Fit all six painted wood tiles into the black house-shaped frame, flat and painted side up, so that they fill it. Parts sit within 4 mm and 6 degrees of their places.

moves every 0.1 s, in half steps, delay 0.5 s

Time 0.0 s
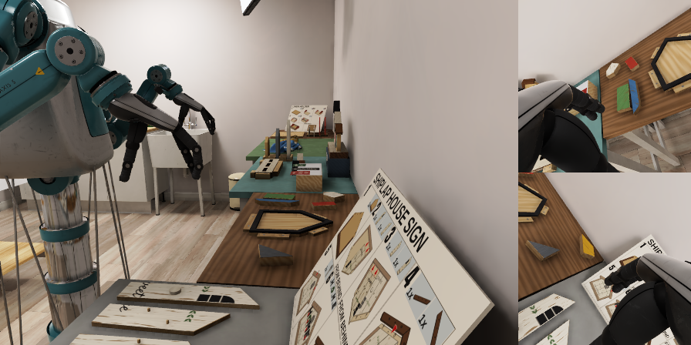C512 R457535405500600500598500520096t515488623i521606624m504606625e370518391 L443534567500600500402500480096t515512623i521394624m504394625e368535575

hold
B503501496
B510503485
B520506470
B530508456
B538510444
B543512436
B547512430
B548512428
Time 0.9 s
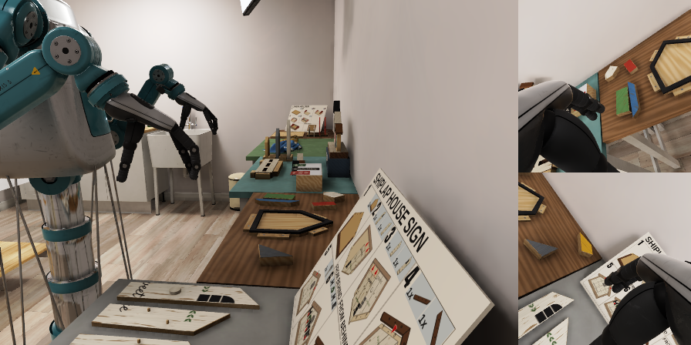C512 R456535402500600500599500515096t515488623i521606624m504606625e369518392 L449534565500600500401500485096t515512623i521394624m504394625e375535576

B548512429
B545512433
B539510441
B532508452
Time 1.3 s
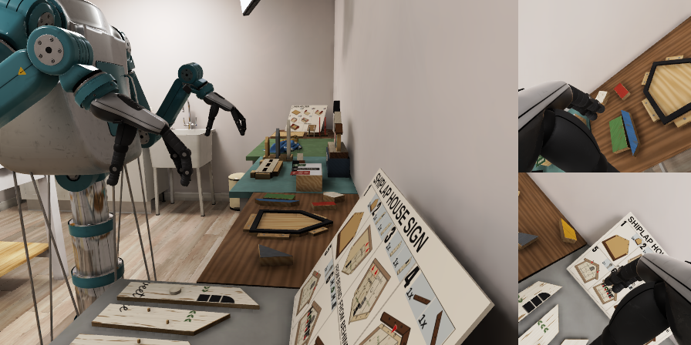C512 R454535393500600500600500496096t515488623i521606624m504606625e366518400 L478534554500600500400500504096t515512623i521394624m504394625e407535579

B524506464
B514504478
hold
hold
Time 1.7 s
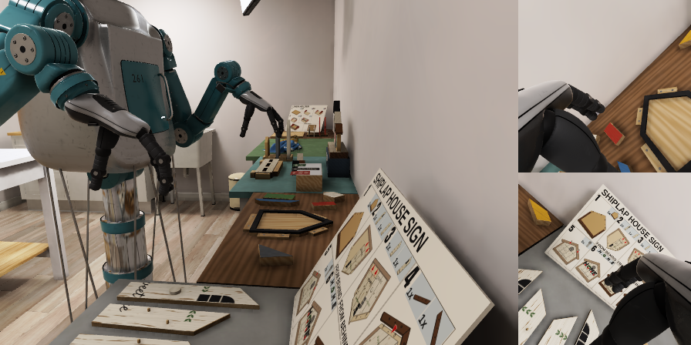C512 R449535384500600500597500476096t515488623i521606624m504606625e364518408 L506534537500600500403500524096t515512623i521394624m504394625e441535576

hold
hold
hold
hold
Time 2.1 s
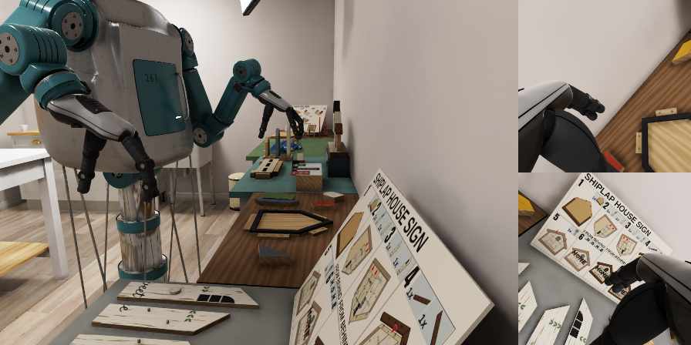C512 R447535380500600500595500469096t515488623i521606624m504606625e364518411 L515534529500600500405500531096t515512623i521394624m504394625e453535572

hold
R507488499500492500500 L507484504500506500500t500499500i500501500m500501500e524492516
R517476498500484500500 L518472510500516500500t500494501i500506501m500507500e544482533
R531464498500474500500 L535470522500528500500t500489501i500511501m500512500e551476540
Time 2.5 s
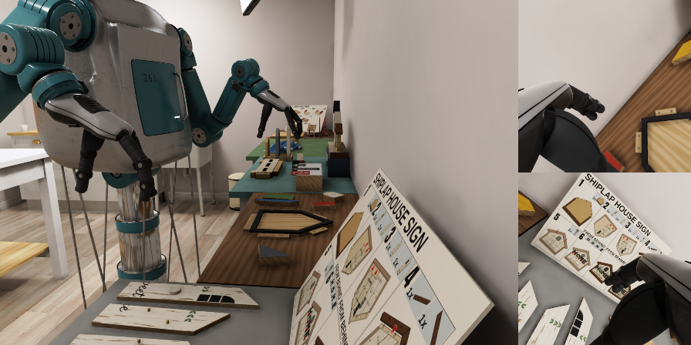C512 R447535381500600500595500469096t515488623i521606624m504606625e364518411 L514534529500600500405500531096t515512623i521394624m504394625e452535573

R541456497500464500500 L546476531500540500500t500485501i500514501m500512500
R551444496500454500500 L560482540500552500500t500487500i500512500m500512500
R557434496500448500500 L571488546500562500500t500488500i500511500m500512500
R554442496500452500500 L576490552499568501500t500495500i500510500m500512500
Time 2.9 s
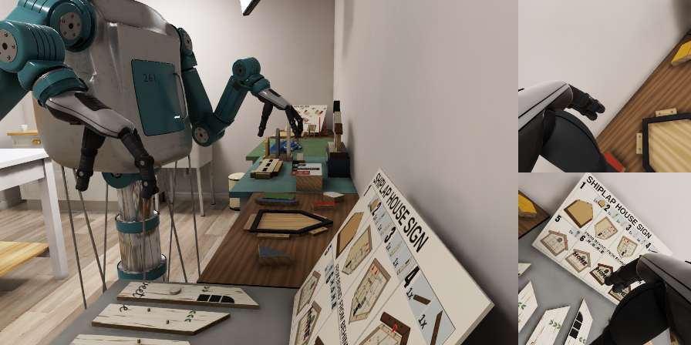C512 R448533380500600500597500475096t515488623i521606624m504606625e366517408 L515531530500600500407500536096t515510623i521397625m504395625e457533576

R545460496501460499500 L577490553499568501500t500493500i500505500m500505500
R531480498501472499500 L577490553499568499500t500499500i500499500m500499500e567440522
R520490498500482500500 L575492551499568499500t500490500i500504500m500501500e569436509
L565494543499558499500t500499500i500502500m500503500
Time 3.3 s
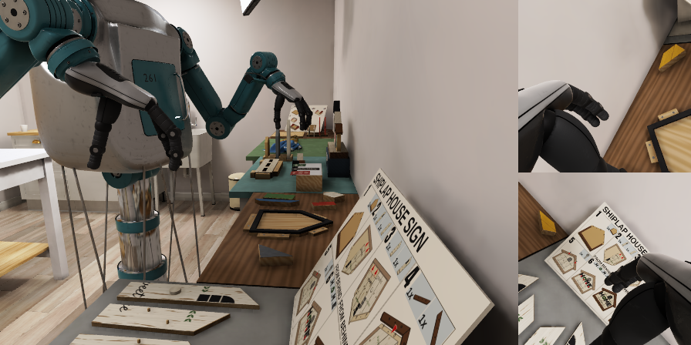C512 R458521380500600500600500506096t515488623i521606624m504606625e375507394 L527527538500600501425499566067t515494624i521412625m504411625e467526585

L554498537500546500500t500494500i500505500m500503500
R500500500500500497500 L539500527501534499500t500502500i500499500
L524500516501522499500i500499500
L510500507501510499500
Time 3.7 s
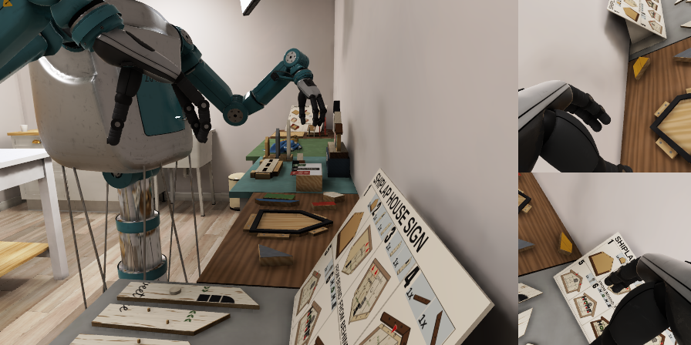C512 R465516379499600500596501528096t515488623i521606624m504606625e383499387 L543525549500600500466500594058t515489624i521417626m504416625e481514591

L503500503
hold
L500500500500500500500
hold
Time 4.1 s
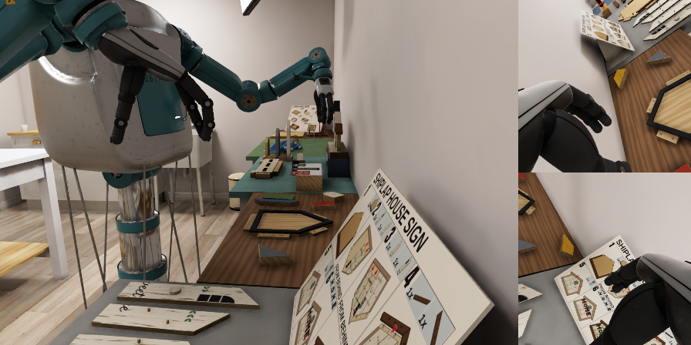C512 R466515379500600500596500529096t515488623i521606624m504606625e383499387 L552525554500600500492500600052t515486624i521419626m504419625e490503590

hold
R500504500 L500504500
R500510500e500506500 L500510500e500508503
R500518500e500514497 L500520500e501518504
R500528500e499524496 L500528500e501528504
R500536500e500532497 L500536500e501538504
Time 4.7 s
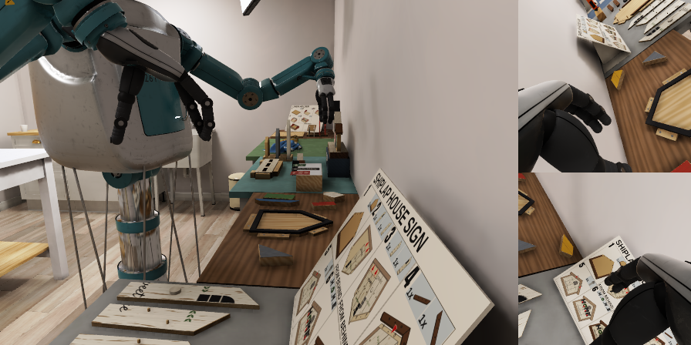C512 R466515379500600500596500529096t515488623i521606624m504606625e383499387 L553525555500600500494500600054t515487624i521419626m504419625e491503590

R500544500e499540499 L500546500e500542506
R500554500e499544501 L500554500e498546507
R500552500e499542501 L501550501e500544506
R500542500e501538499 L500542500e503542503
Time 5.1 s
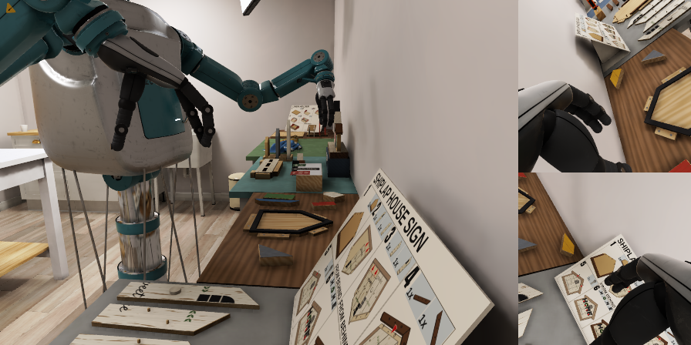C512 R466519379500600500596500529096t515488623i521606624m504606625e382502387 L553529555500600500494500600054t515487624i521419626m504419625e491506591

R500538500e503538497 L501538499e503540503
R500542500501500501500e503540497 L500540500e504542504
R500542500e503540497 L500540500e504544504
R500540500e501540499 L500542500e504544504
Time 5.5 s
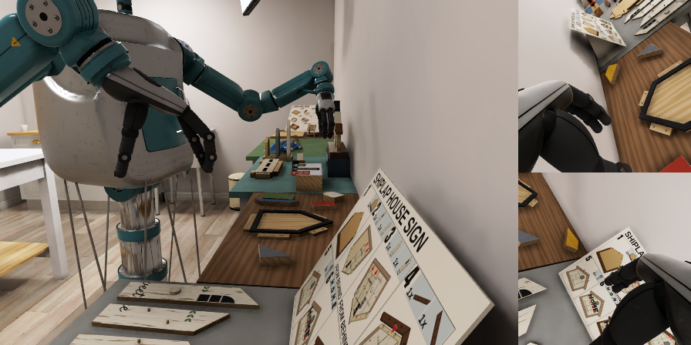C512 R466530379500600500596500529096t515488623i521606624m504606625e382511387 L553539555500600500494500600054t515487624i521419626m504419625e491516592

R500540500e501540499 L500542500e504542504
R500540500e501540499 L500540500e504542504
R500542500e501542499 L500542500e504544504
R500542500e501544499 L500542500e504546504
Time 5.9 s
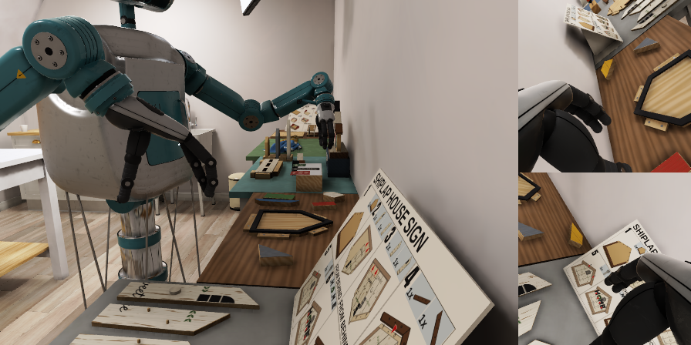C512 R466538379500600501596500529096t515488623i521606624m504606625e382520387 L553547555500600500494500600054t515487624i521419626m504419625e491525593

R500544500e503546500 L500544500e504546504
R500542500e503544500 L500542500e504544504
R500544500e503542500 L500544500e503544506
R500540500e501542499 L500542500e504544504
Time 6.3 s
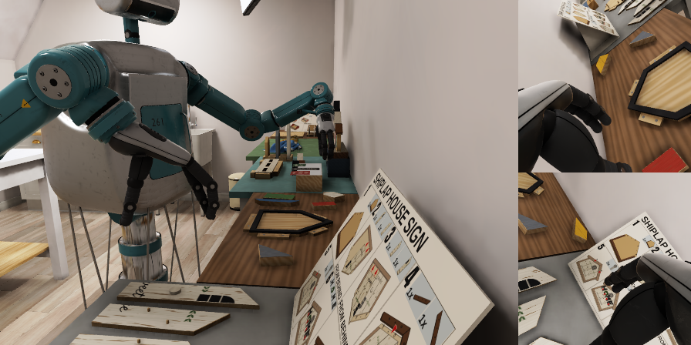C512 R466547379500600500596500529096t515488623i521606624m504606625e382528387 L553556555500600500494500600054t515487624i521419626m504419625e491534594

R500540500e503544500 L500542500e504544504
R500542500e503544500 L500540500e505542506
R500542500e503544500 L500540500e504542507
R500540500e504542499 L500538500501500501500e505542506
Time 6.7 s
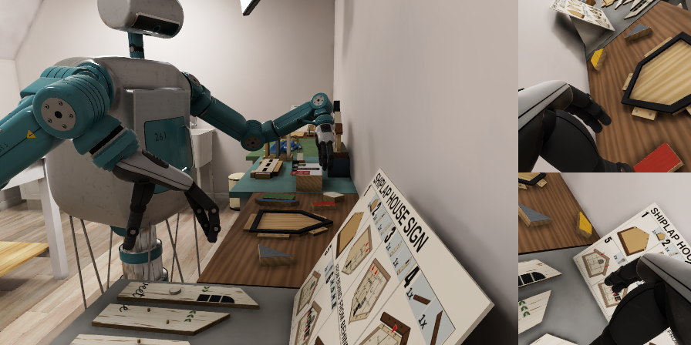C512 R466556379500600501596500529096t515488623i521606624m504606625e382538387 L553565555500600500494500600054t515487624i521419626m504419625e492544595

R500542500e503544500 L500542500e504544507
R500542500e503546500 L500542500e504546507
R500544500e504548502 L500544500e503546509
R500540500e504546502 L500540500e504544510
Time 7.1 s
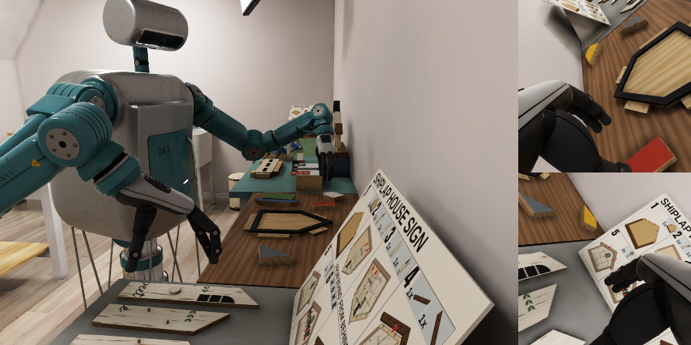C512 R466565379500600500596500529096t515488623i521606624m504606625e383547387 L553574555500600500494500600054t515487624i521419626m504419625e492553596

R500532500e504544499 L500532500499500499500e505542511
R500522500e506536497 L499522501e505534511
R499514501e504522499 L499514501e503518509
R499504501 L500504500e500502506
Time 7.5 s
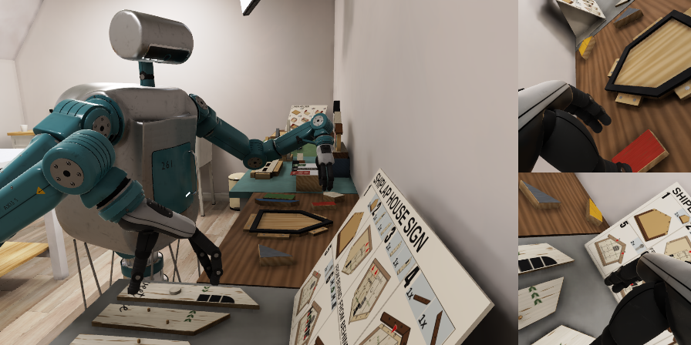C512 R466574379500600501596500529096t515488623i521606624m504606625e383557387 L553583555499600501494499600054t515487624i521419626m504419625e493562597

hold
hold
hold
L500502500
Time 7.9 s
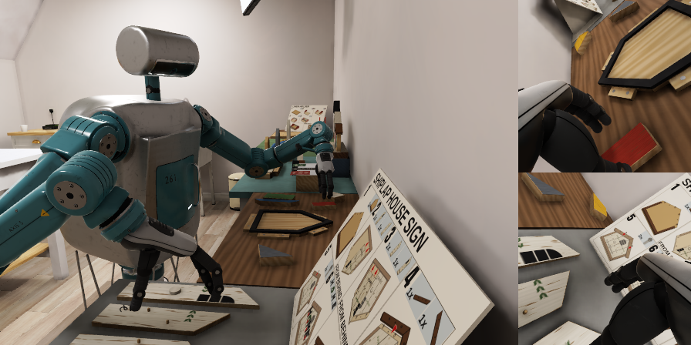C512 R466579379500600500596500529096t515488623i521606624m504606625e384564387 L553588555500600500494500600054t515487624i521419626m504419625e494569600

R500502500499500499500
L500512500
L500528500
L500538500
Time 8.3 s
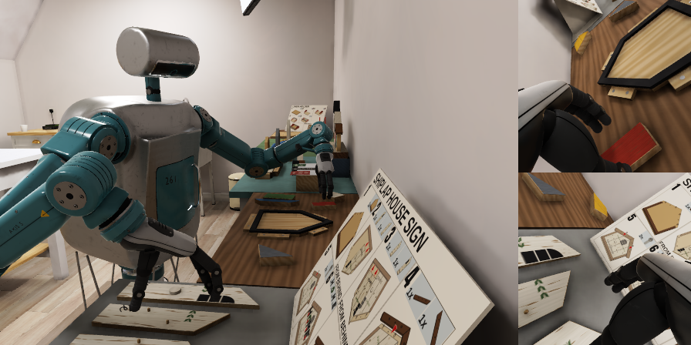C512 R466579379500600500596500529096t515488623i521606624m504606625e384564387 L553588555500600500494500600054t515487624i521419626m504419625e494569600

L500538500t500499500i500501500m500501500
L500528500t500493500i500507500m500507500
L500520500t500488500i500512500m500512500
L500510500t500488500i500512500m500512500
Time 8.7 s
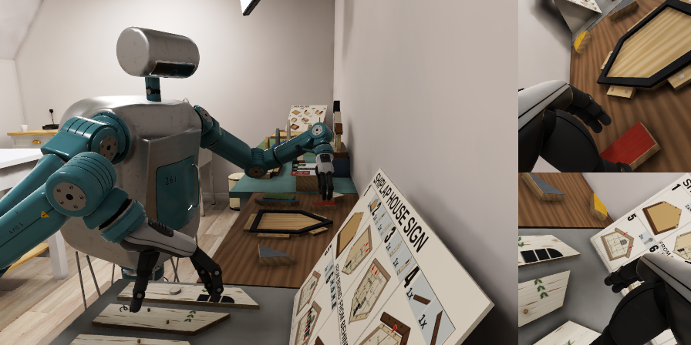C512 R466579379500600500596500529096t515488623i521606624m504606625e384565387 L553590555500600500494500600054t515487624i521419626m504419625e494570600

Lt500496499i500502499m500501499
Lt500493499i500503499m500500499
Lt500492498i500503499
Li500505499m500503499
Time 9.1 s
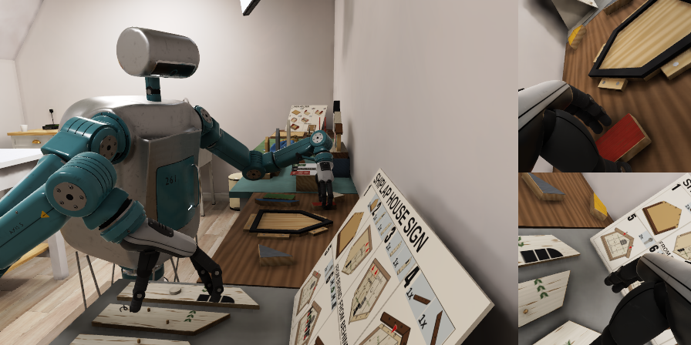C512 R466579379500600500596500529096t515488623i521606624m504606625e384565387 L553597555500600500494500600042t515482625i521425626m504425625e492572600

Lt501493499i500506499m500504500
hold
L499496499
L494484497t501492499m500503499
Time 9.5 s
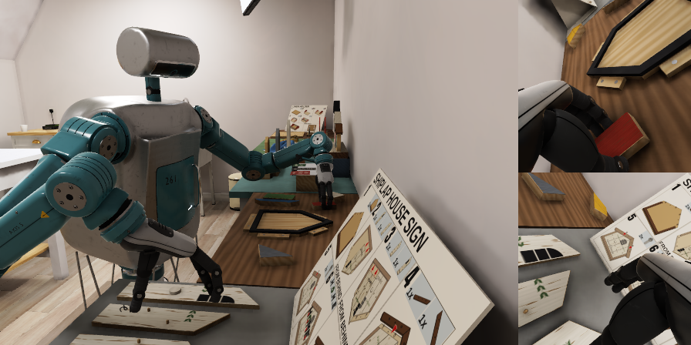C512 R466579379500600500596500529096t515488623i521606624m504606625e384565387 L553597555500600500494500600036t515478624i521427625m504427625e492572600

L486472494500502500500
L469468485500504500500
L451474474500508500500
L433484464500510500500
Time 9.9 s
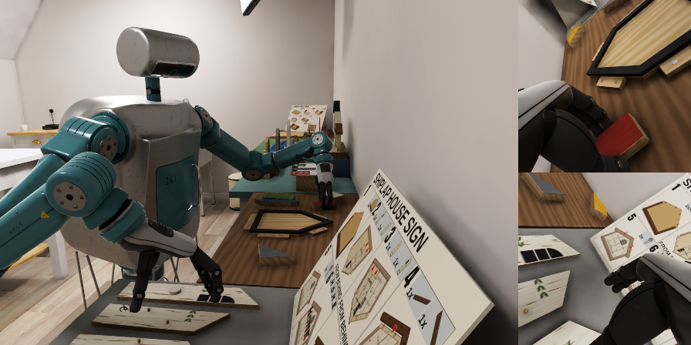C512 R466579379500600500596500529096t515488623i521606624m504606625e384565387 L553597555500600500494500600036t515478624i521428625m504428625e492572600

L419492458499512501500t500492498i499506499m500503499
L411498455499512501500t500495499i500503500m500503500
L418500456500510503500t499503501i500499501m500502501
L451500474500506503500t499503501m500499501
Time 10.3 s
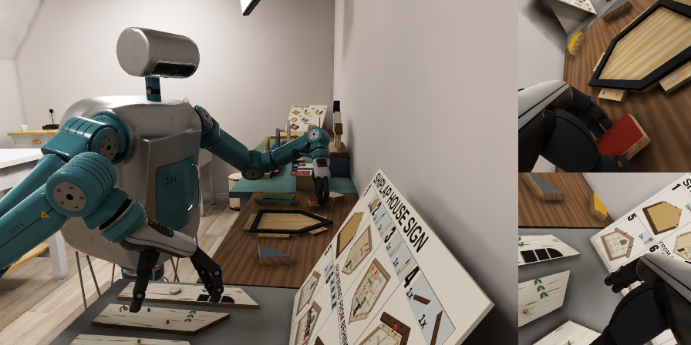C512 R466579379500600500596500529096t515488623i521606624m504606625e384565387 L547591552501600500497500600034t516477624i521429625m504428625e490572601

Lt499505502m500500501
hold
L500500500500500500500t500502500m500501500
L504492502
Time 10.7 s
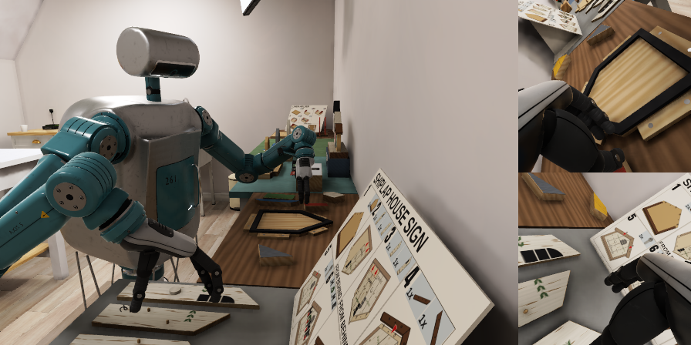C512 R466579379500600500596500529096t515488623i521606624m504606625e384565387 L529590543501600500504500600022t516469623i521434625m504432625e484576603

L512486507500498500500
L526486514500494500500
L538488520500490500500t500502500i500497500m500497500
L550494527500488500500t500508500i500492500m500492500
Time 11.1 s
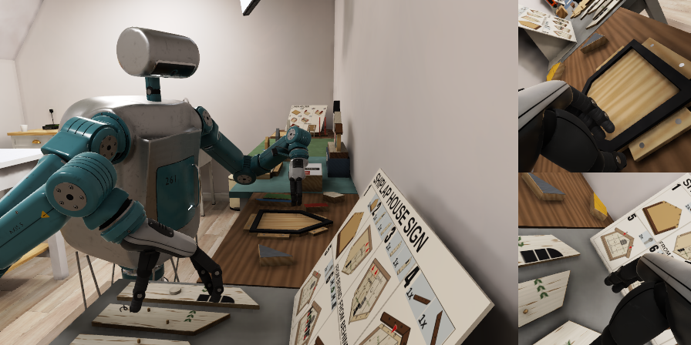C512 R466579379500600500596500529096t515488623i521606624m504606625e384565387 L527590542500600500505500600027t515474625i521432625m504432626e484576603

L558500533500488500500t500513500i500487500m500487500
L556506530500488500500m500490500
L544510524500490500500
L528514515501494499500
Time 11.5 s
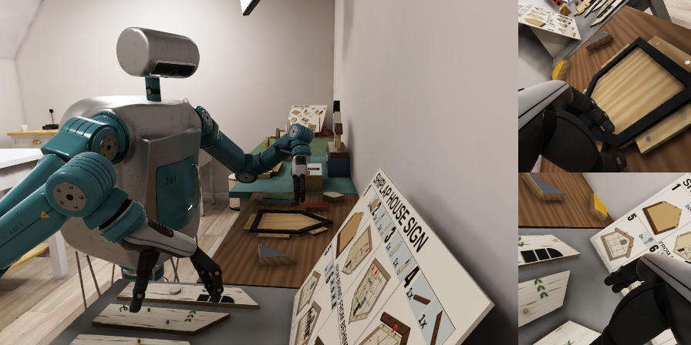C512 R466579379500600500596500529096t515488623i521606624m504606625e384565387 L532587544500600500501500600028t515475624i521432625m504432625e486574603

L514516509
L506512503
hold
hold
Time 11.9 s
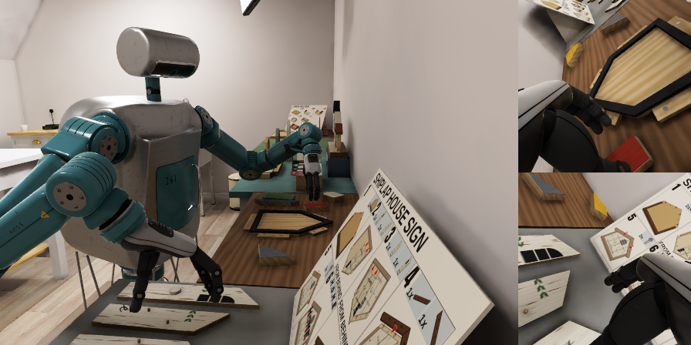C512 R466579379500600500596500529096t515488623i521606624m504606625e384565387 L543588550499600500493500600052t515487624i521420625m504420625e489572603

hold
L501510499499498499500
L503522500
L501528499
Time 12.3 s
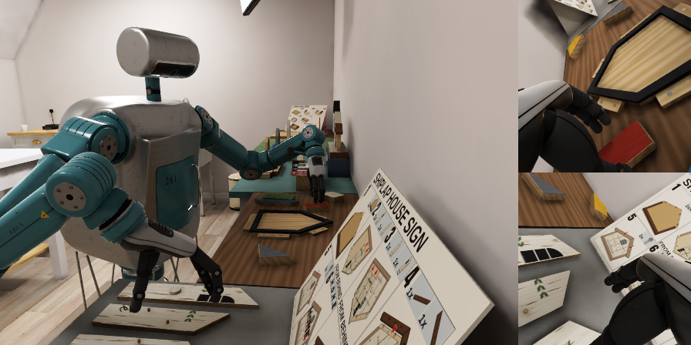C512 R466579379500600500596500529096t515488623i521606624m504606625e384565387 L545590551500600500492500600054t515488624i521419625m504419625e489572603

L500526500t500496500i500503500m500503500
L500520500t500491500i500508500m500509500
L500512500t500487500i500512500m500512500
Lt500498500i500501500m500501500
Lt500495499i500503499m500501499
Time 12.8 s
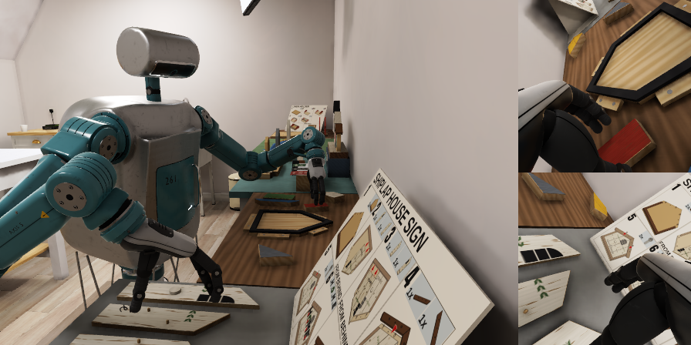C512 R466579379500600500596500529096t515488623i521606624m504606625e384565387 L546593551500600500491500600054t515488624i521419625m504419625e488573602

Lt501493499i500503499m500501499
Lt501491499i500506499m500503499
hold
Lt500493499m500503500
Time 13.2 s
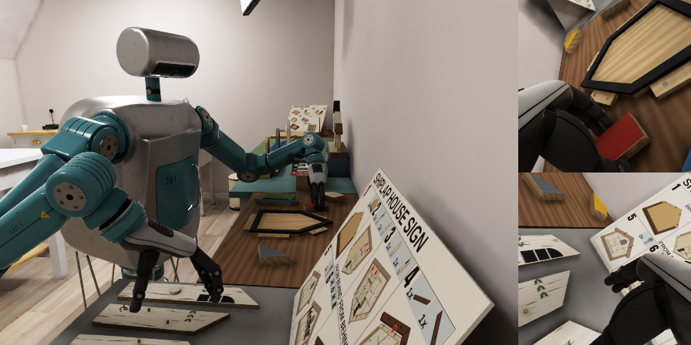C512 R466579379500600500596500529096t515488623i521606624m504606625e384565387 L545597551500600500491500600037t515479624i521428625m504428626e487574602

Li500505500
L500494500
L500484500m500503499
L500476500
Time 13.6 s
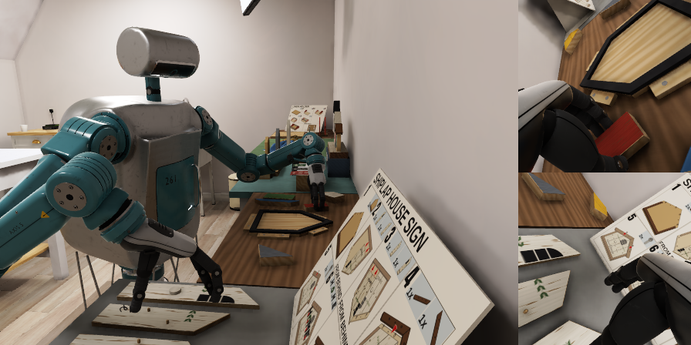C512 R466579379500600500596500529096t515488623i521606624m504606625e384565387 L545597551500600500491500600036t515478624i521427625m504427625e487574602

L500472500
L497470497
L490468495500502500500
L475470488500504500500
L457474477500510500500
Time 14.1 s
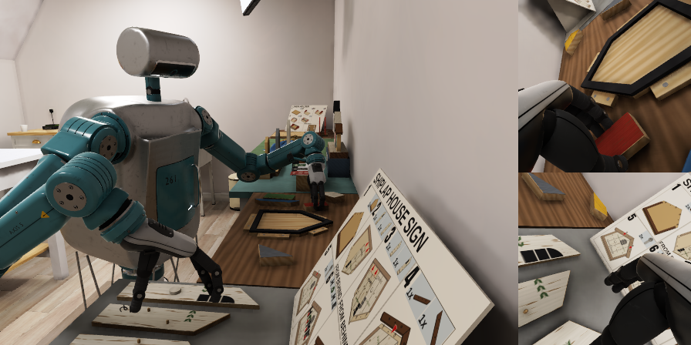C512 R466579379500600500596500529096t515488623i521606624m504606625e384565387 L545595551500600500491500600036t515478624i522428626m504427625e488573603

L436482467500514500500e487502509
L419488458500516500500e481500518
L408496452499520501500e480506513
L403504449500522503500
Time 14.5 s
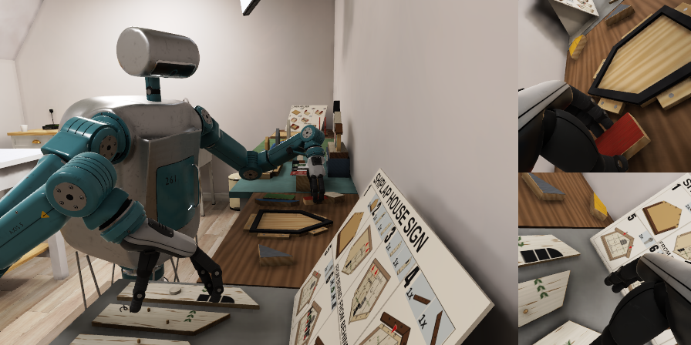C512 R466579379500600500596500529096t515488623i521606624m504606625e384565387 L544588550501600500492500600036t515478624i522428626m504427625e489572603

L411512452500518503500
L426520462499516501500
L451524474499512501500
L472526485
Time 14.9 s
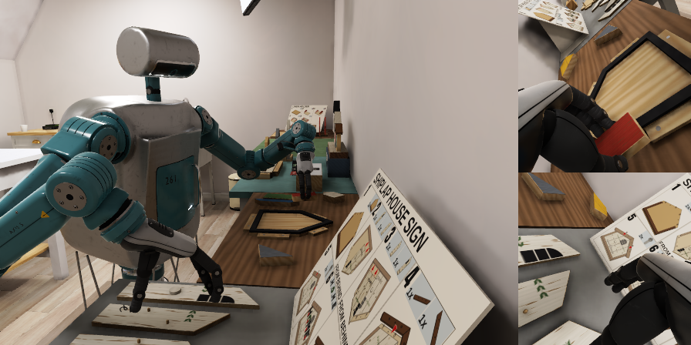C512 R466579379500600500596500529096t515488623i521606624m504606625e384565387 L530585543501600500502500600036t515478624i522428626m504427625e486572606

L489520494
L496510498
hold
hold
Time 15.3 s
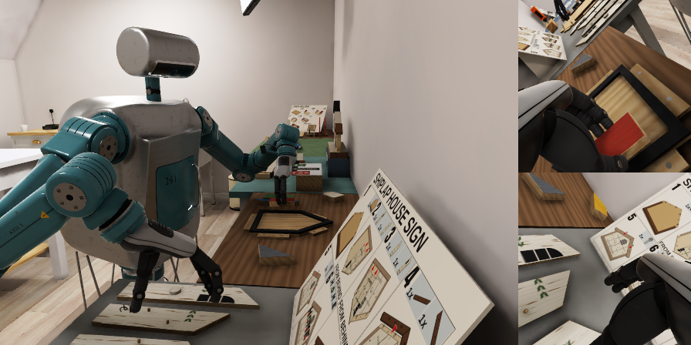C512 R466579379500600500596500529096t515488623i521606624m504606625e384565387 L512588534501600500515500599036t515478624i522428626m504427625e482576605

hold
hold
L503498500500500503500
L503504500
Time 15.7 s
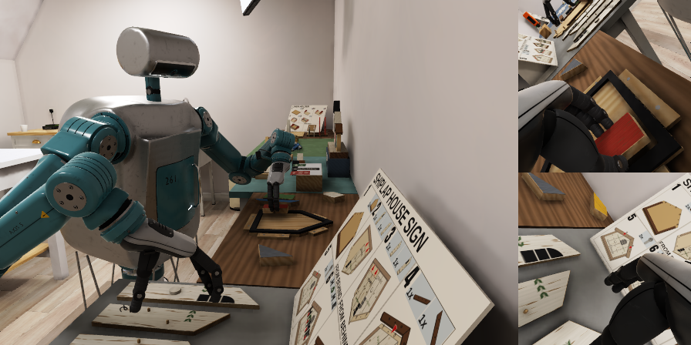C512 R466579379500600500596500529096t515488623i521606624m504606625e384565387 L510591533500600500517500599036t515478624i522428626m504427625e480577605

L501512499500500503500
L500514500
L500510500
L498510504
L496510507
L496506507
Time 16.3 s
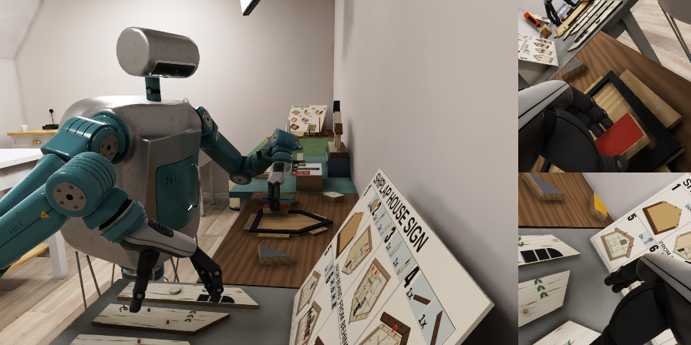C512 R466579379500600500596500529096t515488623i521606624m504606625e384565387 L510592533499600500517500599036t515478624i522428626m504427625e480577605

hold
hold
hold
Lt500496500i500503500m500501500
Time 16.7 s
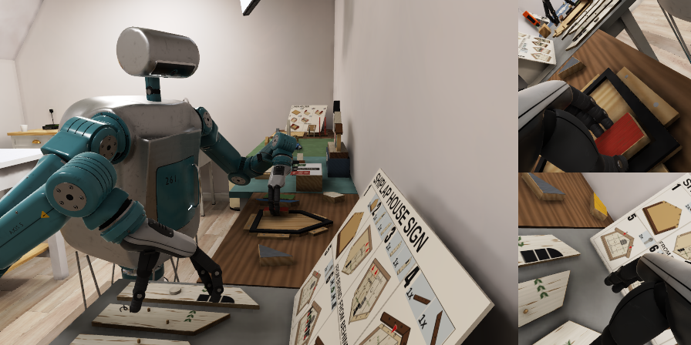C512 R466579379500600500596500529096t515488623i521606624m504606625e384565387 L510594533498600500517501599036t515478624i522428626m504427625e478578606

Lt500501500i500501500m500501500
Li500499500m500499500
Lt500502500i500498500m500498500
Lt500502500i500497500m500497500
Lt500503500i500497500m500497500
Li500497500
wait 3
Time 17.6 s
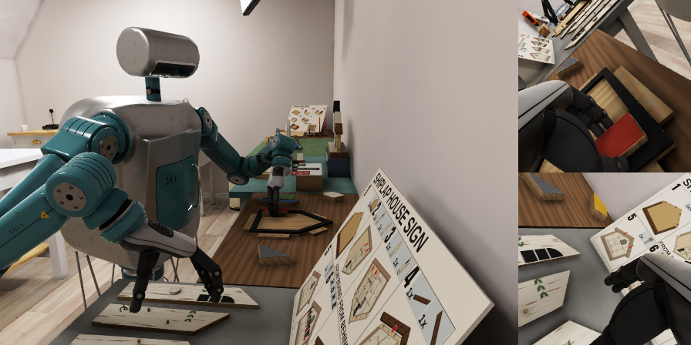C512 R466579379500600500596500529096t515488623i521606624m504606625e384565387 L510594534498600500517501599040t515480624i522426626m504425625e478578606

hold
Li499501500
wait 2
L500484500
L498468504
L500468530500502500500e502486514
L502480558500504500500i500502500
L503492588500506500500t500499500i500501500m500502500
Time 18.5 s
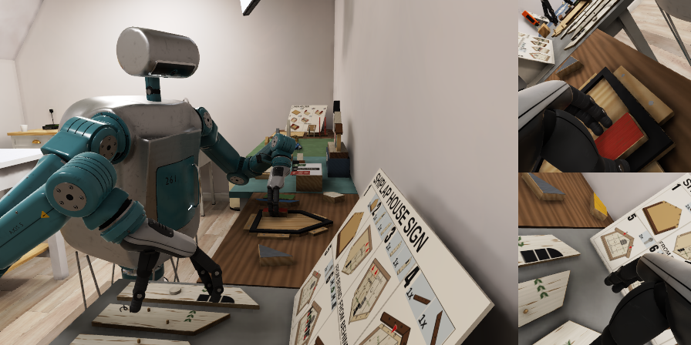C512 R466579379500600500596500529096t515488623i521606624m504606625e384565387 L510594534498600500517501599044t515482624i521424626m504423625e478578606

L504498601501508499500
L503502593501508499500
L502506578501508499500
L501508557e471478527
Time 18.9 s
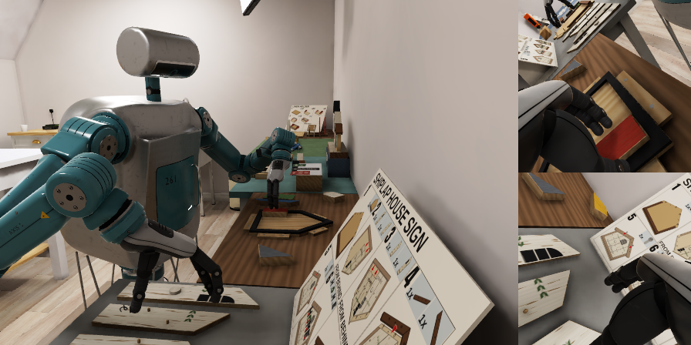C512 R466579379500600500596500529096t515488623i521606624m504606625e384565387 L510589540498600500518501598044t515483624i521424626m504423625e478575610

L500508535501502499500e481478523
L501506516e491486514
hold
hold
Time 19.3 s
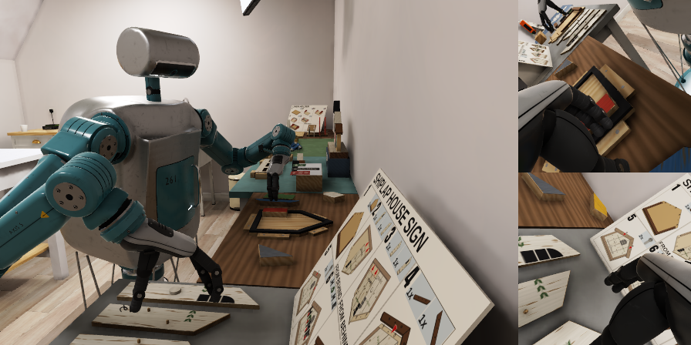C512 R466579379500600500596500529096t515488623i521606624m504606625e384565387 L511589559500600500523501597042t515482624i521425626m504425625e468570619

hold
L500510500500502500500
L500520497
L500520497
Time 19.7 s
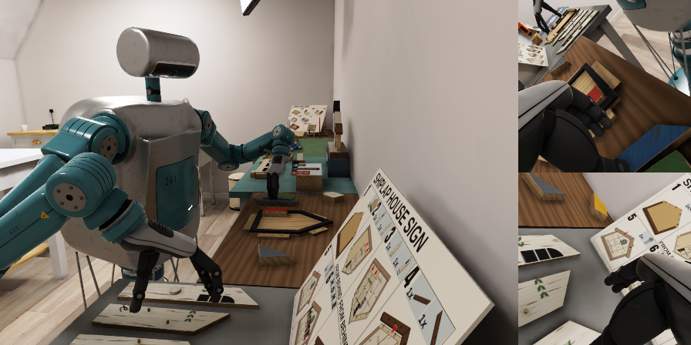C512 R466579379500600500596500529096t515488623i521606624m504606625e384565387 L511590563500600500524500597042t515482624i521425626m504425625e465567623

L500516497
L500510500
L501504504
L502502511
L504502516
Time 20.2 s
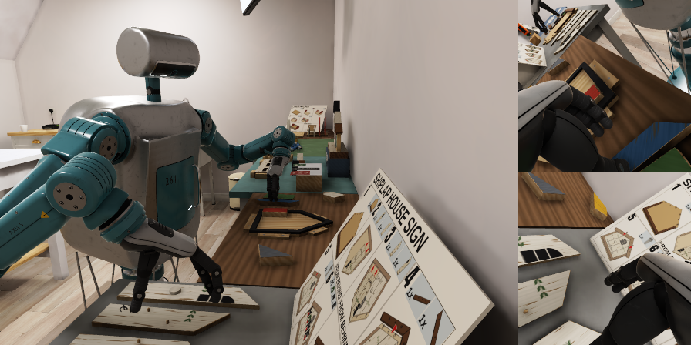C512 R466579379500600500596500529096t515488623i521606624m504606625e384565387 L511593563500600500525500597042t515482624i521425626m504425625e465568622

L505500520
L506500521
L505500520
L504500516
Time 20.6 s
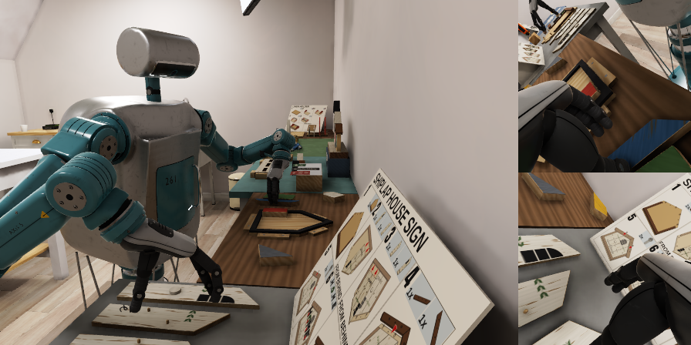C512 R466579379500600500596500529096t515488623i521606624m504606625e384565387 L511594564500600500525500597042t515482624i521425626m504425625e464568622

hold
hold
hold
L497504494t500498500i500503499m500501500
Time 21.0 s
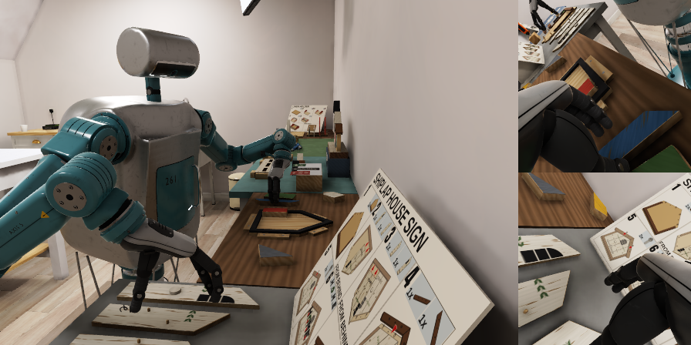C512 R466579379500600500596500529096t515488623i521606624m504606625e384565387 L512594568500600500525500597042t515481624i521425626m504425625e463567623

L496510490t501494499i500506499m500502499
L497512491t501492499i500507499m500503499
L499512496t500499500i500501500m500502500
L501508499t500496501i500503501m500507501
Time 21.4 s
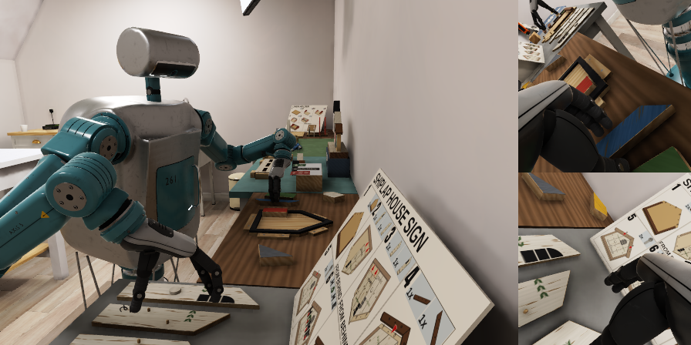C512 R466579379500600500596500529096t515488623i521606624m504606625e384565387 L512594569500600500525500597042t515481624i521425626m504425625e463567623

L500504500t499493501i500503501m500510501
L500502500t500495500m500505500
Lt500495500i500506500m500503500
Lt500497499i500503499m500502499
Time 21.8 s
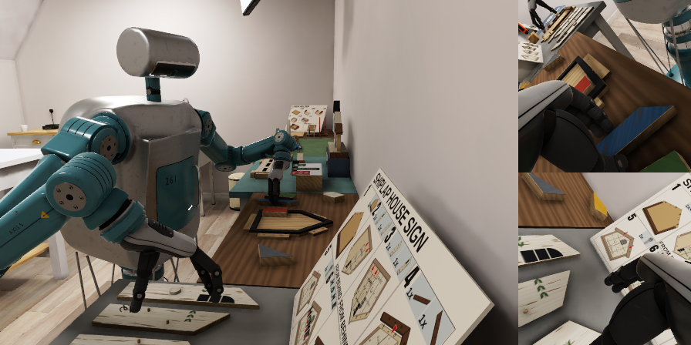C512 R466579379500600500596500529096t515488623i521606624m504606625e384565387 L512597568500600500525500597031t516475624i521431625m504428625e463568623

Lt501493498i500505498m500503499
Lt501491497i500505498m500504498
Lt501490498i500506499
Li500506499m500504499
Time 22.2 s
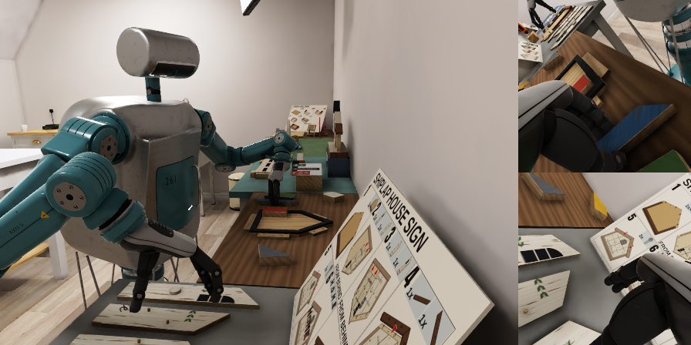C512 R466579379500600500596500529096t515488623i521606624m504606625e384565387 L512597568500600500525500597025t515473625i521434626m504433626e462568623

L500490497
L499474493500502500500
L499462479500508500500
L500456456500514500500
L497464429500524500500
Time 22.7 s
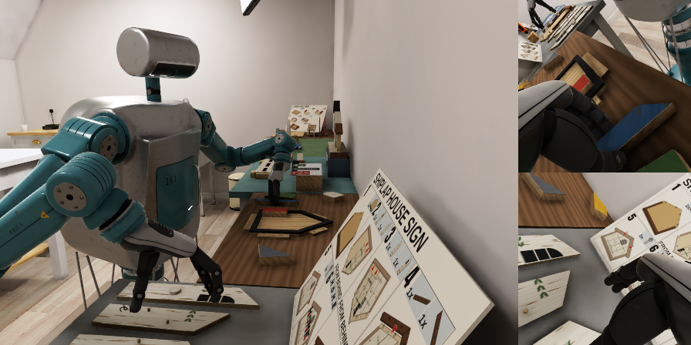C512 R466579379500600500596500529096t515488623i521606624m504606625e384565387 L512597568500600500525500597024t515472624i521434626m504434625e462568623

L496478405500534500500e584508452
L495490389500538500500e593522427
L496494378499542501500e596516415
L494498377499542501500e594502410
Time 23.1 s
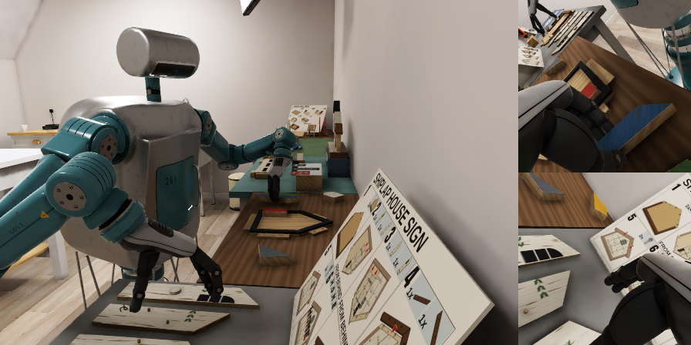C512 R466579379500600500596500529096t515488623i521606624m504606625e384565387 L512590563500600500530500595024t515472625i521434626m504434626e468566622

L494500377497542500500e587498402
L494502388497538500500e571496403
L496502405497532500500e554496411
L497504429499524499500e538490435
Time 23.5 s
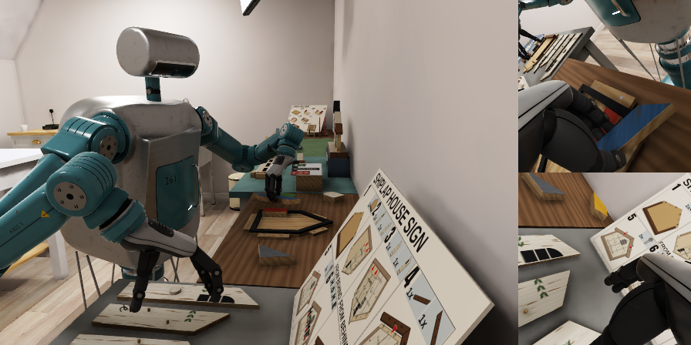C512 R466579379500600500596500529096t515488623i521606624m504606625e384565387 L510587541500600501554499584023t515472625i521434626m504434626e487568609

L497508453499516499500e525490460
L498506474499510499500e512494478
L500502489
L500500497
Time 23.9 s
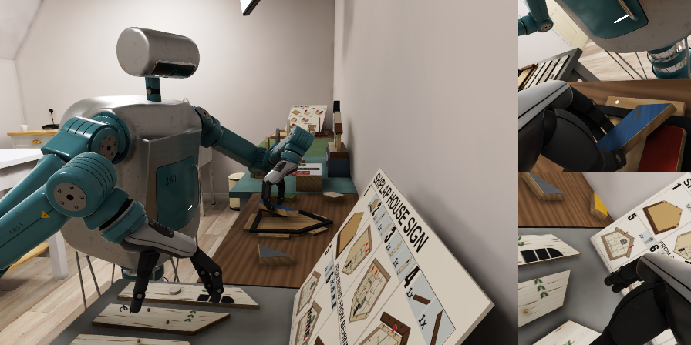C512 R466579379500600500596500529096t515488623i521606624m504606625e384565387 L509587518500600501575500566023t515472625i521434626m504434626e502567589

hold
hold
L500498500
hold
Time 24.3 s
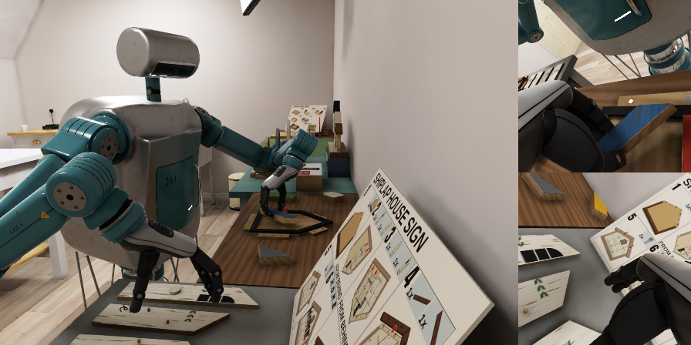C512 R466579379500600500596500529096t515488623i521606624m504606625e384565387 L509589511500600501581499559023t515472625i521434626m504434626e506565583

L501504501499500499500
L501512501
L501514501499500499500
L500512500
L501514504
L503516506
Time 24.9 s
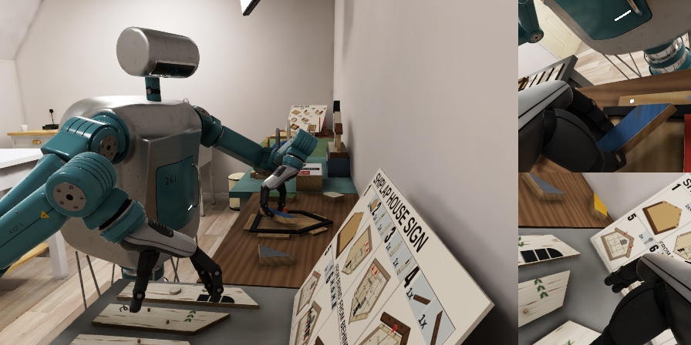C512 R466579379500600500596500529096t515488623i521606624m504606625e384565387 L509589511501600500581499559023t515472625i521434626m504434626e506565583

L501514504
L500510500
L497508497
L496508496500502500500
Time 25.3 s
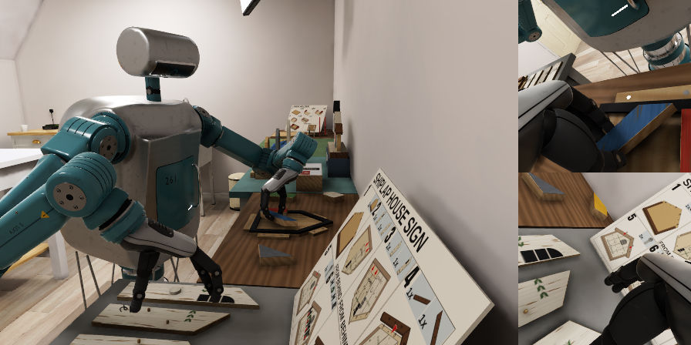C512 R466579379500600500596500529096t515488623i521606624m504606625e384565387 L509592511501600499581499559023t515472625i521434626m504434626e505566584

L496506498
hold
L500500500
hold
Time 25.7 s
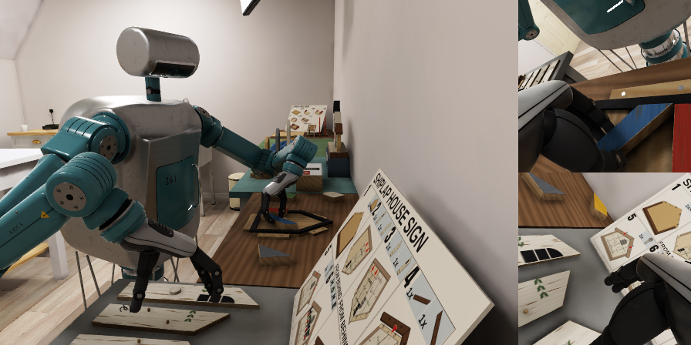C512 R466579379500600500596500529096t515488623i521606624m504606625e384565387 L509594512502600499581499559023t515472625i521434626m504434626e504567584

hold
Lt500495499i500503499m500502499
Lt499500500i500501500m500501500
Lt500501500i500499500m500499500
Lt500502500i500498500m500498500
Lt500502500i500497500m500497500
Lt500503500i500497500m500497500
Lt500503500i500496500m500496500
Li500498500m500498500
hold
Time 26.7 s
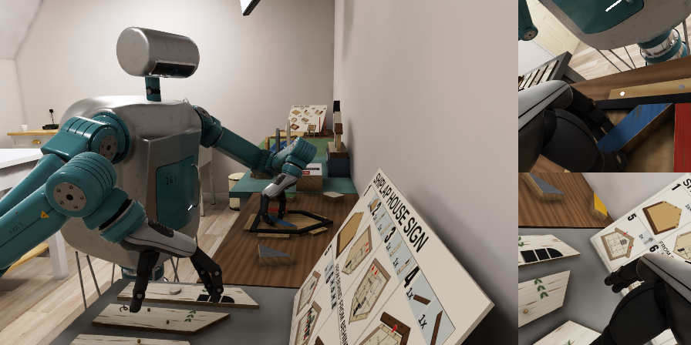C512 R466579379500600500596500529096t515488623i521606624m504606625e384565387 L509595511502600499581499558028t515475625i521432626m504432626e504568584

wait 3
L500482500
L499466496
L497468470500496500500
L495480439500494500500t500501500i500499500m500499500
L492490409501490501500t500507500i500493500m500493500
L489496392501488501500t500512500i500488500m500487500
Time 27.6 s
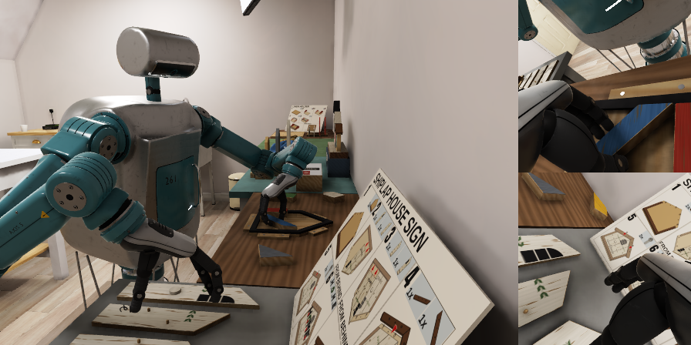C512 R466579379500600500596500529096t515488623i521606624m504606625e384565387 L509595511501600499581499558034t515478625i521429626m504429626e504567584

L487498384499488501500t500514500i500486500m500486500
L487500381499488501500
L488500379500486500500
L488500382499486499500
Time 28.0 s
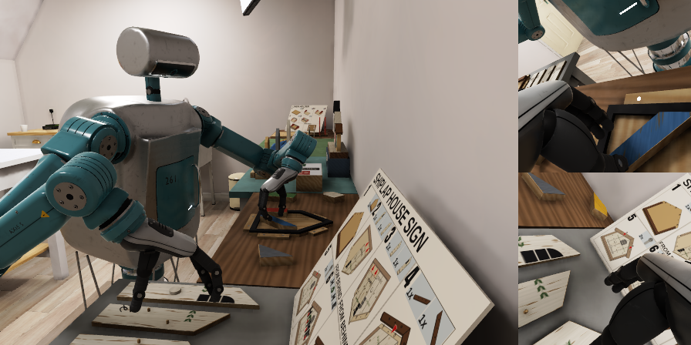C512 R466579379500600500596500529096t515488623i521606624m504606625e384565387 L508589503501600500579499561035t515478625i521429626m504429626e507566574

L489500398499488499500
L493500416499490499500
L496500440497494500500
L497500462497496500500
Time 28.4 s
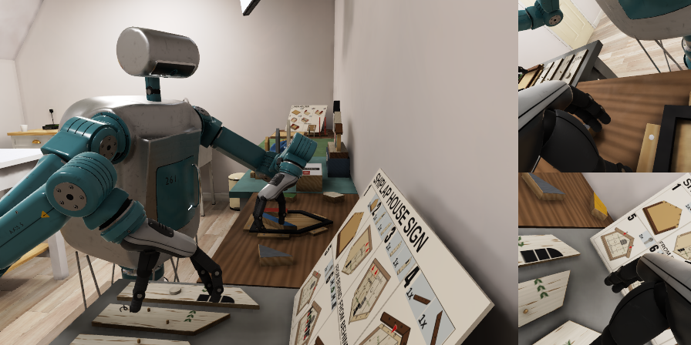C512 R466579379500600500596500529096t515488623i521606624m504606625e384565387 L505589478500600501574500568063t515492625i521414626m504414626e509565553

L496500481
hold
L500500500
hold
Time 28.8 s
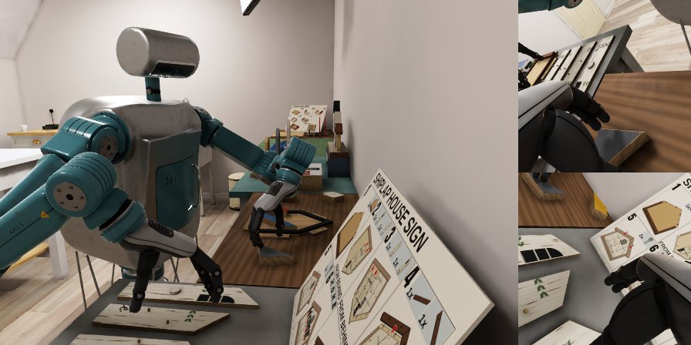C512 R466579379500600500596500529096t515488623i521606624m504606625e384565387 L503589458500600501568499573065t515493625i521414626m504414626e507562538

hold
L501512501
L501524501
L500528500
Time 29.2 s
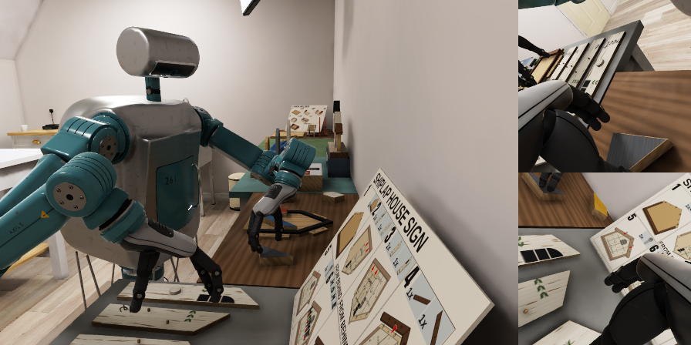C512 R466579379500600500596500529096t515488623i521606624m504606625e384565387 L503589455500600500567500574065t515493625i521414626m504414626e506562536

L500524500t500499500i500501500m500503500
L500518500t500493500i500507500m500509500
L500512500t500489500i500510500m500511500
Li500510500m500506500
Lt500497499i500504499m500504499
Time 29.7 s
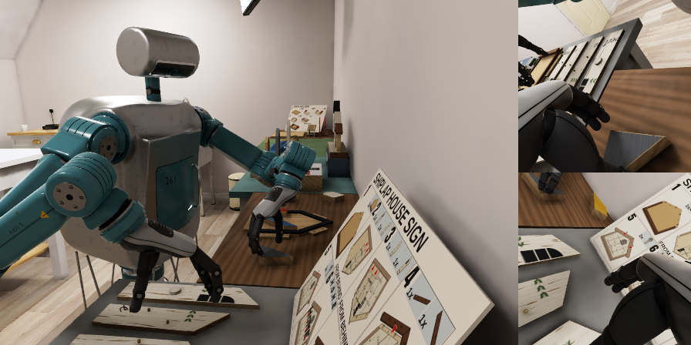C512 R466579379500600500596500529096t515488623i521606624m504606625e384565387 L503592455500600500567500574065t515493625i521414626m504414626e505563537

L500500500t500501499
Lt500497499i500503499m501503499
Lt500494500i500504500
Lt500493500
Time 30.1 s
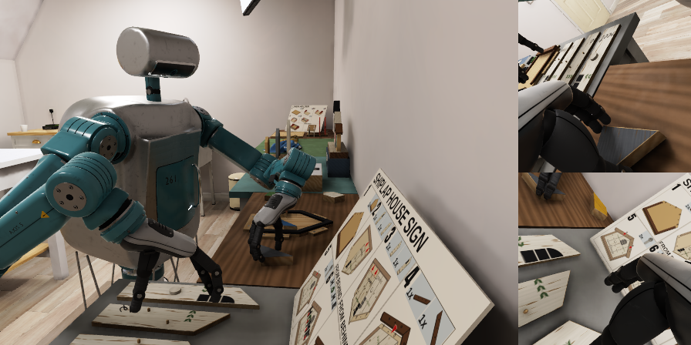C512 R466579379500600500596500529096t515488623i521606624m504606625e384565387 L503595455500600500567500574049t515486625i521421626m504422626e505564537

Li500504500m500503500
L500492503
L500478508t501494499
L498466521501502499500
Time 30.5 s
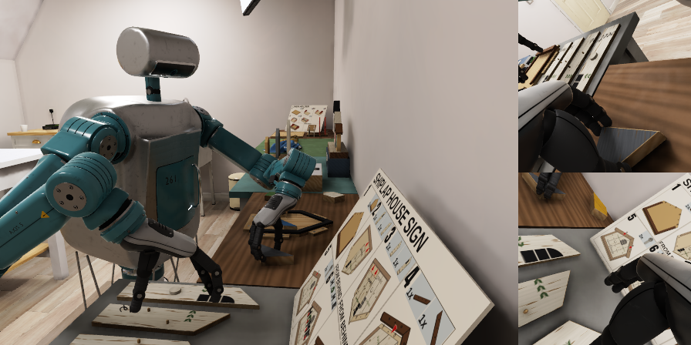C512 R466579379500600500596500529096t515488623i521606624m504606625e384565387 L503595455500600500567500574047t515486624i521423625m504424625e505564537

L497464541501504499500
L498470562500508500500
L496480583500510503500
L494490599501512501500
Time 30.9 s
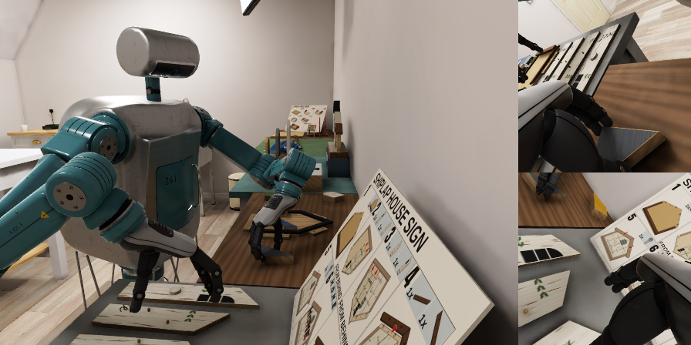C512 R466579379500600500596500529096t515488623i521606624m504606625e384565387 L503594455500600500567500574046t515485624i522424625m504424626e505564537

L494498605501512501500
L492500606501514501500
L492500606501514501500
L493500597501512501500
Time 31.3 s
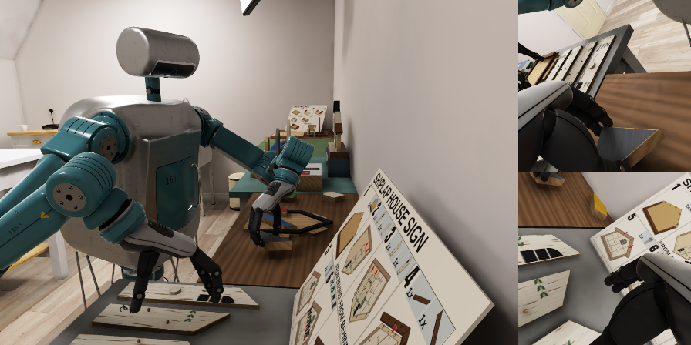C512 R466579379500600500596500529096t515488623i521606624m504606625e384565387 L502587465501600500570500571046t516485624i522424625m504424626e508564547

L494502582501510501500
L497502561501508501500
L497500541501506501500
L498500524
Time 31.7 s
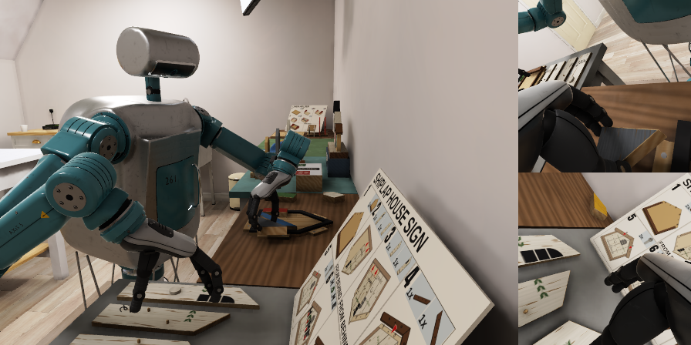C512 R466579379500600500596500529096t515488623i521606624m504606625e384565387 L501586487500600500576500565046t516485624i522424625m504424626e508567565

hold
L500500503
hold
hold
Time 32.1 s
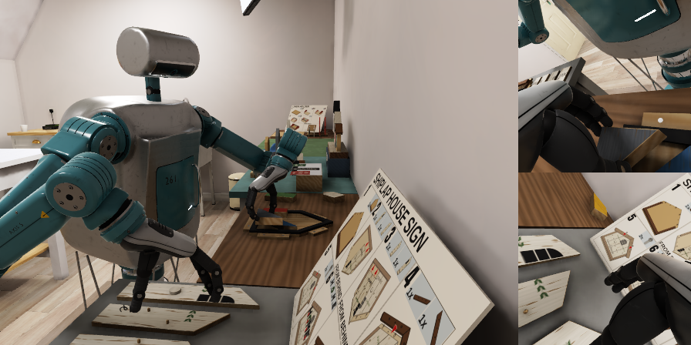C512 R466579379500600500596500529096t515488623i521606624m504606625e384565387 L500587503500600500580500560046t516485624i522424625m504424626e506568577

L500498500499502499500
L501498499497502500500
L503506500497502500500
L501514501497500500500
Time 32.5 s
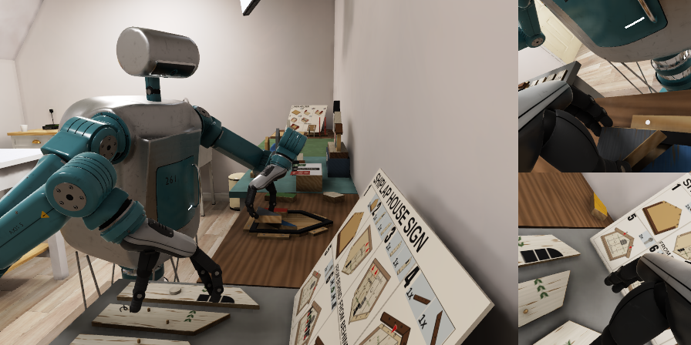C512 R466579379500600500596500529096t515488623i521606624m504606625e384565387 L500587505500600500581500559046t516485624i522424625m504424626e506568578

L501514501499500499500
L501510501
L503514503
L504516504
L503514503
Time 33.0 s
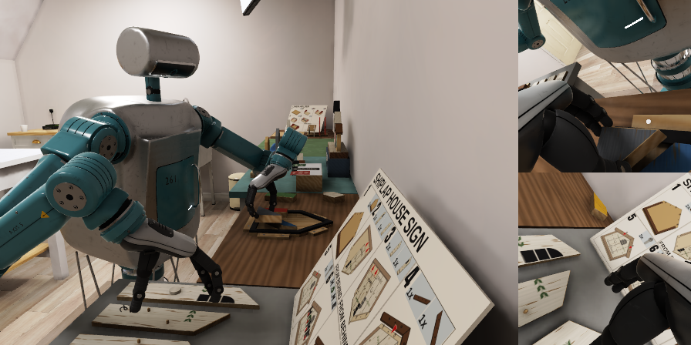C512 R466579379500600500596500529096t515488623i521606624m504606625e384565387 L500587505500600499582501558046t516485624i522424625m504424626e505568579

L500510500500502500500
hold
hold
hold
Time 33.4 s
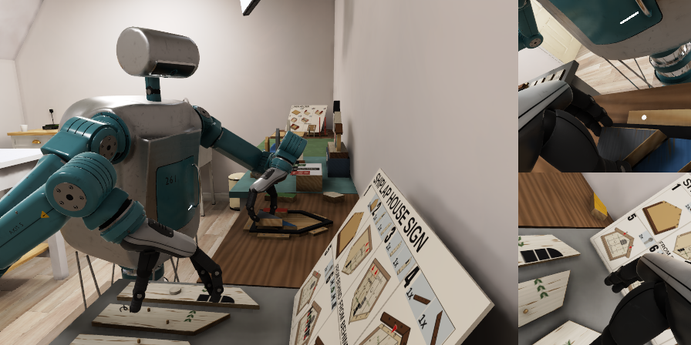C512 R466579379500600500596500529096t515488623i521606624m504606625e384565387 L500590505501600498582501558046t516485624i522424625m504424626e504569580

Lt500497500i500502500m500502500
Lt500501500i500501500m500501500
Li500499500m500499500
Lt500502500i500498500m500498500
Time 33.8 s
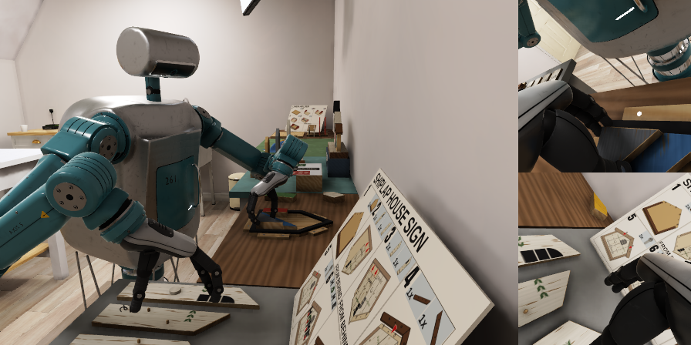C512 R466579379500600500596500529096t515488623i521606624m504606625e384565387 L501592505500600498582501557046t516485624i522424625m504424626e504570580

Lt500502500i500497500m500497500
Lt500503500i500497500m500497500
Lt500504500i500496500m500496500
hold
hold
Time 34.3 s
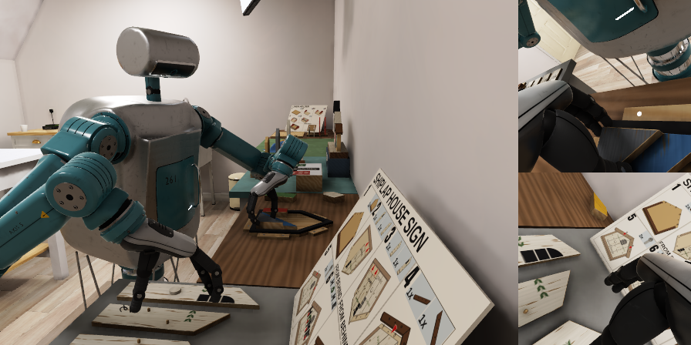C512 R466579379500600500596500529096t515488623i521606624m504606625e384565387 L501592505501600498582501557048t516486624i522423626m504423626e504570580

Lt500499500m500498500
hold
Li499499500
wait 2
L501486504500498500500
L501470513
L506470536500492500500
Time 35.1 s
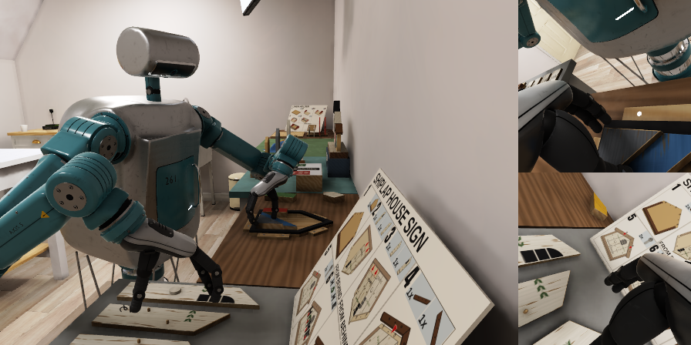C512 R466579379500600500596500529096t515488623i521606624m504606625e384565387 L501592505500600498582501557057t516489624i521418626m504418626e504570580

L514478561500486500500t500502500i500497500m500498499
L518488587500480500500t499507500i500493500m500493499
L522494603500478500500e460468609
L522498611501476501500
L523500615501476501500t500502500
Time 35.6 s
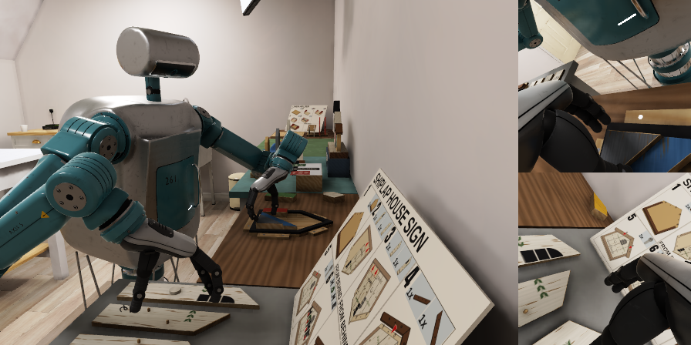C512 R466579379500600500596500529096t515488623i521606624m504606625e384565387 L501587509501600498581501559056t516489624i521418626m504417626e504568583

L523500615501474501500
L523500615503474500500
L523502615503474500500
L523502615501476501500
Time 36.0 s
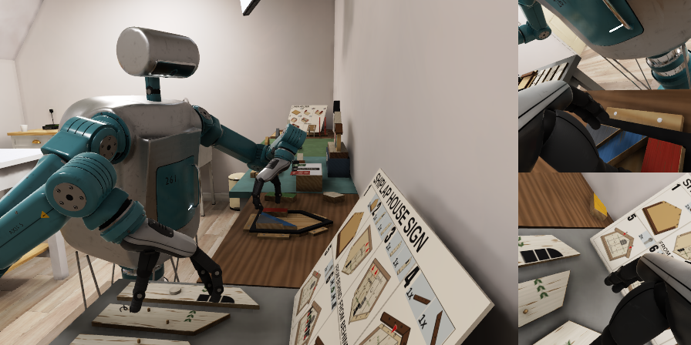C512 R466579379501600500596500529096t515488623i521606624m504606625e384565387 L506586529501600498570501571069t515495624i521411626m504411625e496562604

L523502615501476501500
L525502611501476501500e462324524
L522504597503478500500
L519508581501482499500
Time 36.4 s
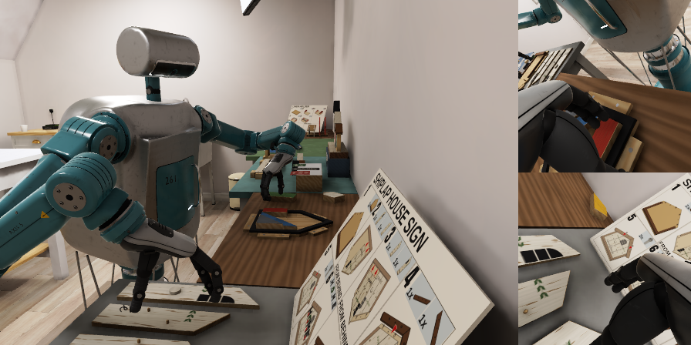C512 R466579379501600500596499529096t515488623i521606624m504606625e384565387 L511586553501600499555501583070t515496624i521411626m504411625e481547625

L510516554501488499500
L505518531
L501514513501498501500
hold
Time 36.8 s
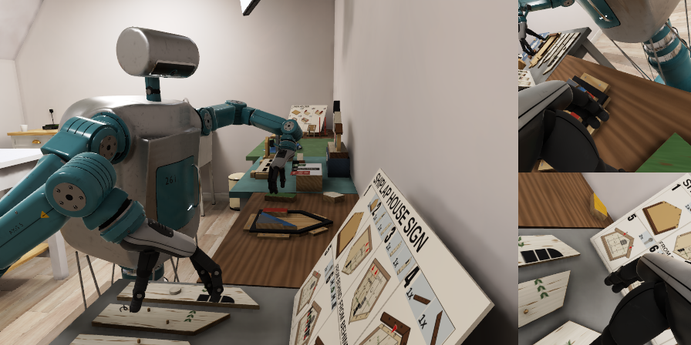C512 R466579379500600500596500529096t515488623i521606624m504606625e384565387 L516586576500600499540501592070t515496624i521411626m504411625e472515632

hold
hold
L500512500
L501524499
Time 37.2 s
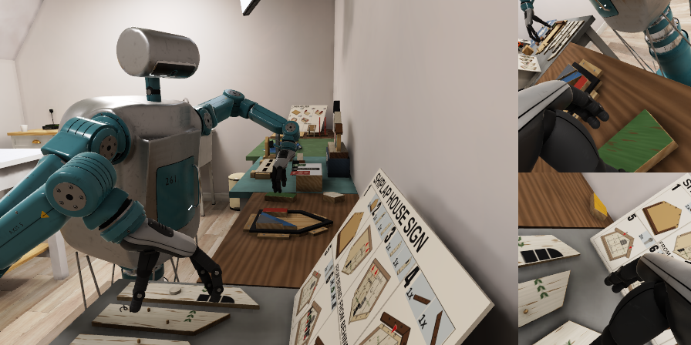C512 R466579379500600500596500529096t515488623i521606624m504606625e384565387 L517589584500600500535500594070t515496624i521411626m504411625e471512632

L501528499
L500526500t500496500i500502500m500503500
L500520500t500491500i500508500m500509501
L500512500t500487500i500511500m500512500
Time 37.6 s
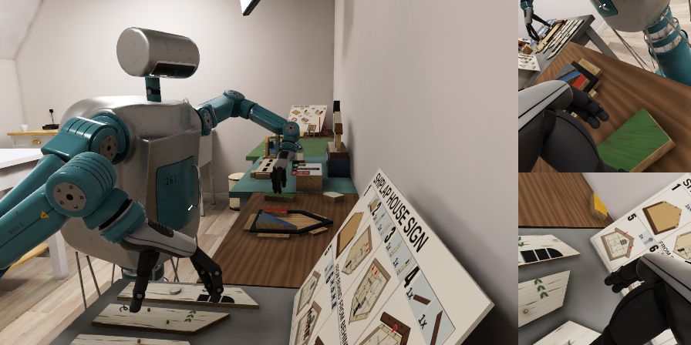C512 R466579379500600500596500529096t515488623i521606624m504606625e384565387 L517590584500600500535500594070t515496624i521411626m504411625e471513632

Lt500495500i500506500m500507500
Lt500496500i500501500m501500500
Lt501493500i500502500m501500500
Lt501492500
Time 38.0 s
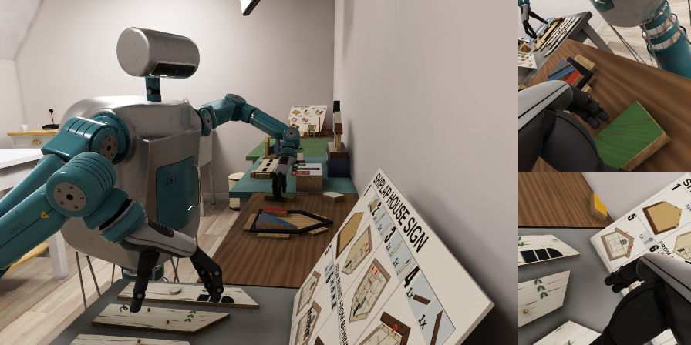C512 R466579379500600500596500529096t515488623i521606624m504606625e384565387 L517596584500600500535500594064t515493624i521413626m504414625e472517632

Lt501491499i500505499m500504499
Lt500492499i500506499m500505499
hold
L500492497t500492499
L502478493500498500500
L503464480501492499500
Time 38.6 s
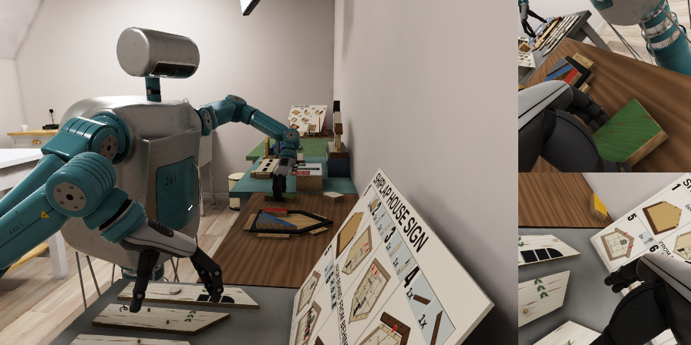C512 R466579379500600500596500529096t515488623i521606624m504606625e384565387 L517596584500600500535500594053t515486625i521419626m505418625e472517632

L507456463500486500500
L513460441500476500500
L518474417500468500500
L520488402500464500500
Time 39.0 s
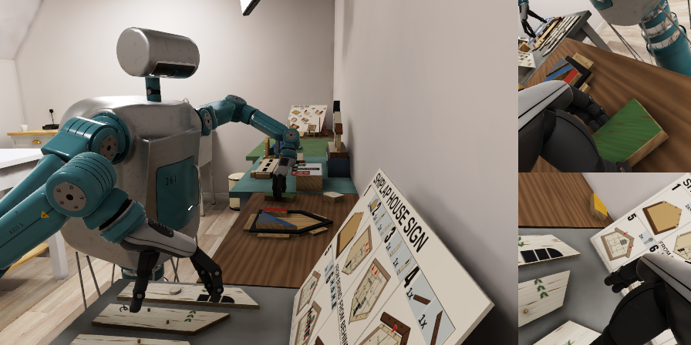C512 R466579379500600500596500529096t515488623i521606624m504606625e384565387 L517595584500600500535500594052t515486624i521420625m504419625e472516632

L520496402497462500500
L520498404497460500500
L523498399499458499500
L525498392500456500500
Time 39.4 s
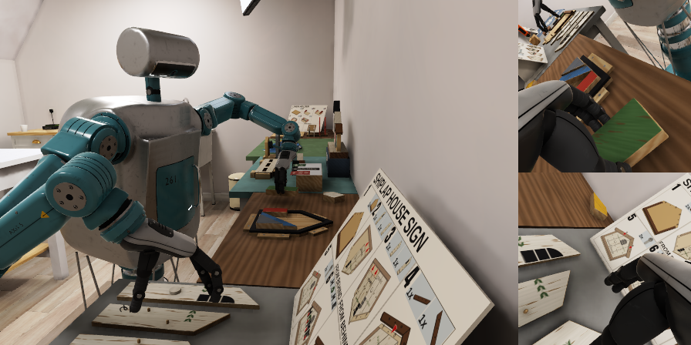C512 R466579379500600500596500529096t515488623i521606624m504606625e384565387 L519587574500600501522499598052t515486624i521420625m504419625e473516632

L525500389500456500500
L523500390500456500500
L522500392499456499500
L522500397499458499500
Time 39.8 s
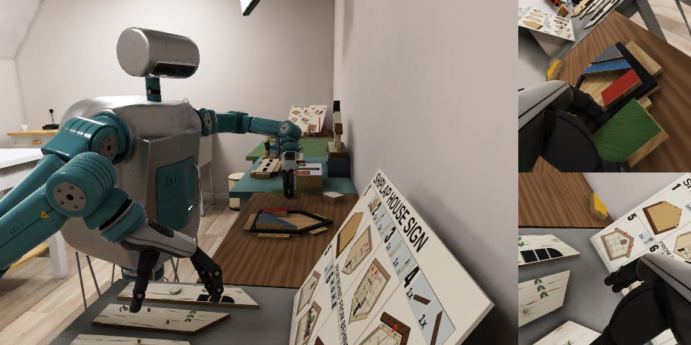C512 R466579379500600500596500529096t515488623i521606624m504606625e384565387 L523586554500600500495500600052t515486624i521420625m504419625e478543628

L518502411499466499500
L515506431500472500500
L509510454500480500500
L505508470500488500500
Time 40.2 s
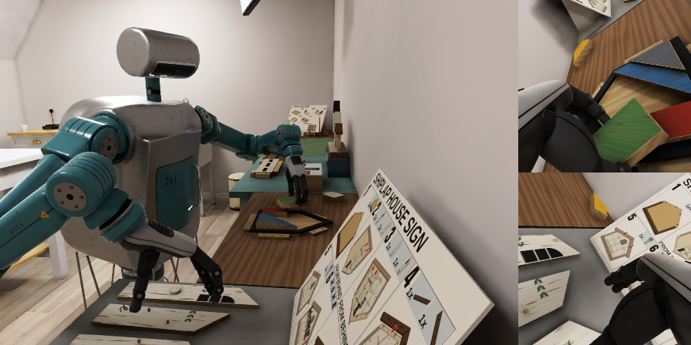C512 R466579379500600500596500529096t515488623i521606624m504606625e384565387 L528586531499600501464499593052t515486624i521420625m504419625e491561611

hold
hold
L500500500499500499500
hold
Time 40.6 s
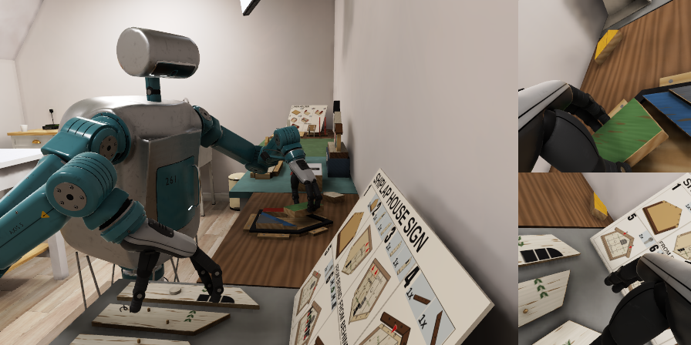C512 R466579379500600500596500529096t515488623i521606624m504606625e384565387 L532587513500600500443500582052t515486624i521420625m504419625e499567596

hold
hold
L500500500501500501500
L500506500
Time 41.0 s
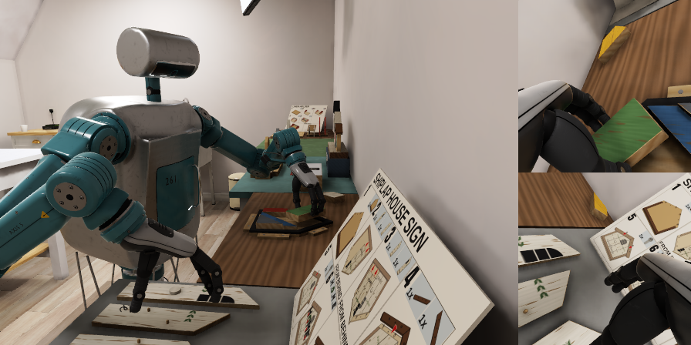C512 R466579379500600500596500529096t515488623i521606624m504606625e384565387 L532587511500600500440500580052t515486624i521420625m504419625e499568594

L499512499
L499514499
L497512500
L494514500
L493518498
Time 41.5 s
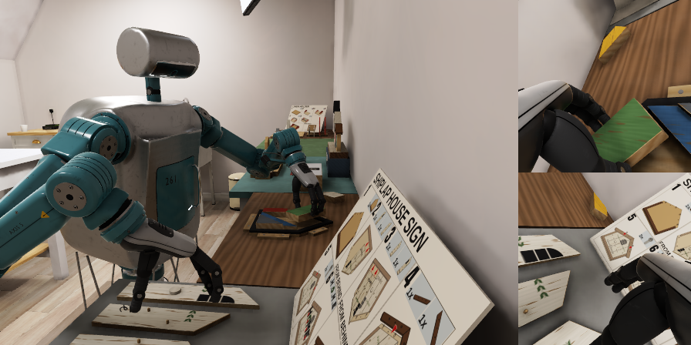C512 R466579379500600500596500529096t515488623i521606624m504606625e384565387 L532588511500600500440499580052t515486624i521420625m504419625e499568594

L494514500
L499510499
L501508499501502499500
L503510497
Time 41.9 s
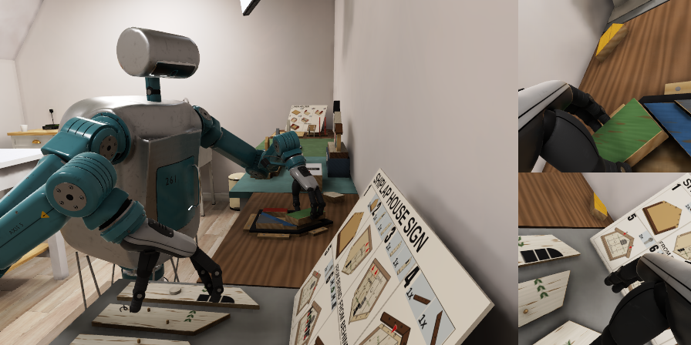C512 R466579379500600500596500529096t515488623i521606624m504606625e384565387 L532591511500600500440499580052t515486624i521420625m504419625e498570594

L503506497500502500500
hold
hold
Lt501493499i500503500m499502500
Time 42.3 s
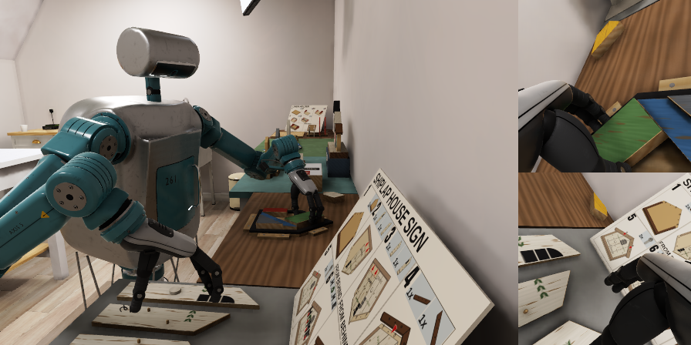C512 R466579379500600500596500529096t515488623i521606624m504606625e384565387 L531593510500600501440499580052t515486624i521420625m504419625e497571594

Lt500498500i500501500m500501500
Lt500501500i500499500m500499500
Lt500501500i500499500
Lt500502500i500498500m500498500
Lt500502500i500497500m500497500
Lt500503500i500497500m500497500
hold
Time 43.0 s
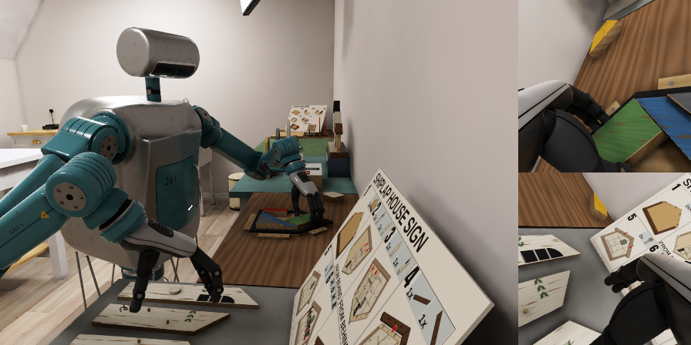C512 R466579379500600500596500529096t515488623i521606624m504606625e384565387 L532594510500600501441499581056t515489624i521418625m504418625e497571594

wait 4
L501480501
L504462507500496500500
L516466532500480500500
L529482563500460500500t500502500i500498500m500498500
L544492591500442500500t500505500i500495500m500495500
L553496606500432500500
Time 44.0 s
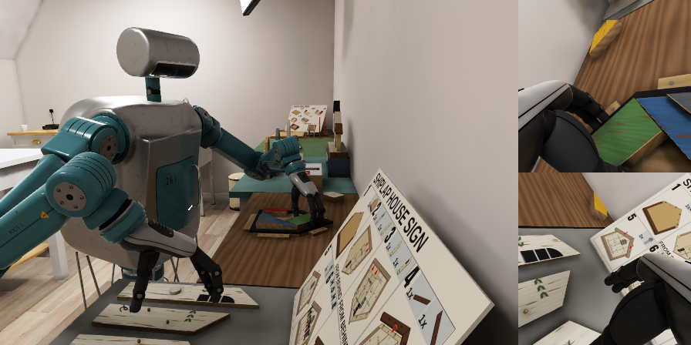C512 R466579379500600500596500529096t515488623i521606624m504606625e384565387 L532593510500600501441499581061t515491624i521415625m504415625e497570594

L557500614500426500500t500503500m500497500
L558502618500424500500
L557502619501422499500
L557500619501422499500
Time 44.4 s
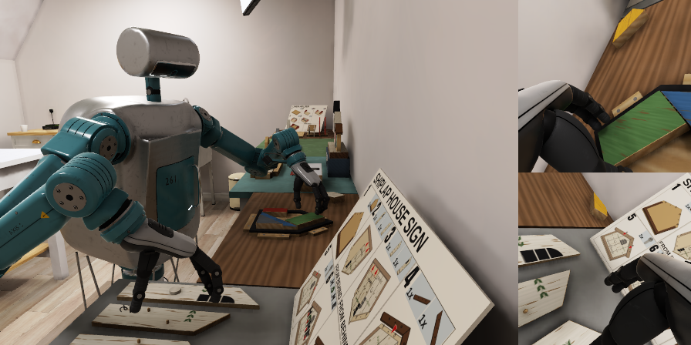C512 R466579379500600500596500529096t515488623i521606624m504606625e384565387 L537588522500600500422499563064t515493624i521414625m504414625e496567600

L558500618501424499500
L558500615503426500500
L550502601503434500500
L540502581501446499500
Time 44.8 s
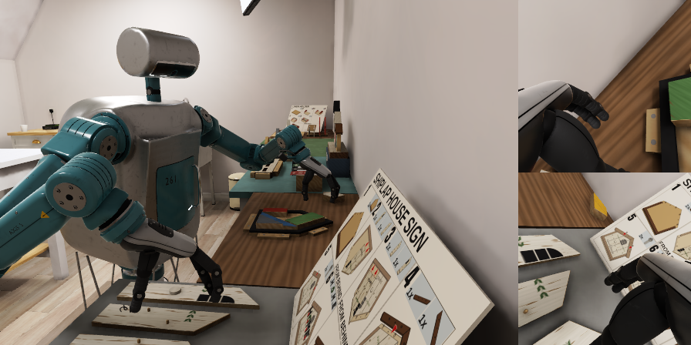C512 R466579379500600500596500529096t515488623i521606624m504606625e384565387 L550588546499600499401500513070t515495624i521411625m504411625e490564609

L528504556501462499500
L517506536500476500500
L508504517500488500500
L503502506
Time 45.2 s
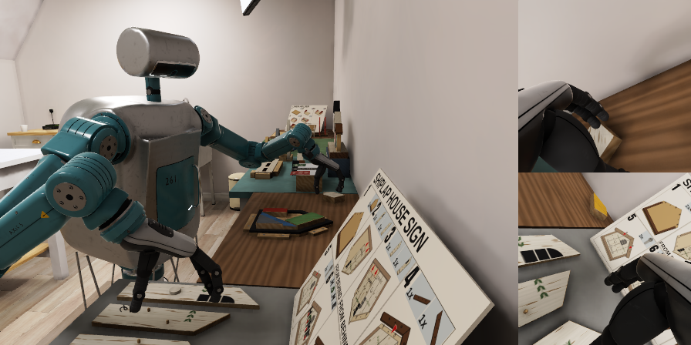C512 R466579379500600500596500529096t515488623i521606624m504606625e384565387 L561588569500600500408499462070t515495624i521411625m504411625e490563610

hold
hold
L500512500503500500500
L500524500503498500500
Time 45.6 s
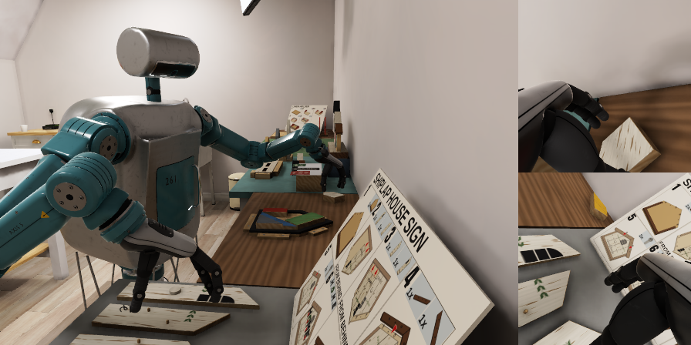C512 R466579379500600500596500529096t515488623i521606624m504606625e384565387 L565589578500600499417499444070t515495624i521411625m504411625e491563609

L500530500
L500528500t500496500i500504500m500503500
L500520500t500491500i500509500m500508500
L500512500t500488500i500513500m500512500
Lt500497500i500502500m500501500
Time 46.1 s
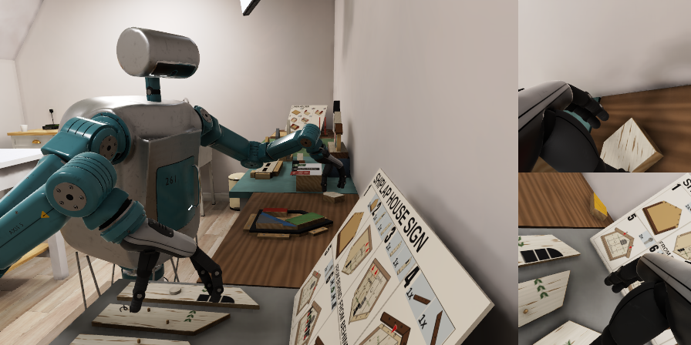C512 R466579379500600500596500529096t515488623i521606624m504606625e384565387 L566590578500600501418500443070t515495624i521411625m504411625e491564609

Lt500495500i500503500m500500499
Lt501493500i500504500m500499500
Lm500502500
Lt500492499i500506500m500503500
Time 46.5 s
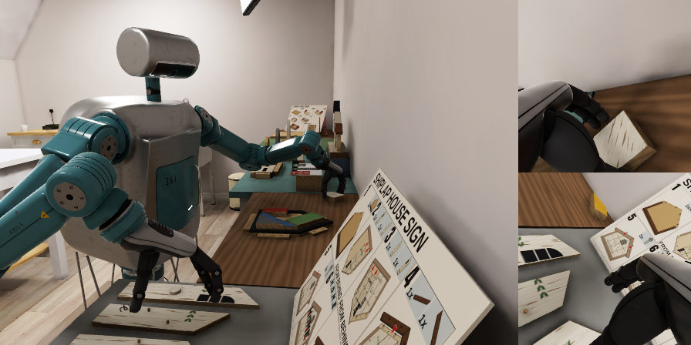C512 R466579379500600500596500529096t515488623i521606624m504606625e384565387 L566595578500600501418500443060t515490624i521416625m504416625e490565609

Lt500492499m500503500
Li499507499m500503500
L500492497t501492499
L497478494
L489464483
L477456470
L463462449501498501500
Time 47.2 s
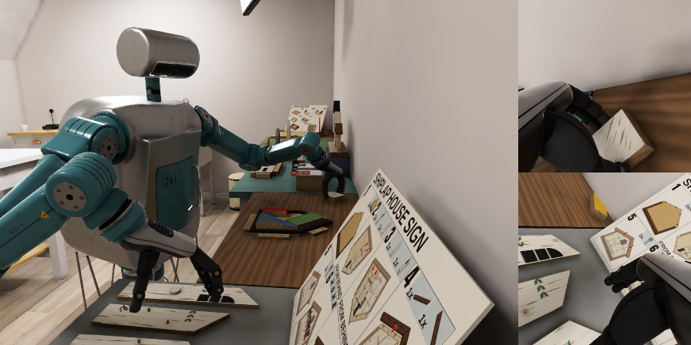C512 R466579379500600500596500529096t515488623i521606624m504606625e384565387 L566596578500600501418500443052t515486624i521419626m504419625e490565609

L451474430503498503500e524502470
L446486419503500503500e533470486
L445492420503500503500e544430503
L446498427503498503500e552406503
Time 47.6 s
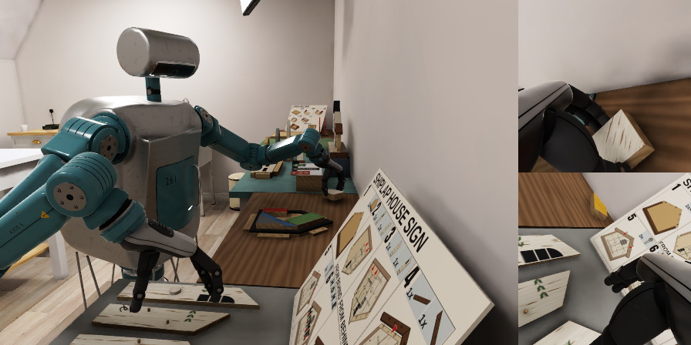C512 R466579379500600500596500529096t515488623i521606624m504606625e384565387 L564590576500600501418501443052t515486624i521420625m504419625e492564608

L446502427504498504500e556402486
L444502426e555408468
L440500419501498504500e557412444
L438500416503498506500e556422425
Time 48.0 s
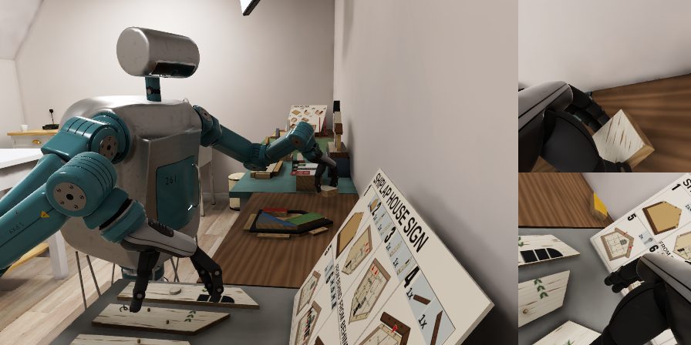C512 R466579379500600500596500529096t515488623i521606624m504606625e384565387 L554585561499600503418501443052t515486624i521420625m504419625e498558605

L443500425504498504500e547436418
L451500436e532456426
L463500452500498503500e520472443
L477500467e513482461
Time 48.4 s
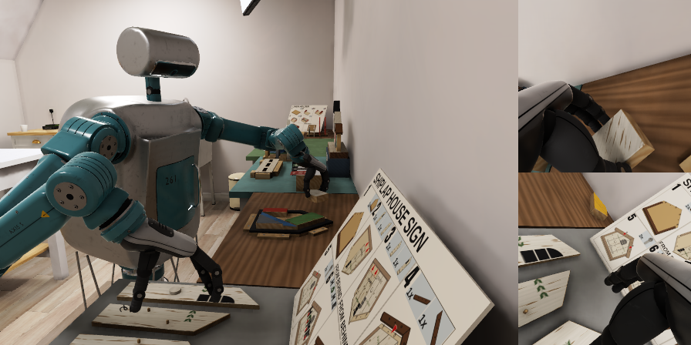C512 R466579379500600500596500529096t515488623i521606624m504606625e384565387 L542586546498600505419501442052t515486624i521420625m504419625e510540598

L489500483t500491500i500506500e506490478
L496498493501500501500
hold
L500500500
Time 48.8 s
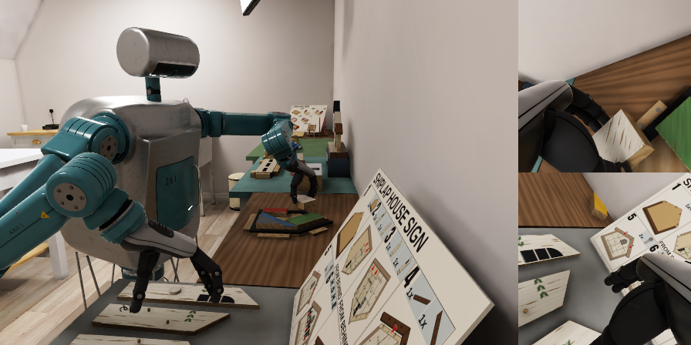C512 R466579379500600500596500529096t515488623i521606624m504606625e384564387 L530585531496600508419501441052t515486624i521420625m504419625e517530583

hold
hold
L501500501493500504500
L503498503487500507500e492488524
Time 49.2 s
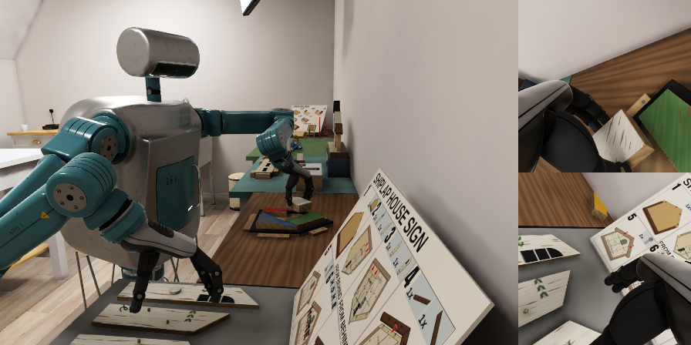C512 R466579379500600500596500529096t515488623i521606624m504606625e384565387 L528585528495600508420501441052t515486625i521420625m504419625e518528580

L503498503490500507500
hold
hold
hold
hold
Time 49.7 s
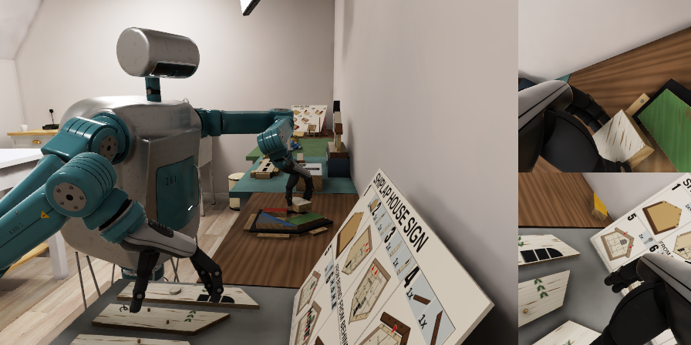C512 R466579379500600500596500529096t515488623i521606624m504606625e384565387 L528586528493600504420496441052t515486625i521420626m504419625e517527582

L501498499
Le502486496
L501504499
L499510499e502488496
L499512499e502490496
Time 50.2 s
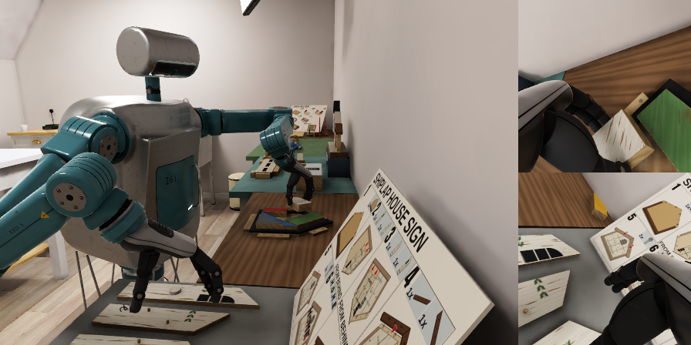C512 R466579379500600500596500529096t515488623i521606624m504606625e384565387 L528585528491600502420494441052t515486625i521420626m504419625e517527583

L500512500e500488494
L504512499e500492494
L506512497e502492493
L504512496e503492492
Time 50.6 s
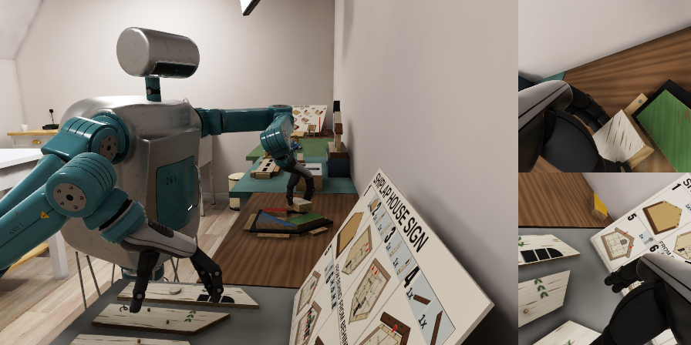C512 R466579379500600500596500529096t515488623i521606624m504606625e384565387 L529586527491600502420494441052t515486625i521420626m504419625e517525583

L500508497500500497500e502488493
L493508498499500490500e502486490
L487510498498500483500e503494489
L489512497e503504492
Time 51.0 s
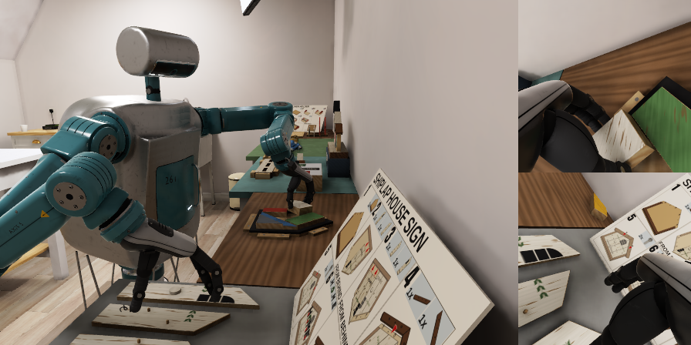C512 R466579379500600500596500529096t515488623i521606624m504606625e384565387 L529589527491600502420494441052t515486625i521420626m504419625e518523581

L497508497499500496500e502504496
L501508501
L503510503
hold
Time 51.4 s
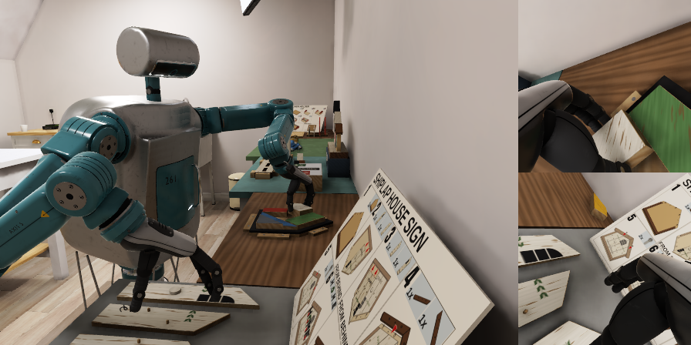C512 R466579379500600500596500529096t515488623i521606624m504606625e384565387 L528591527498600501419499441052t515486625i521420626m504419625e518521579

L501502501
hold
hold
Lt500493499i500505499
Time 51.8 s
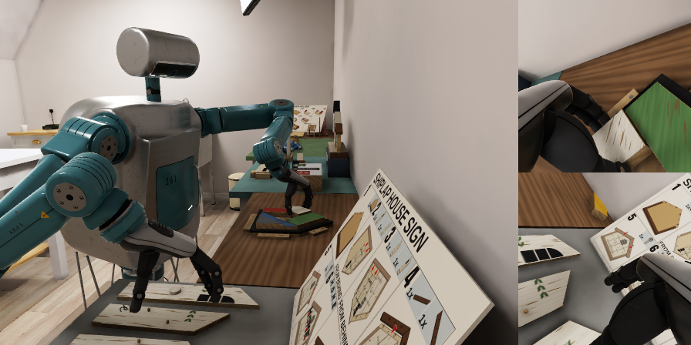C512 R466579379500600500596500529096t515488623i521606624m504606625e384565387 L528593527499600501419500441052t515486625i521420626m504419625e518522579

Lt500498500i500502500m500501500
Lt500501500i500499500m500499500
Lt500501500i500498500m500498500
Lt500502500i500498500m500497500
Lt500502500i500497500m500497500
Lt500503500i500497500m500497500
Lt500503500m500499500
hold
Lt501501500
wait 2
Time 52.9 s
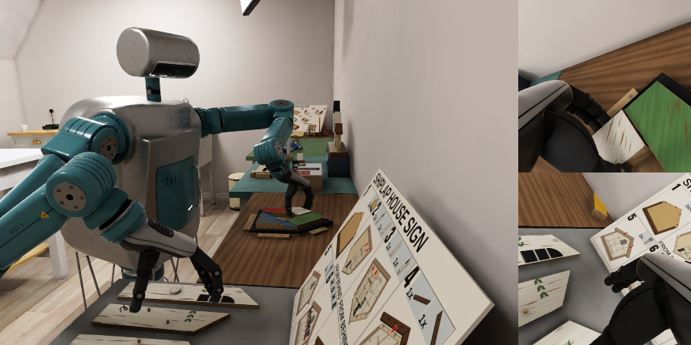C512 R466579379500600500596500529096t515488623i521606624m504606625e384565387 L528593527499600501419500441060t514490625i521416625m504415625e518522579

L500482497500502500500
L503468489500506500500
L510468464500518500500
L518480431500530500500t500504500i500496500m500496500
L524490403500544500500e508486438
L529496388500552500500i500496500m500496500e507488431
L531498378499556499500e505494435
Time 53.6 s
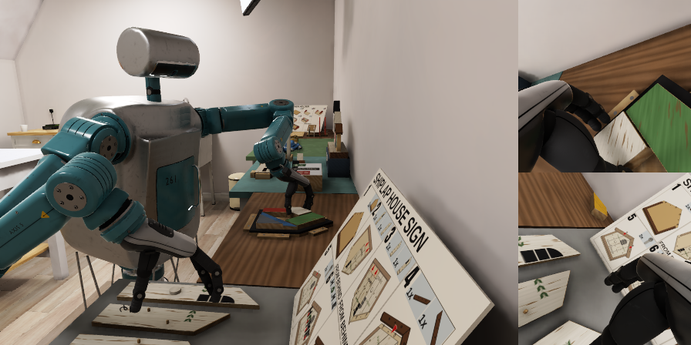C512 R466579379500600500596500529096t515488623i521606624m504606625e384565387 L529590526499600501418500442061t515491625i521415625m504415625e518520579

L532500374499558499500e502502435
L534500372497560500500e499504435
L534500372497560500500e496506438
L534500372497560500500e494512435
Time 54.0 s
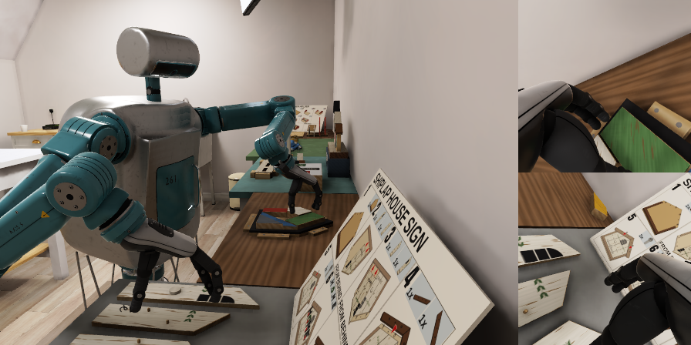C512 R466579379500600500596500529096t515488623i521606624m504606625e384565387 L533587508499600501405500468068t515495625i521412625m504412625e520517568

L534500372497558500500e490516430
L534500372497558500500e485522429
L532500377496558498500e481528422
L528500392496552498500
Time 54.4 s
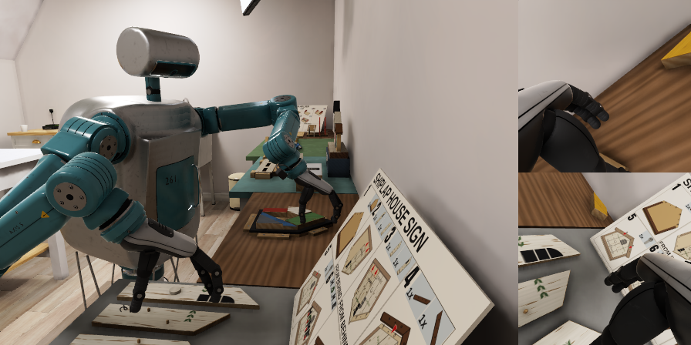C512 R466579379500600500596500529096t515488623i521606624m504606625e384565387 L540587481499600501400499510070t515495625i521411625m504411625e519518554

L524502412497542497500
L518504437497528497500e478540450
L511506459499518499500e481540465
L506506483
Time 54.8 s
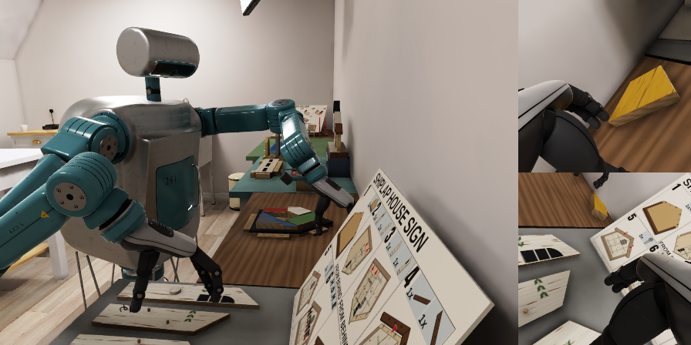C512 R466579379500600500596500529096t515488623i521606624m504606625e384565387 L546587454499600501413499550070t515495625i521411625m504411625e516522538

hold
L500502500
hold
hold
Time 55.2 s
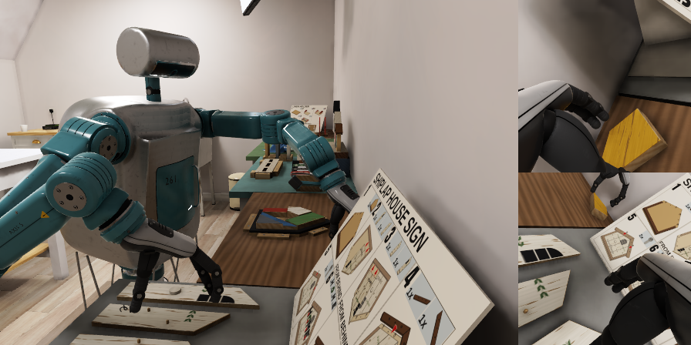C512 R466579379500600500596500529096t515488623i521606624m504606625e384565387 L550588440500600501427499568070t515495625i521411625m504411625e511530526

L501512499499502501500
L502522496
L500528497e494526497
L500524500t500499500i500503500m500503500e496526498
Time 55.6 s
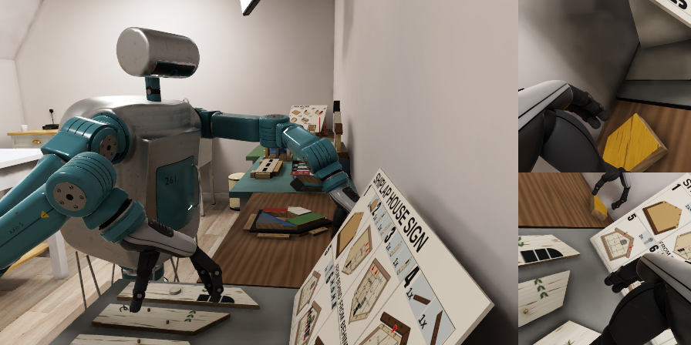C512 R466579379500600500596500529096t515488623i521606624m504606625e384565387 L550588440500600500427500569070t515495625i521411625m504411625e511531526

L500518500t500494500i500508500m500508500
L500512500t500490500i500512500m500512500
Lt500490500i500510500m500507500
Lt500492500i500505500m500505500
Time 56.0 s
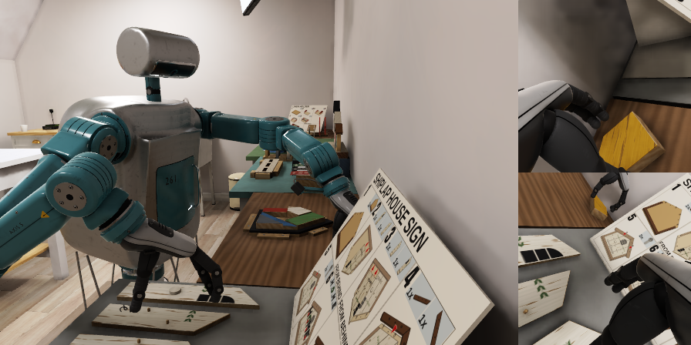C512 R466579379500600500596500529096t515488623i521606624m504606625e384565387 L550592439500600500428500569070t515495625i521411625m504411625e510534525

Lt500501500i500501500m500501500
Lt500497499i500503499m500502499
Lt500494499i500505499m500503499
Lt500492499
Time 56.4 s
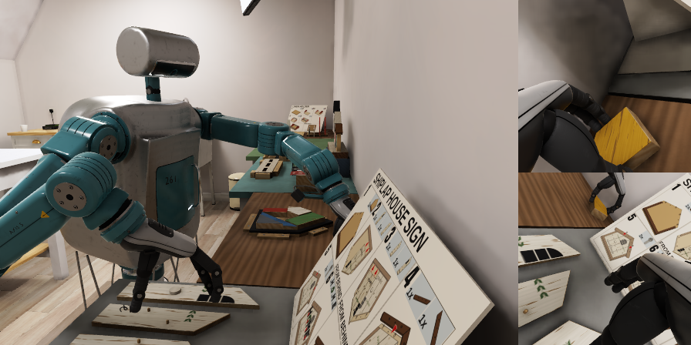C512 R466579379500600500596500529096t515488623i521606624m504606625e384565387 L550594439500600500428500569053t515488625i521420626m504420625e509536525

Lt501491500i500506500m500504500
L500490503500498500500
L498476507500496500500
L492460518500492500500t500491499
L486452532500484500500
L476456553501474501500
L466470578503462503500
L459486596503452503500e526476572
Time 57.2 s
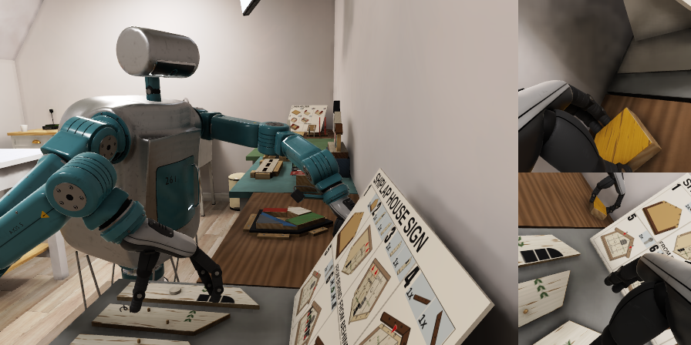C512 R466579379500600500596500529096t515488623i521606624m504606625e384565387 L550593440500600500427500569052t515488625i521422625m504422625e510535526

L456496605501448504500e520482569
L456498605501448504500e515488563
L454500606503448506500e511494558
L454502606503448506500e508498553
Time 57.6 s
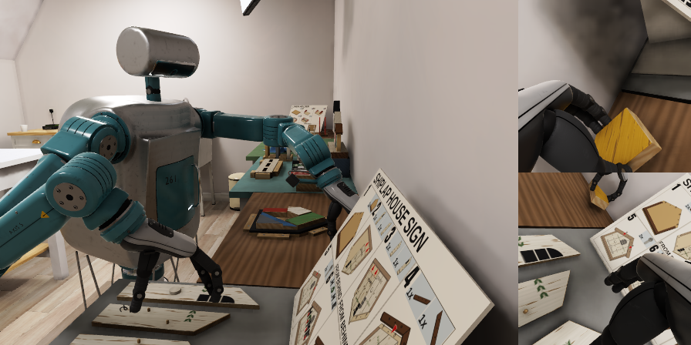C512 R466579379500600500596500529096t515488623i521606624m504606625e384565387 L546584448499600500418500558052t515488624i521422626m504422626e516529537

L454502606503448506500e505500553
L454500606503448506500
L454500606503448506500e501492551
L454502606503446506500e499468545
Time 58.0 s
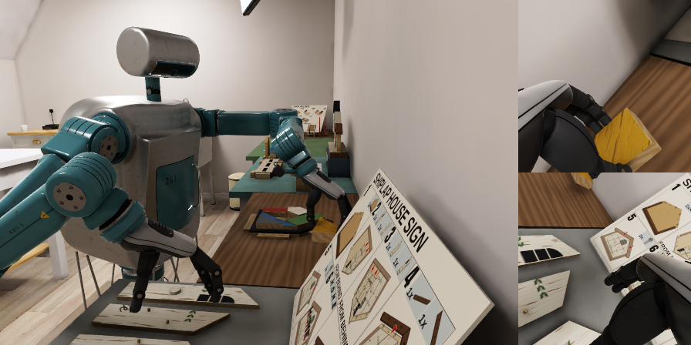C512 R466579379500600500596500529096t515488623i521606624m504606625e384565387 L537583470498600499403498524052t515488624i521422626m504422626e519526551

L454502606501446504500e496448545
L457500598501452504500e493446542
L463502584501460504500e492456535
L472504564503468503500e494472525
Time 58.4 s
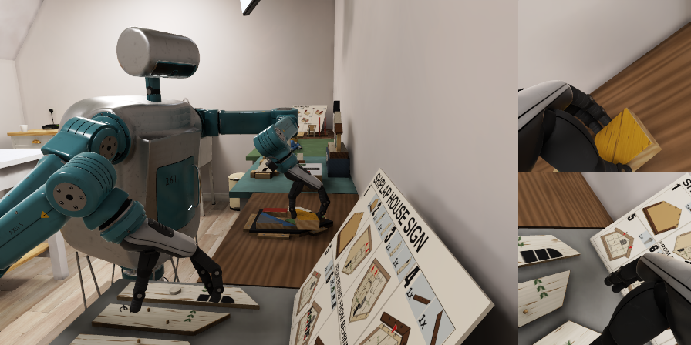C512 R466579379500600500596500529096t515488623i521606624m504606625e384565387 L528583492495600497401495487052t515488624i521422626m504422626e520526562

L480504543503478503500e495484515
L489502524503486503500e498490510
L495502510e500498503
Le500498497
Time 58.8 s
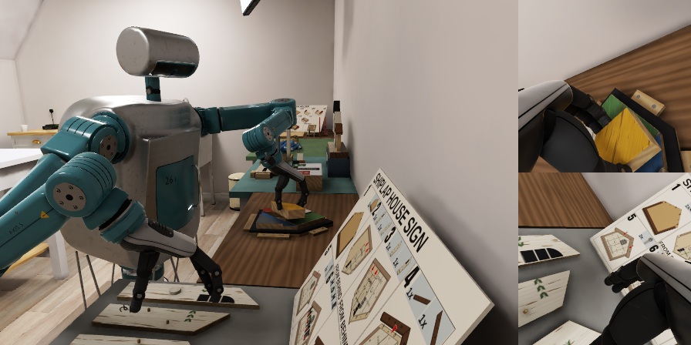C512 R466579379500600500596500529096t515488623i521606624m504606625e384565387 L519583512494600495412492454052t515488624i521422626m504422626e519516572

hold
hold
L503498500
hold
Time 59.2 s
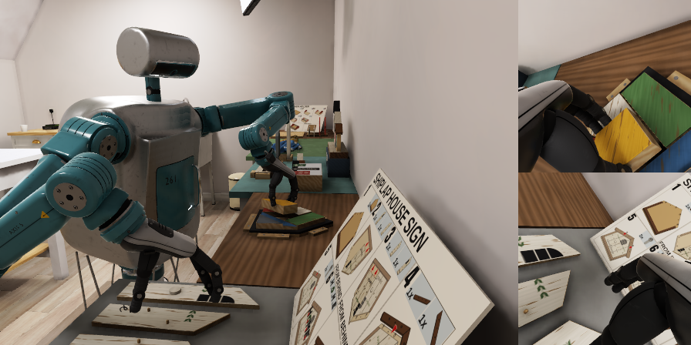C512 R466579379500600500596500529096t515488623i521606624m504606625e384565387 L516584521494600495419492441052t515488624i521422626m504422626e518514574

L501504499
L500510497
L499514499
L499512499
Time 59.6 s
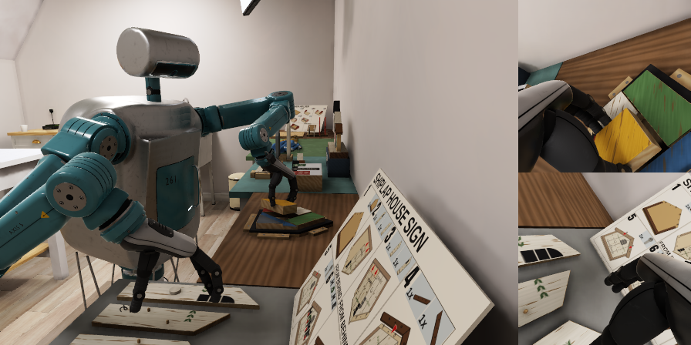C512 R466579379500600500596500529096t515488623i521606624m504606625e384565387 L515584521493600495420492441052t515488624i521422626m504422626e518514574

L499510499
L502508496
L507508499500502500500
L510508502
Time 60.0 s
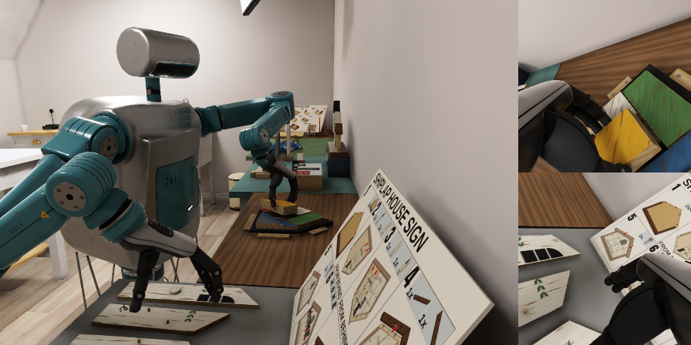C512 R466579379500600500596500529096t515488623i521606624m504606625e384565387 L516585520493600495420492441052t515488624i521422626m504422626e519515573

L507508504
L501508501501500499500
L496510498506500492500
L493510496509500486500
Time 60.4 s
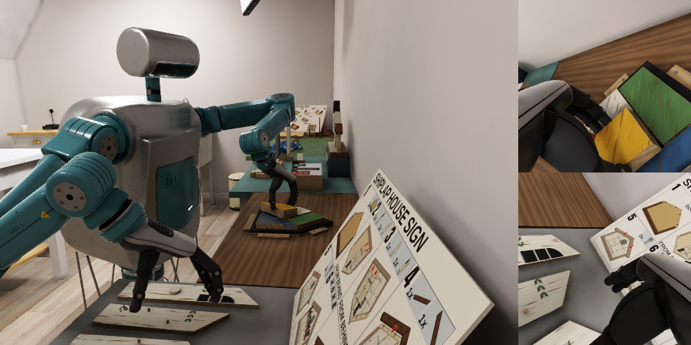C512 R466579379500600500596500529096t515488623i521606624m504606625e384565387 L516587520493600495419492441052t515488624i521422626m504422626e519516573

L494508497507500490500
hold
hold
Lt501493499i499504499m500503499
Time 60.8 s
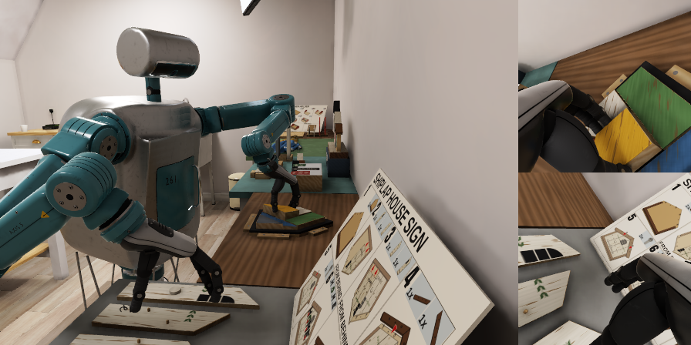C512 R466579379500600500596500529096t515488623i521606624m504606625e384565387 L517589520494600496419493442052t515488624i521422626m504422626e519517572

Lt500498500i500501500m500501500
Lt500501500i500499500m500499500
Lt500501500i500498500m500498500
Lt500501500i500498500m500497500
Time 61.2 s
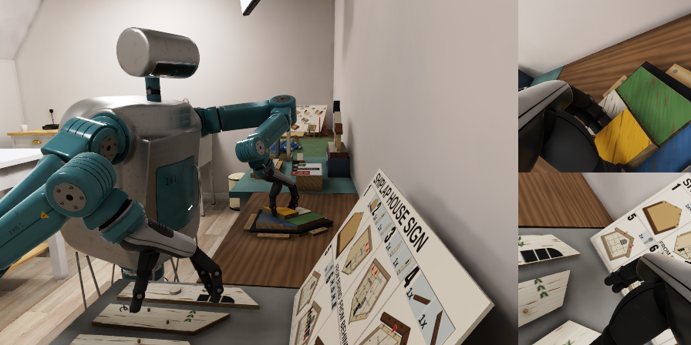C512 R466579379500600500596500529096t515488623i521606624m504606625e384565387 L516590520500600500419500442052t515488624i521422626m504422625e520518568

Lt500502500i500497500m500497500
Lt500503500i500496500m500495500
Lt500502500i500495500m500495500
hold
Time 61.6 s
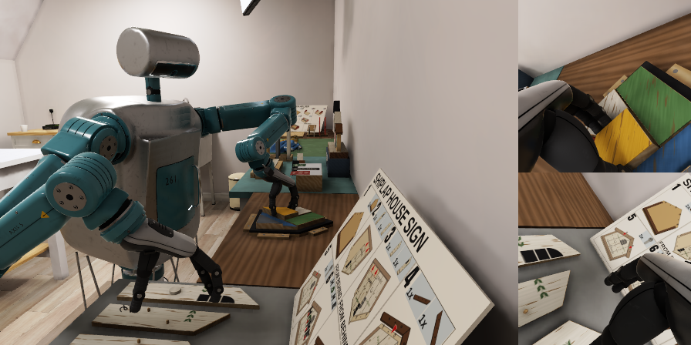C512 R466579379500600500596500529096t515488623i521606624m504606625e384565387 L516590520500600500419500442055t515490624i521421625m504421625e520518568

Li500499500m500497500
hold
Lm500499501
hold
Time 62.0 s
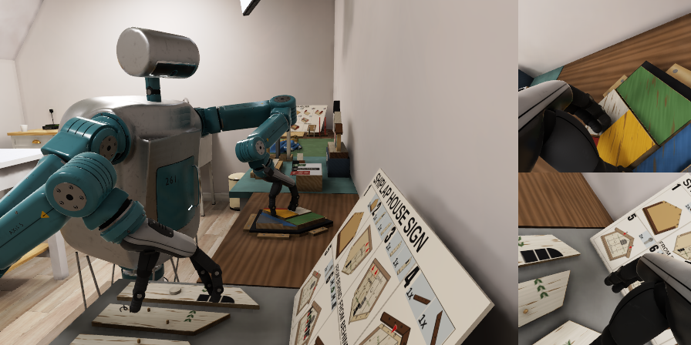C512 R466579379500600500596500529096t515488623i521606624m504606625e384565387 L516590520500600500419500442061t515492624i521417625m504417625e520518568

hold
R500490500 L506484503500506500500
R503476500 L512470510500514500500m500501500
R503464500 L525466523500528500500i500499500m500500499
R503458500t500502501i500498501m500497500 L538474538500542500500t500502500i500496500m500497499e477472590
R503466500t500504501i500497501m500498500 L546474552500556500500t500508500i500491500m500491500e459472620
R503476500t500516504i500490503m500495501 L549472561500568500500t500513500i500486500m500486500
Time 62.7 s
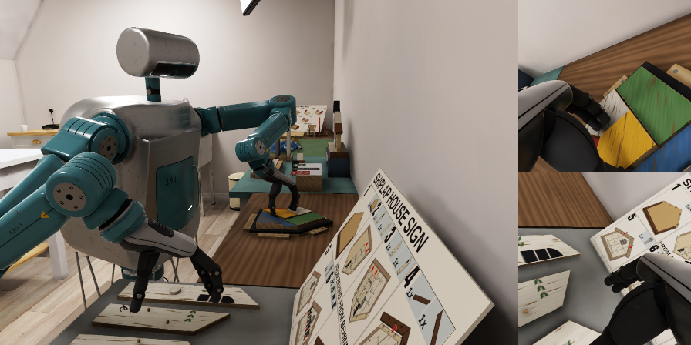C512 R466578379500600500596500529096t515488623i521606624m504606625e384564387 L517589520500600500418500443063t515493624i521416625m504414626e519517569

R500488500t500503501i500498501m500499500 L543468569500572500500t500512500i500488500m500488500
Rt500498500m500499500 L536466573500574500500
L523464577500574500500
L512464580500572500500
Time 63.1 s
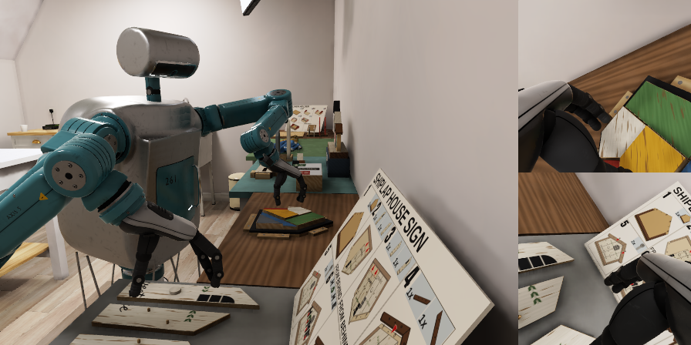C512 R467571379500600500596500529096t515490624i521604625m504604625e386560384 L524583527500600500405500468068t515495624i521412626m504412625e515511586

L499468581500570500500
L489474582500570500500
L485480577500564500500
L484486567500554500500e433548522
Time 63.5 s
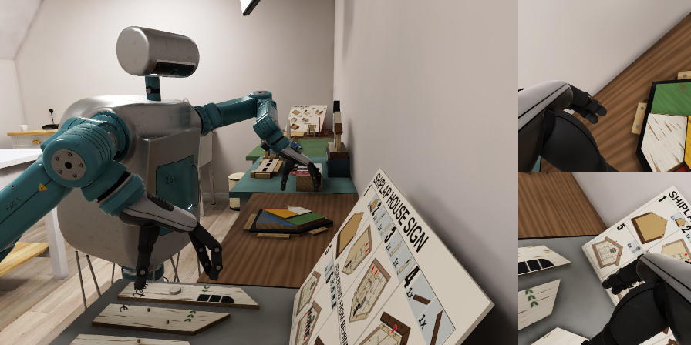C512 R467569379500600500596500529094t515493624i521600626m504603626e386559383 L531576542500600500402499521092t515507624i521400625m504400625e494515619

L486494549501540499500e457538510
L490498534501528499500
L494500520501516501500
hold
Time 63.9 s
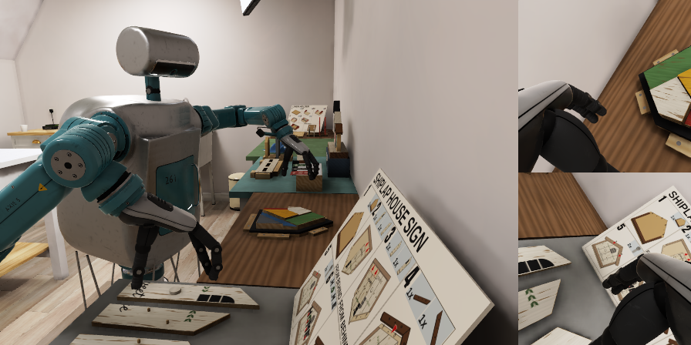C512 R467569379501600500596500529095t515491624i521600626m504603626e386559383 L530570559500600500423500564092t515507624i521400625m504400625e470528634

L499500501501502501500
L500500500
R500500500499500499500
hold
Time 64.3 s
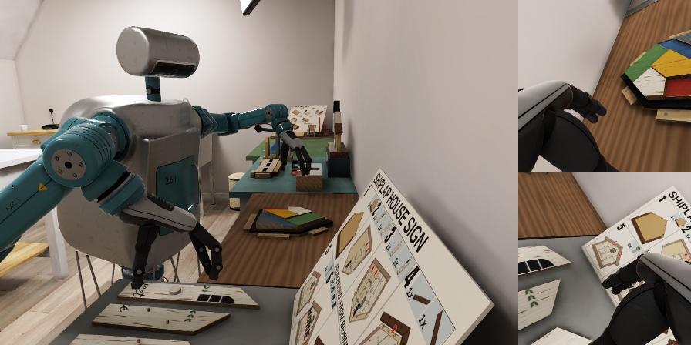C512 R467569379500600500596500529095t515491624i521600626m504603626e386559383 L528569567500600499439501579092t515507624i521400625m504400625e463534635

hold
hold
hold
hold
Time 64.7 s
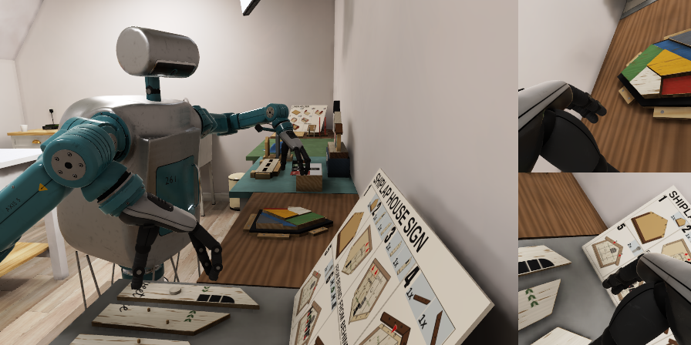C512 R467569379501600500596499529095t515491624i521600626m504603626e386559383 L528569567500600500440500580092t515507624i521400625m504400625e463534635

hold
hold
hold
hold
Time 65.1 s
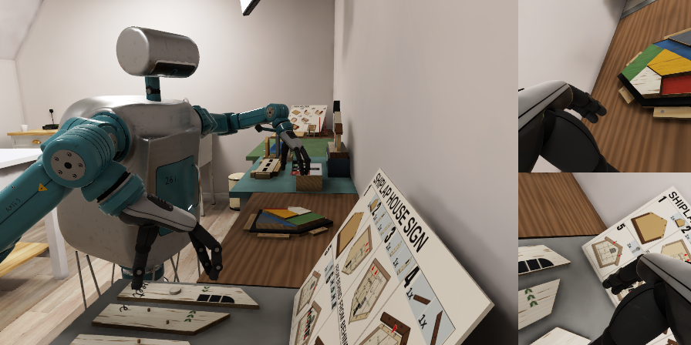C512 R467569379501600499596499529095t515491624i521600626m504603626e386559383 L528569567500600500440500580092t515507624i521400625m504400625e463534635

hold
hold
hold
hold
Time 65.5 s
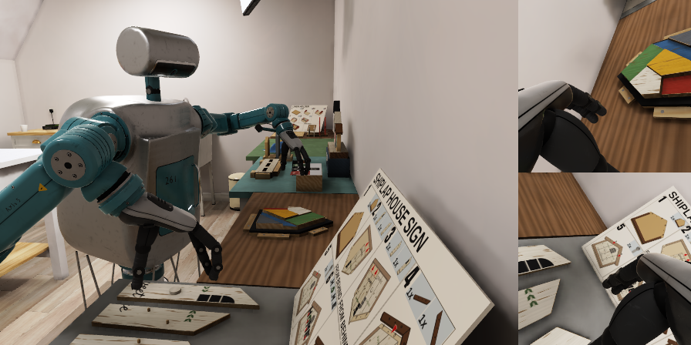C512 R467569379501600499596499529095t515491624i521600626m504603626e386559383 L528569567500600500440500580092t515507624i521400625m504400625e463533635

done
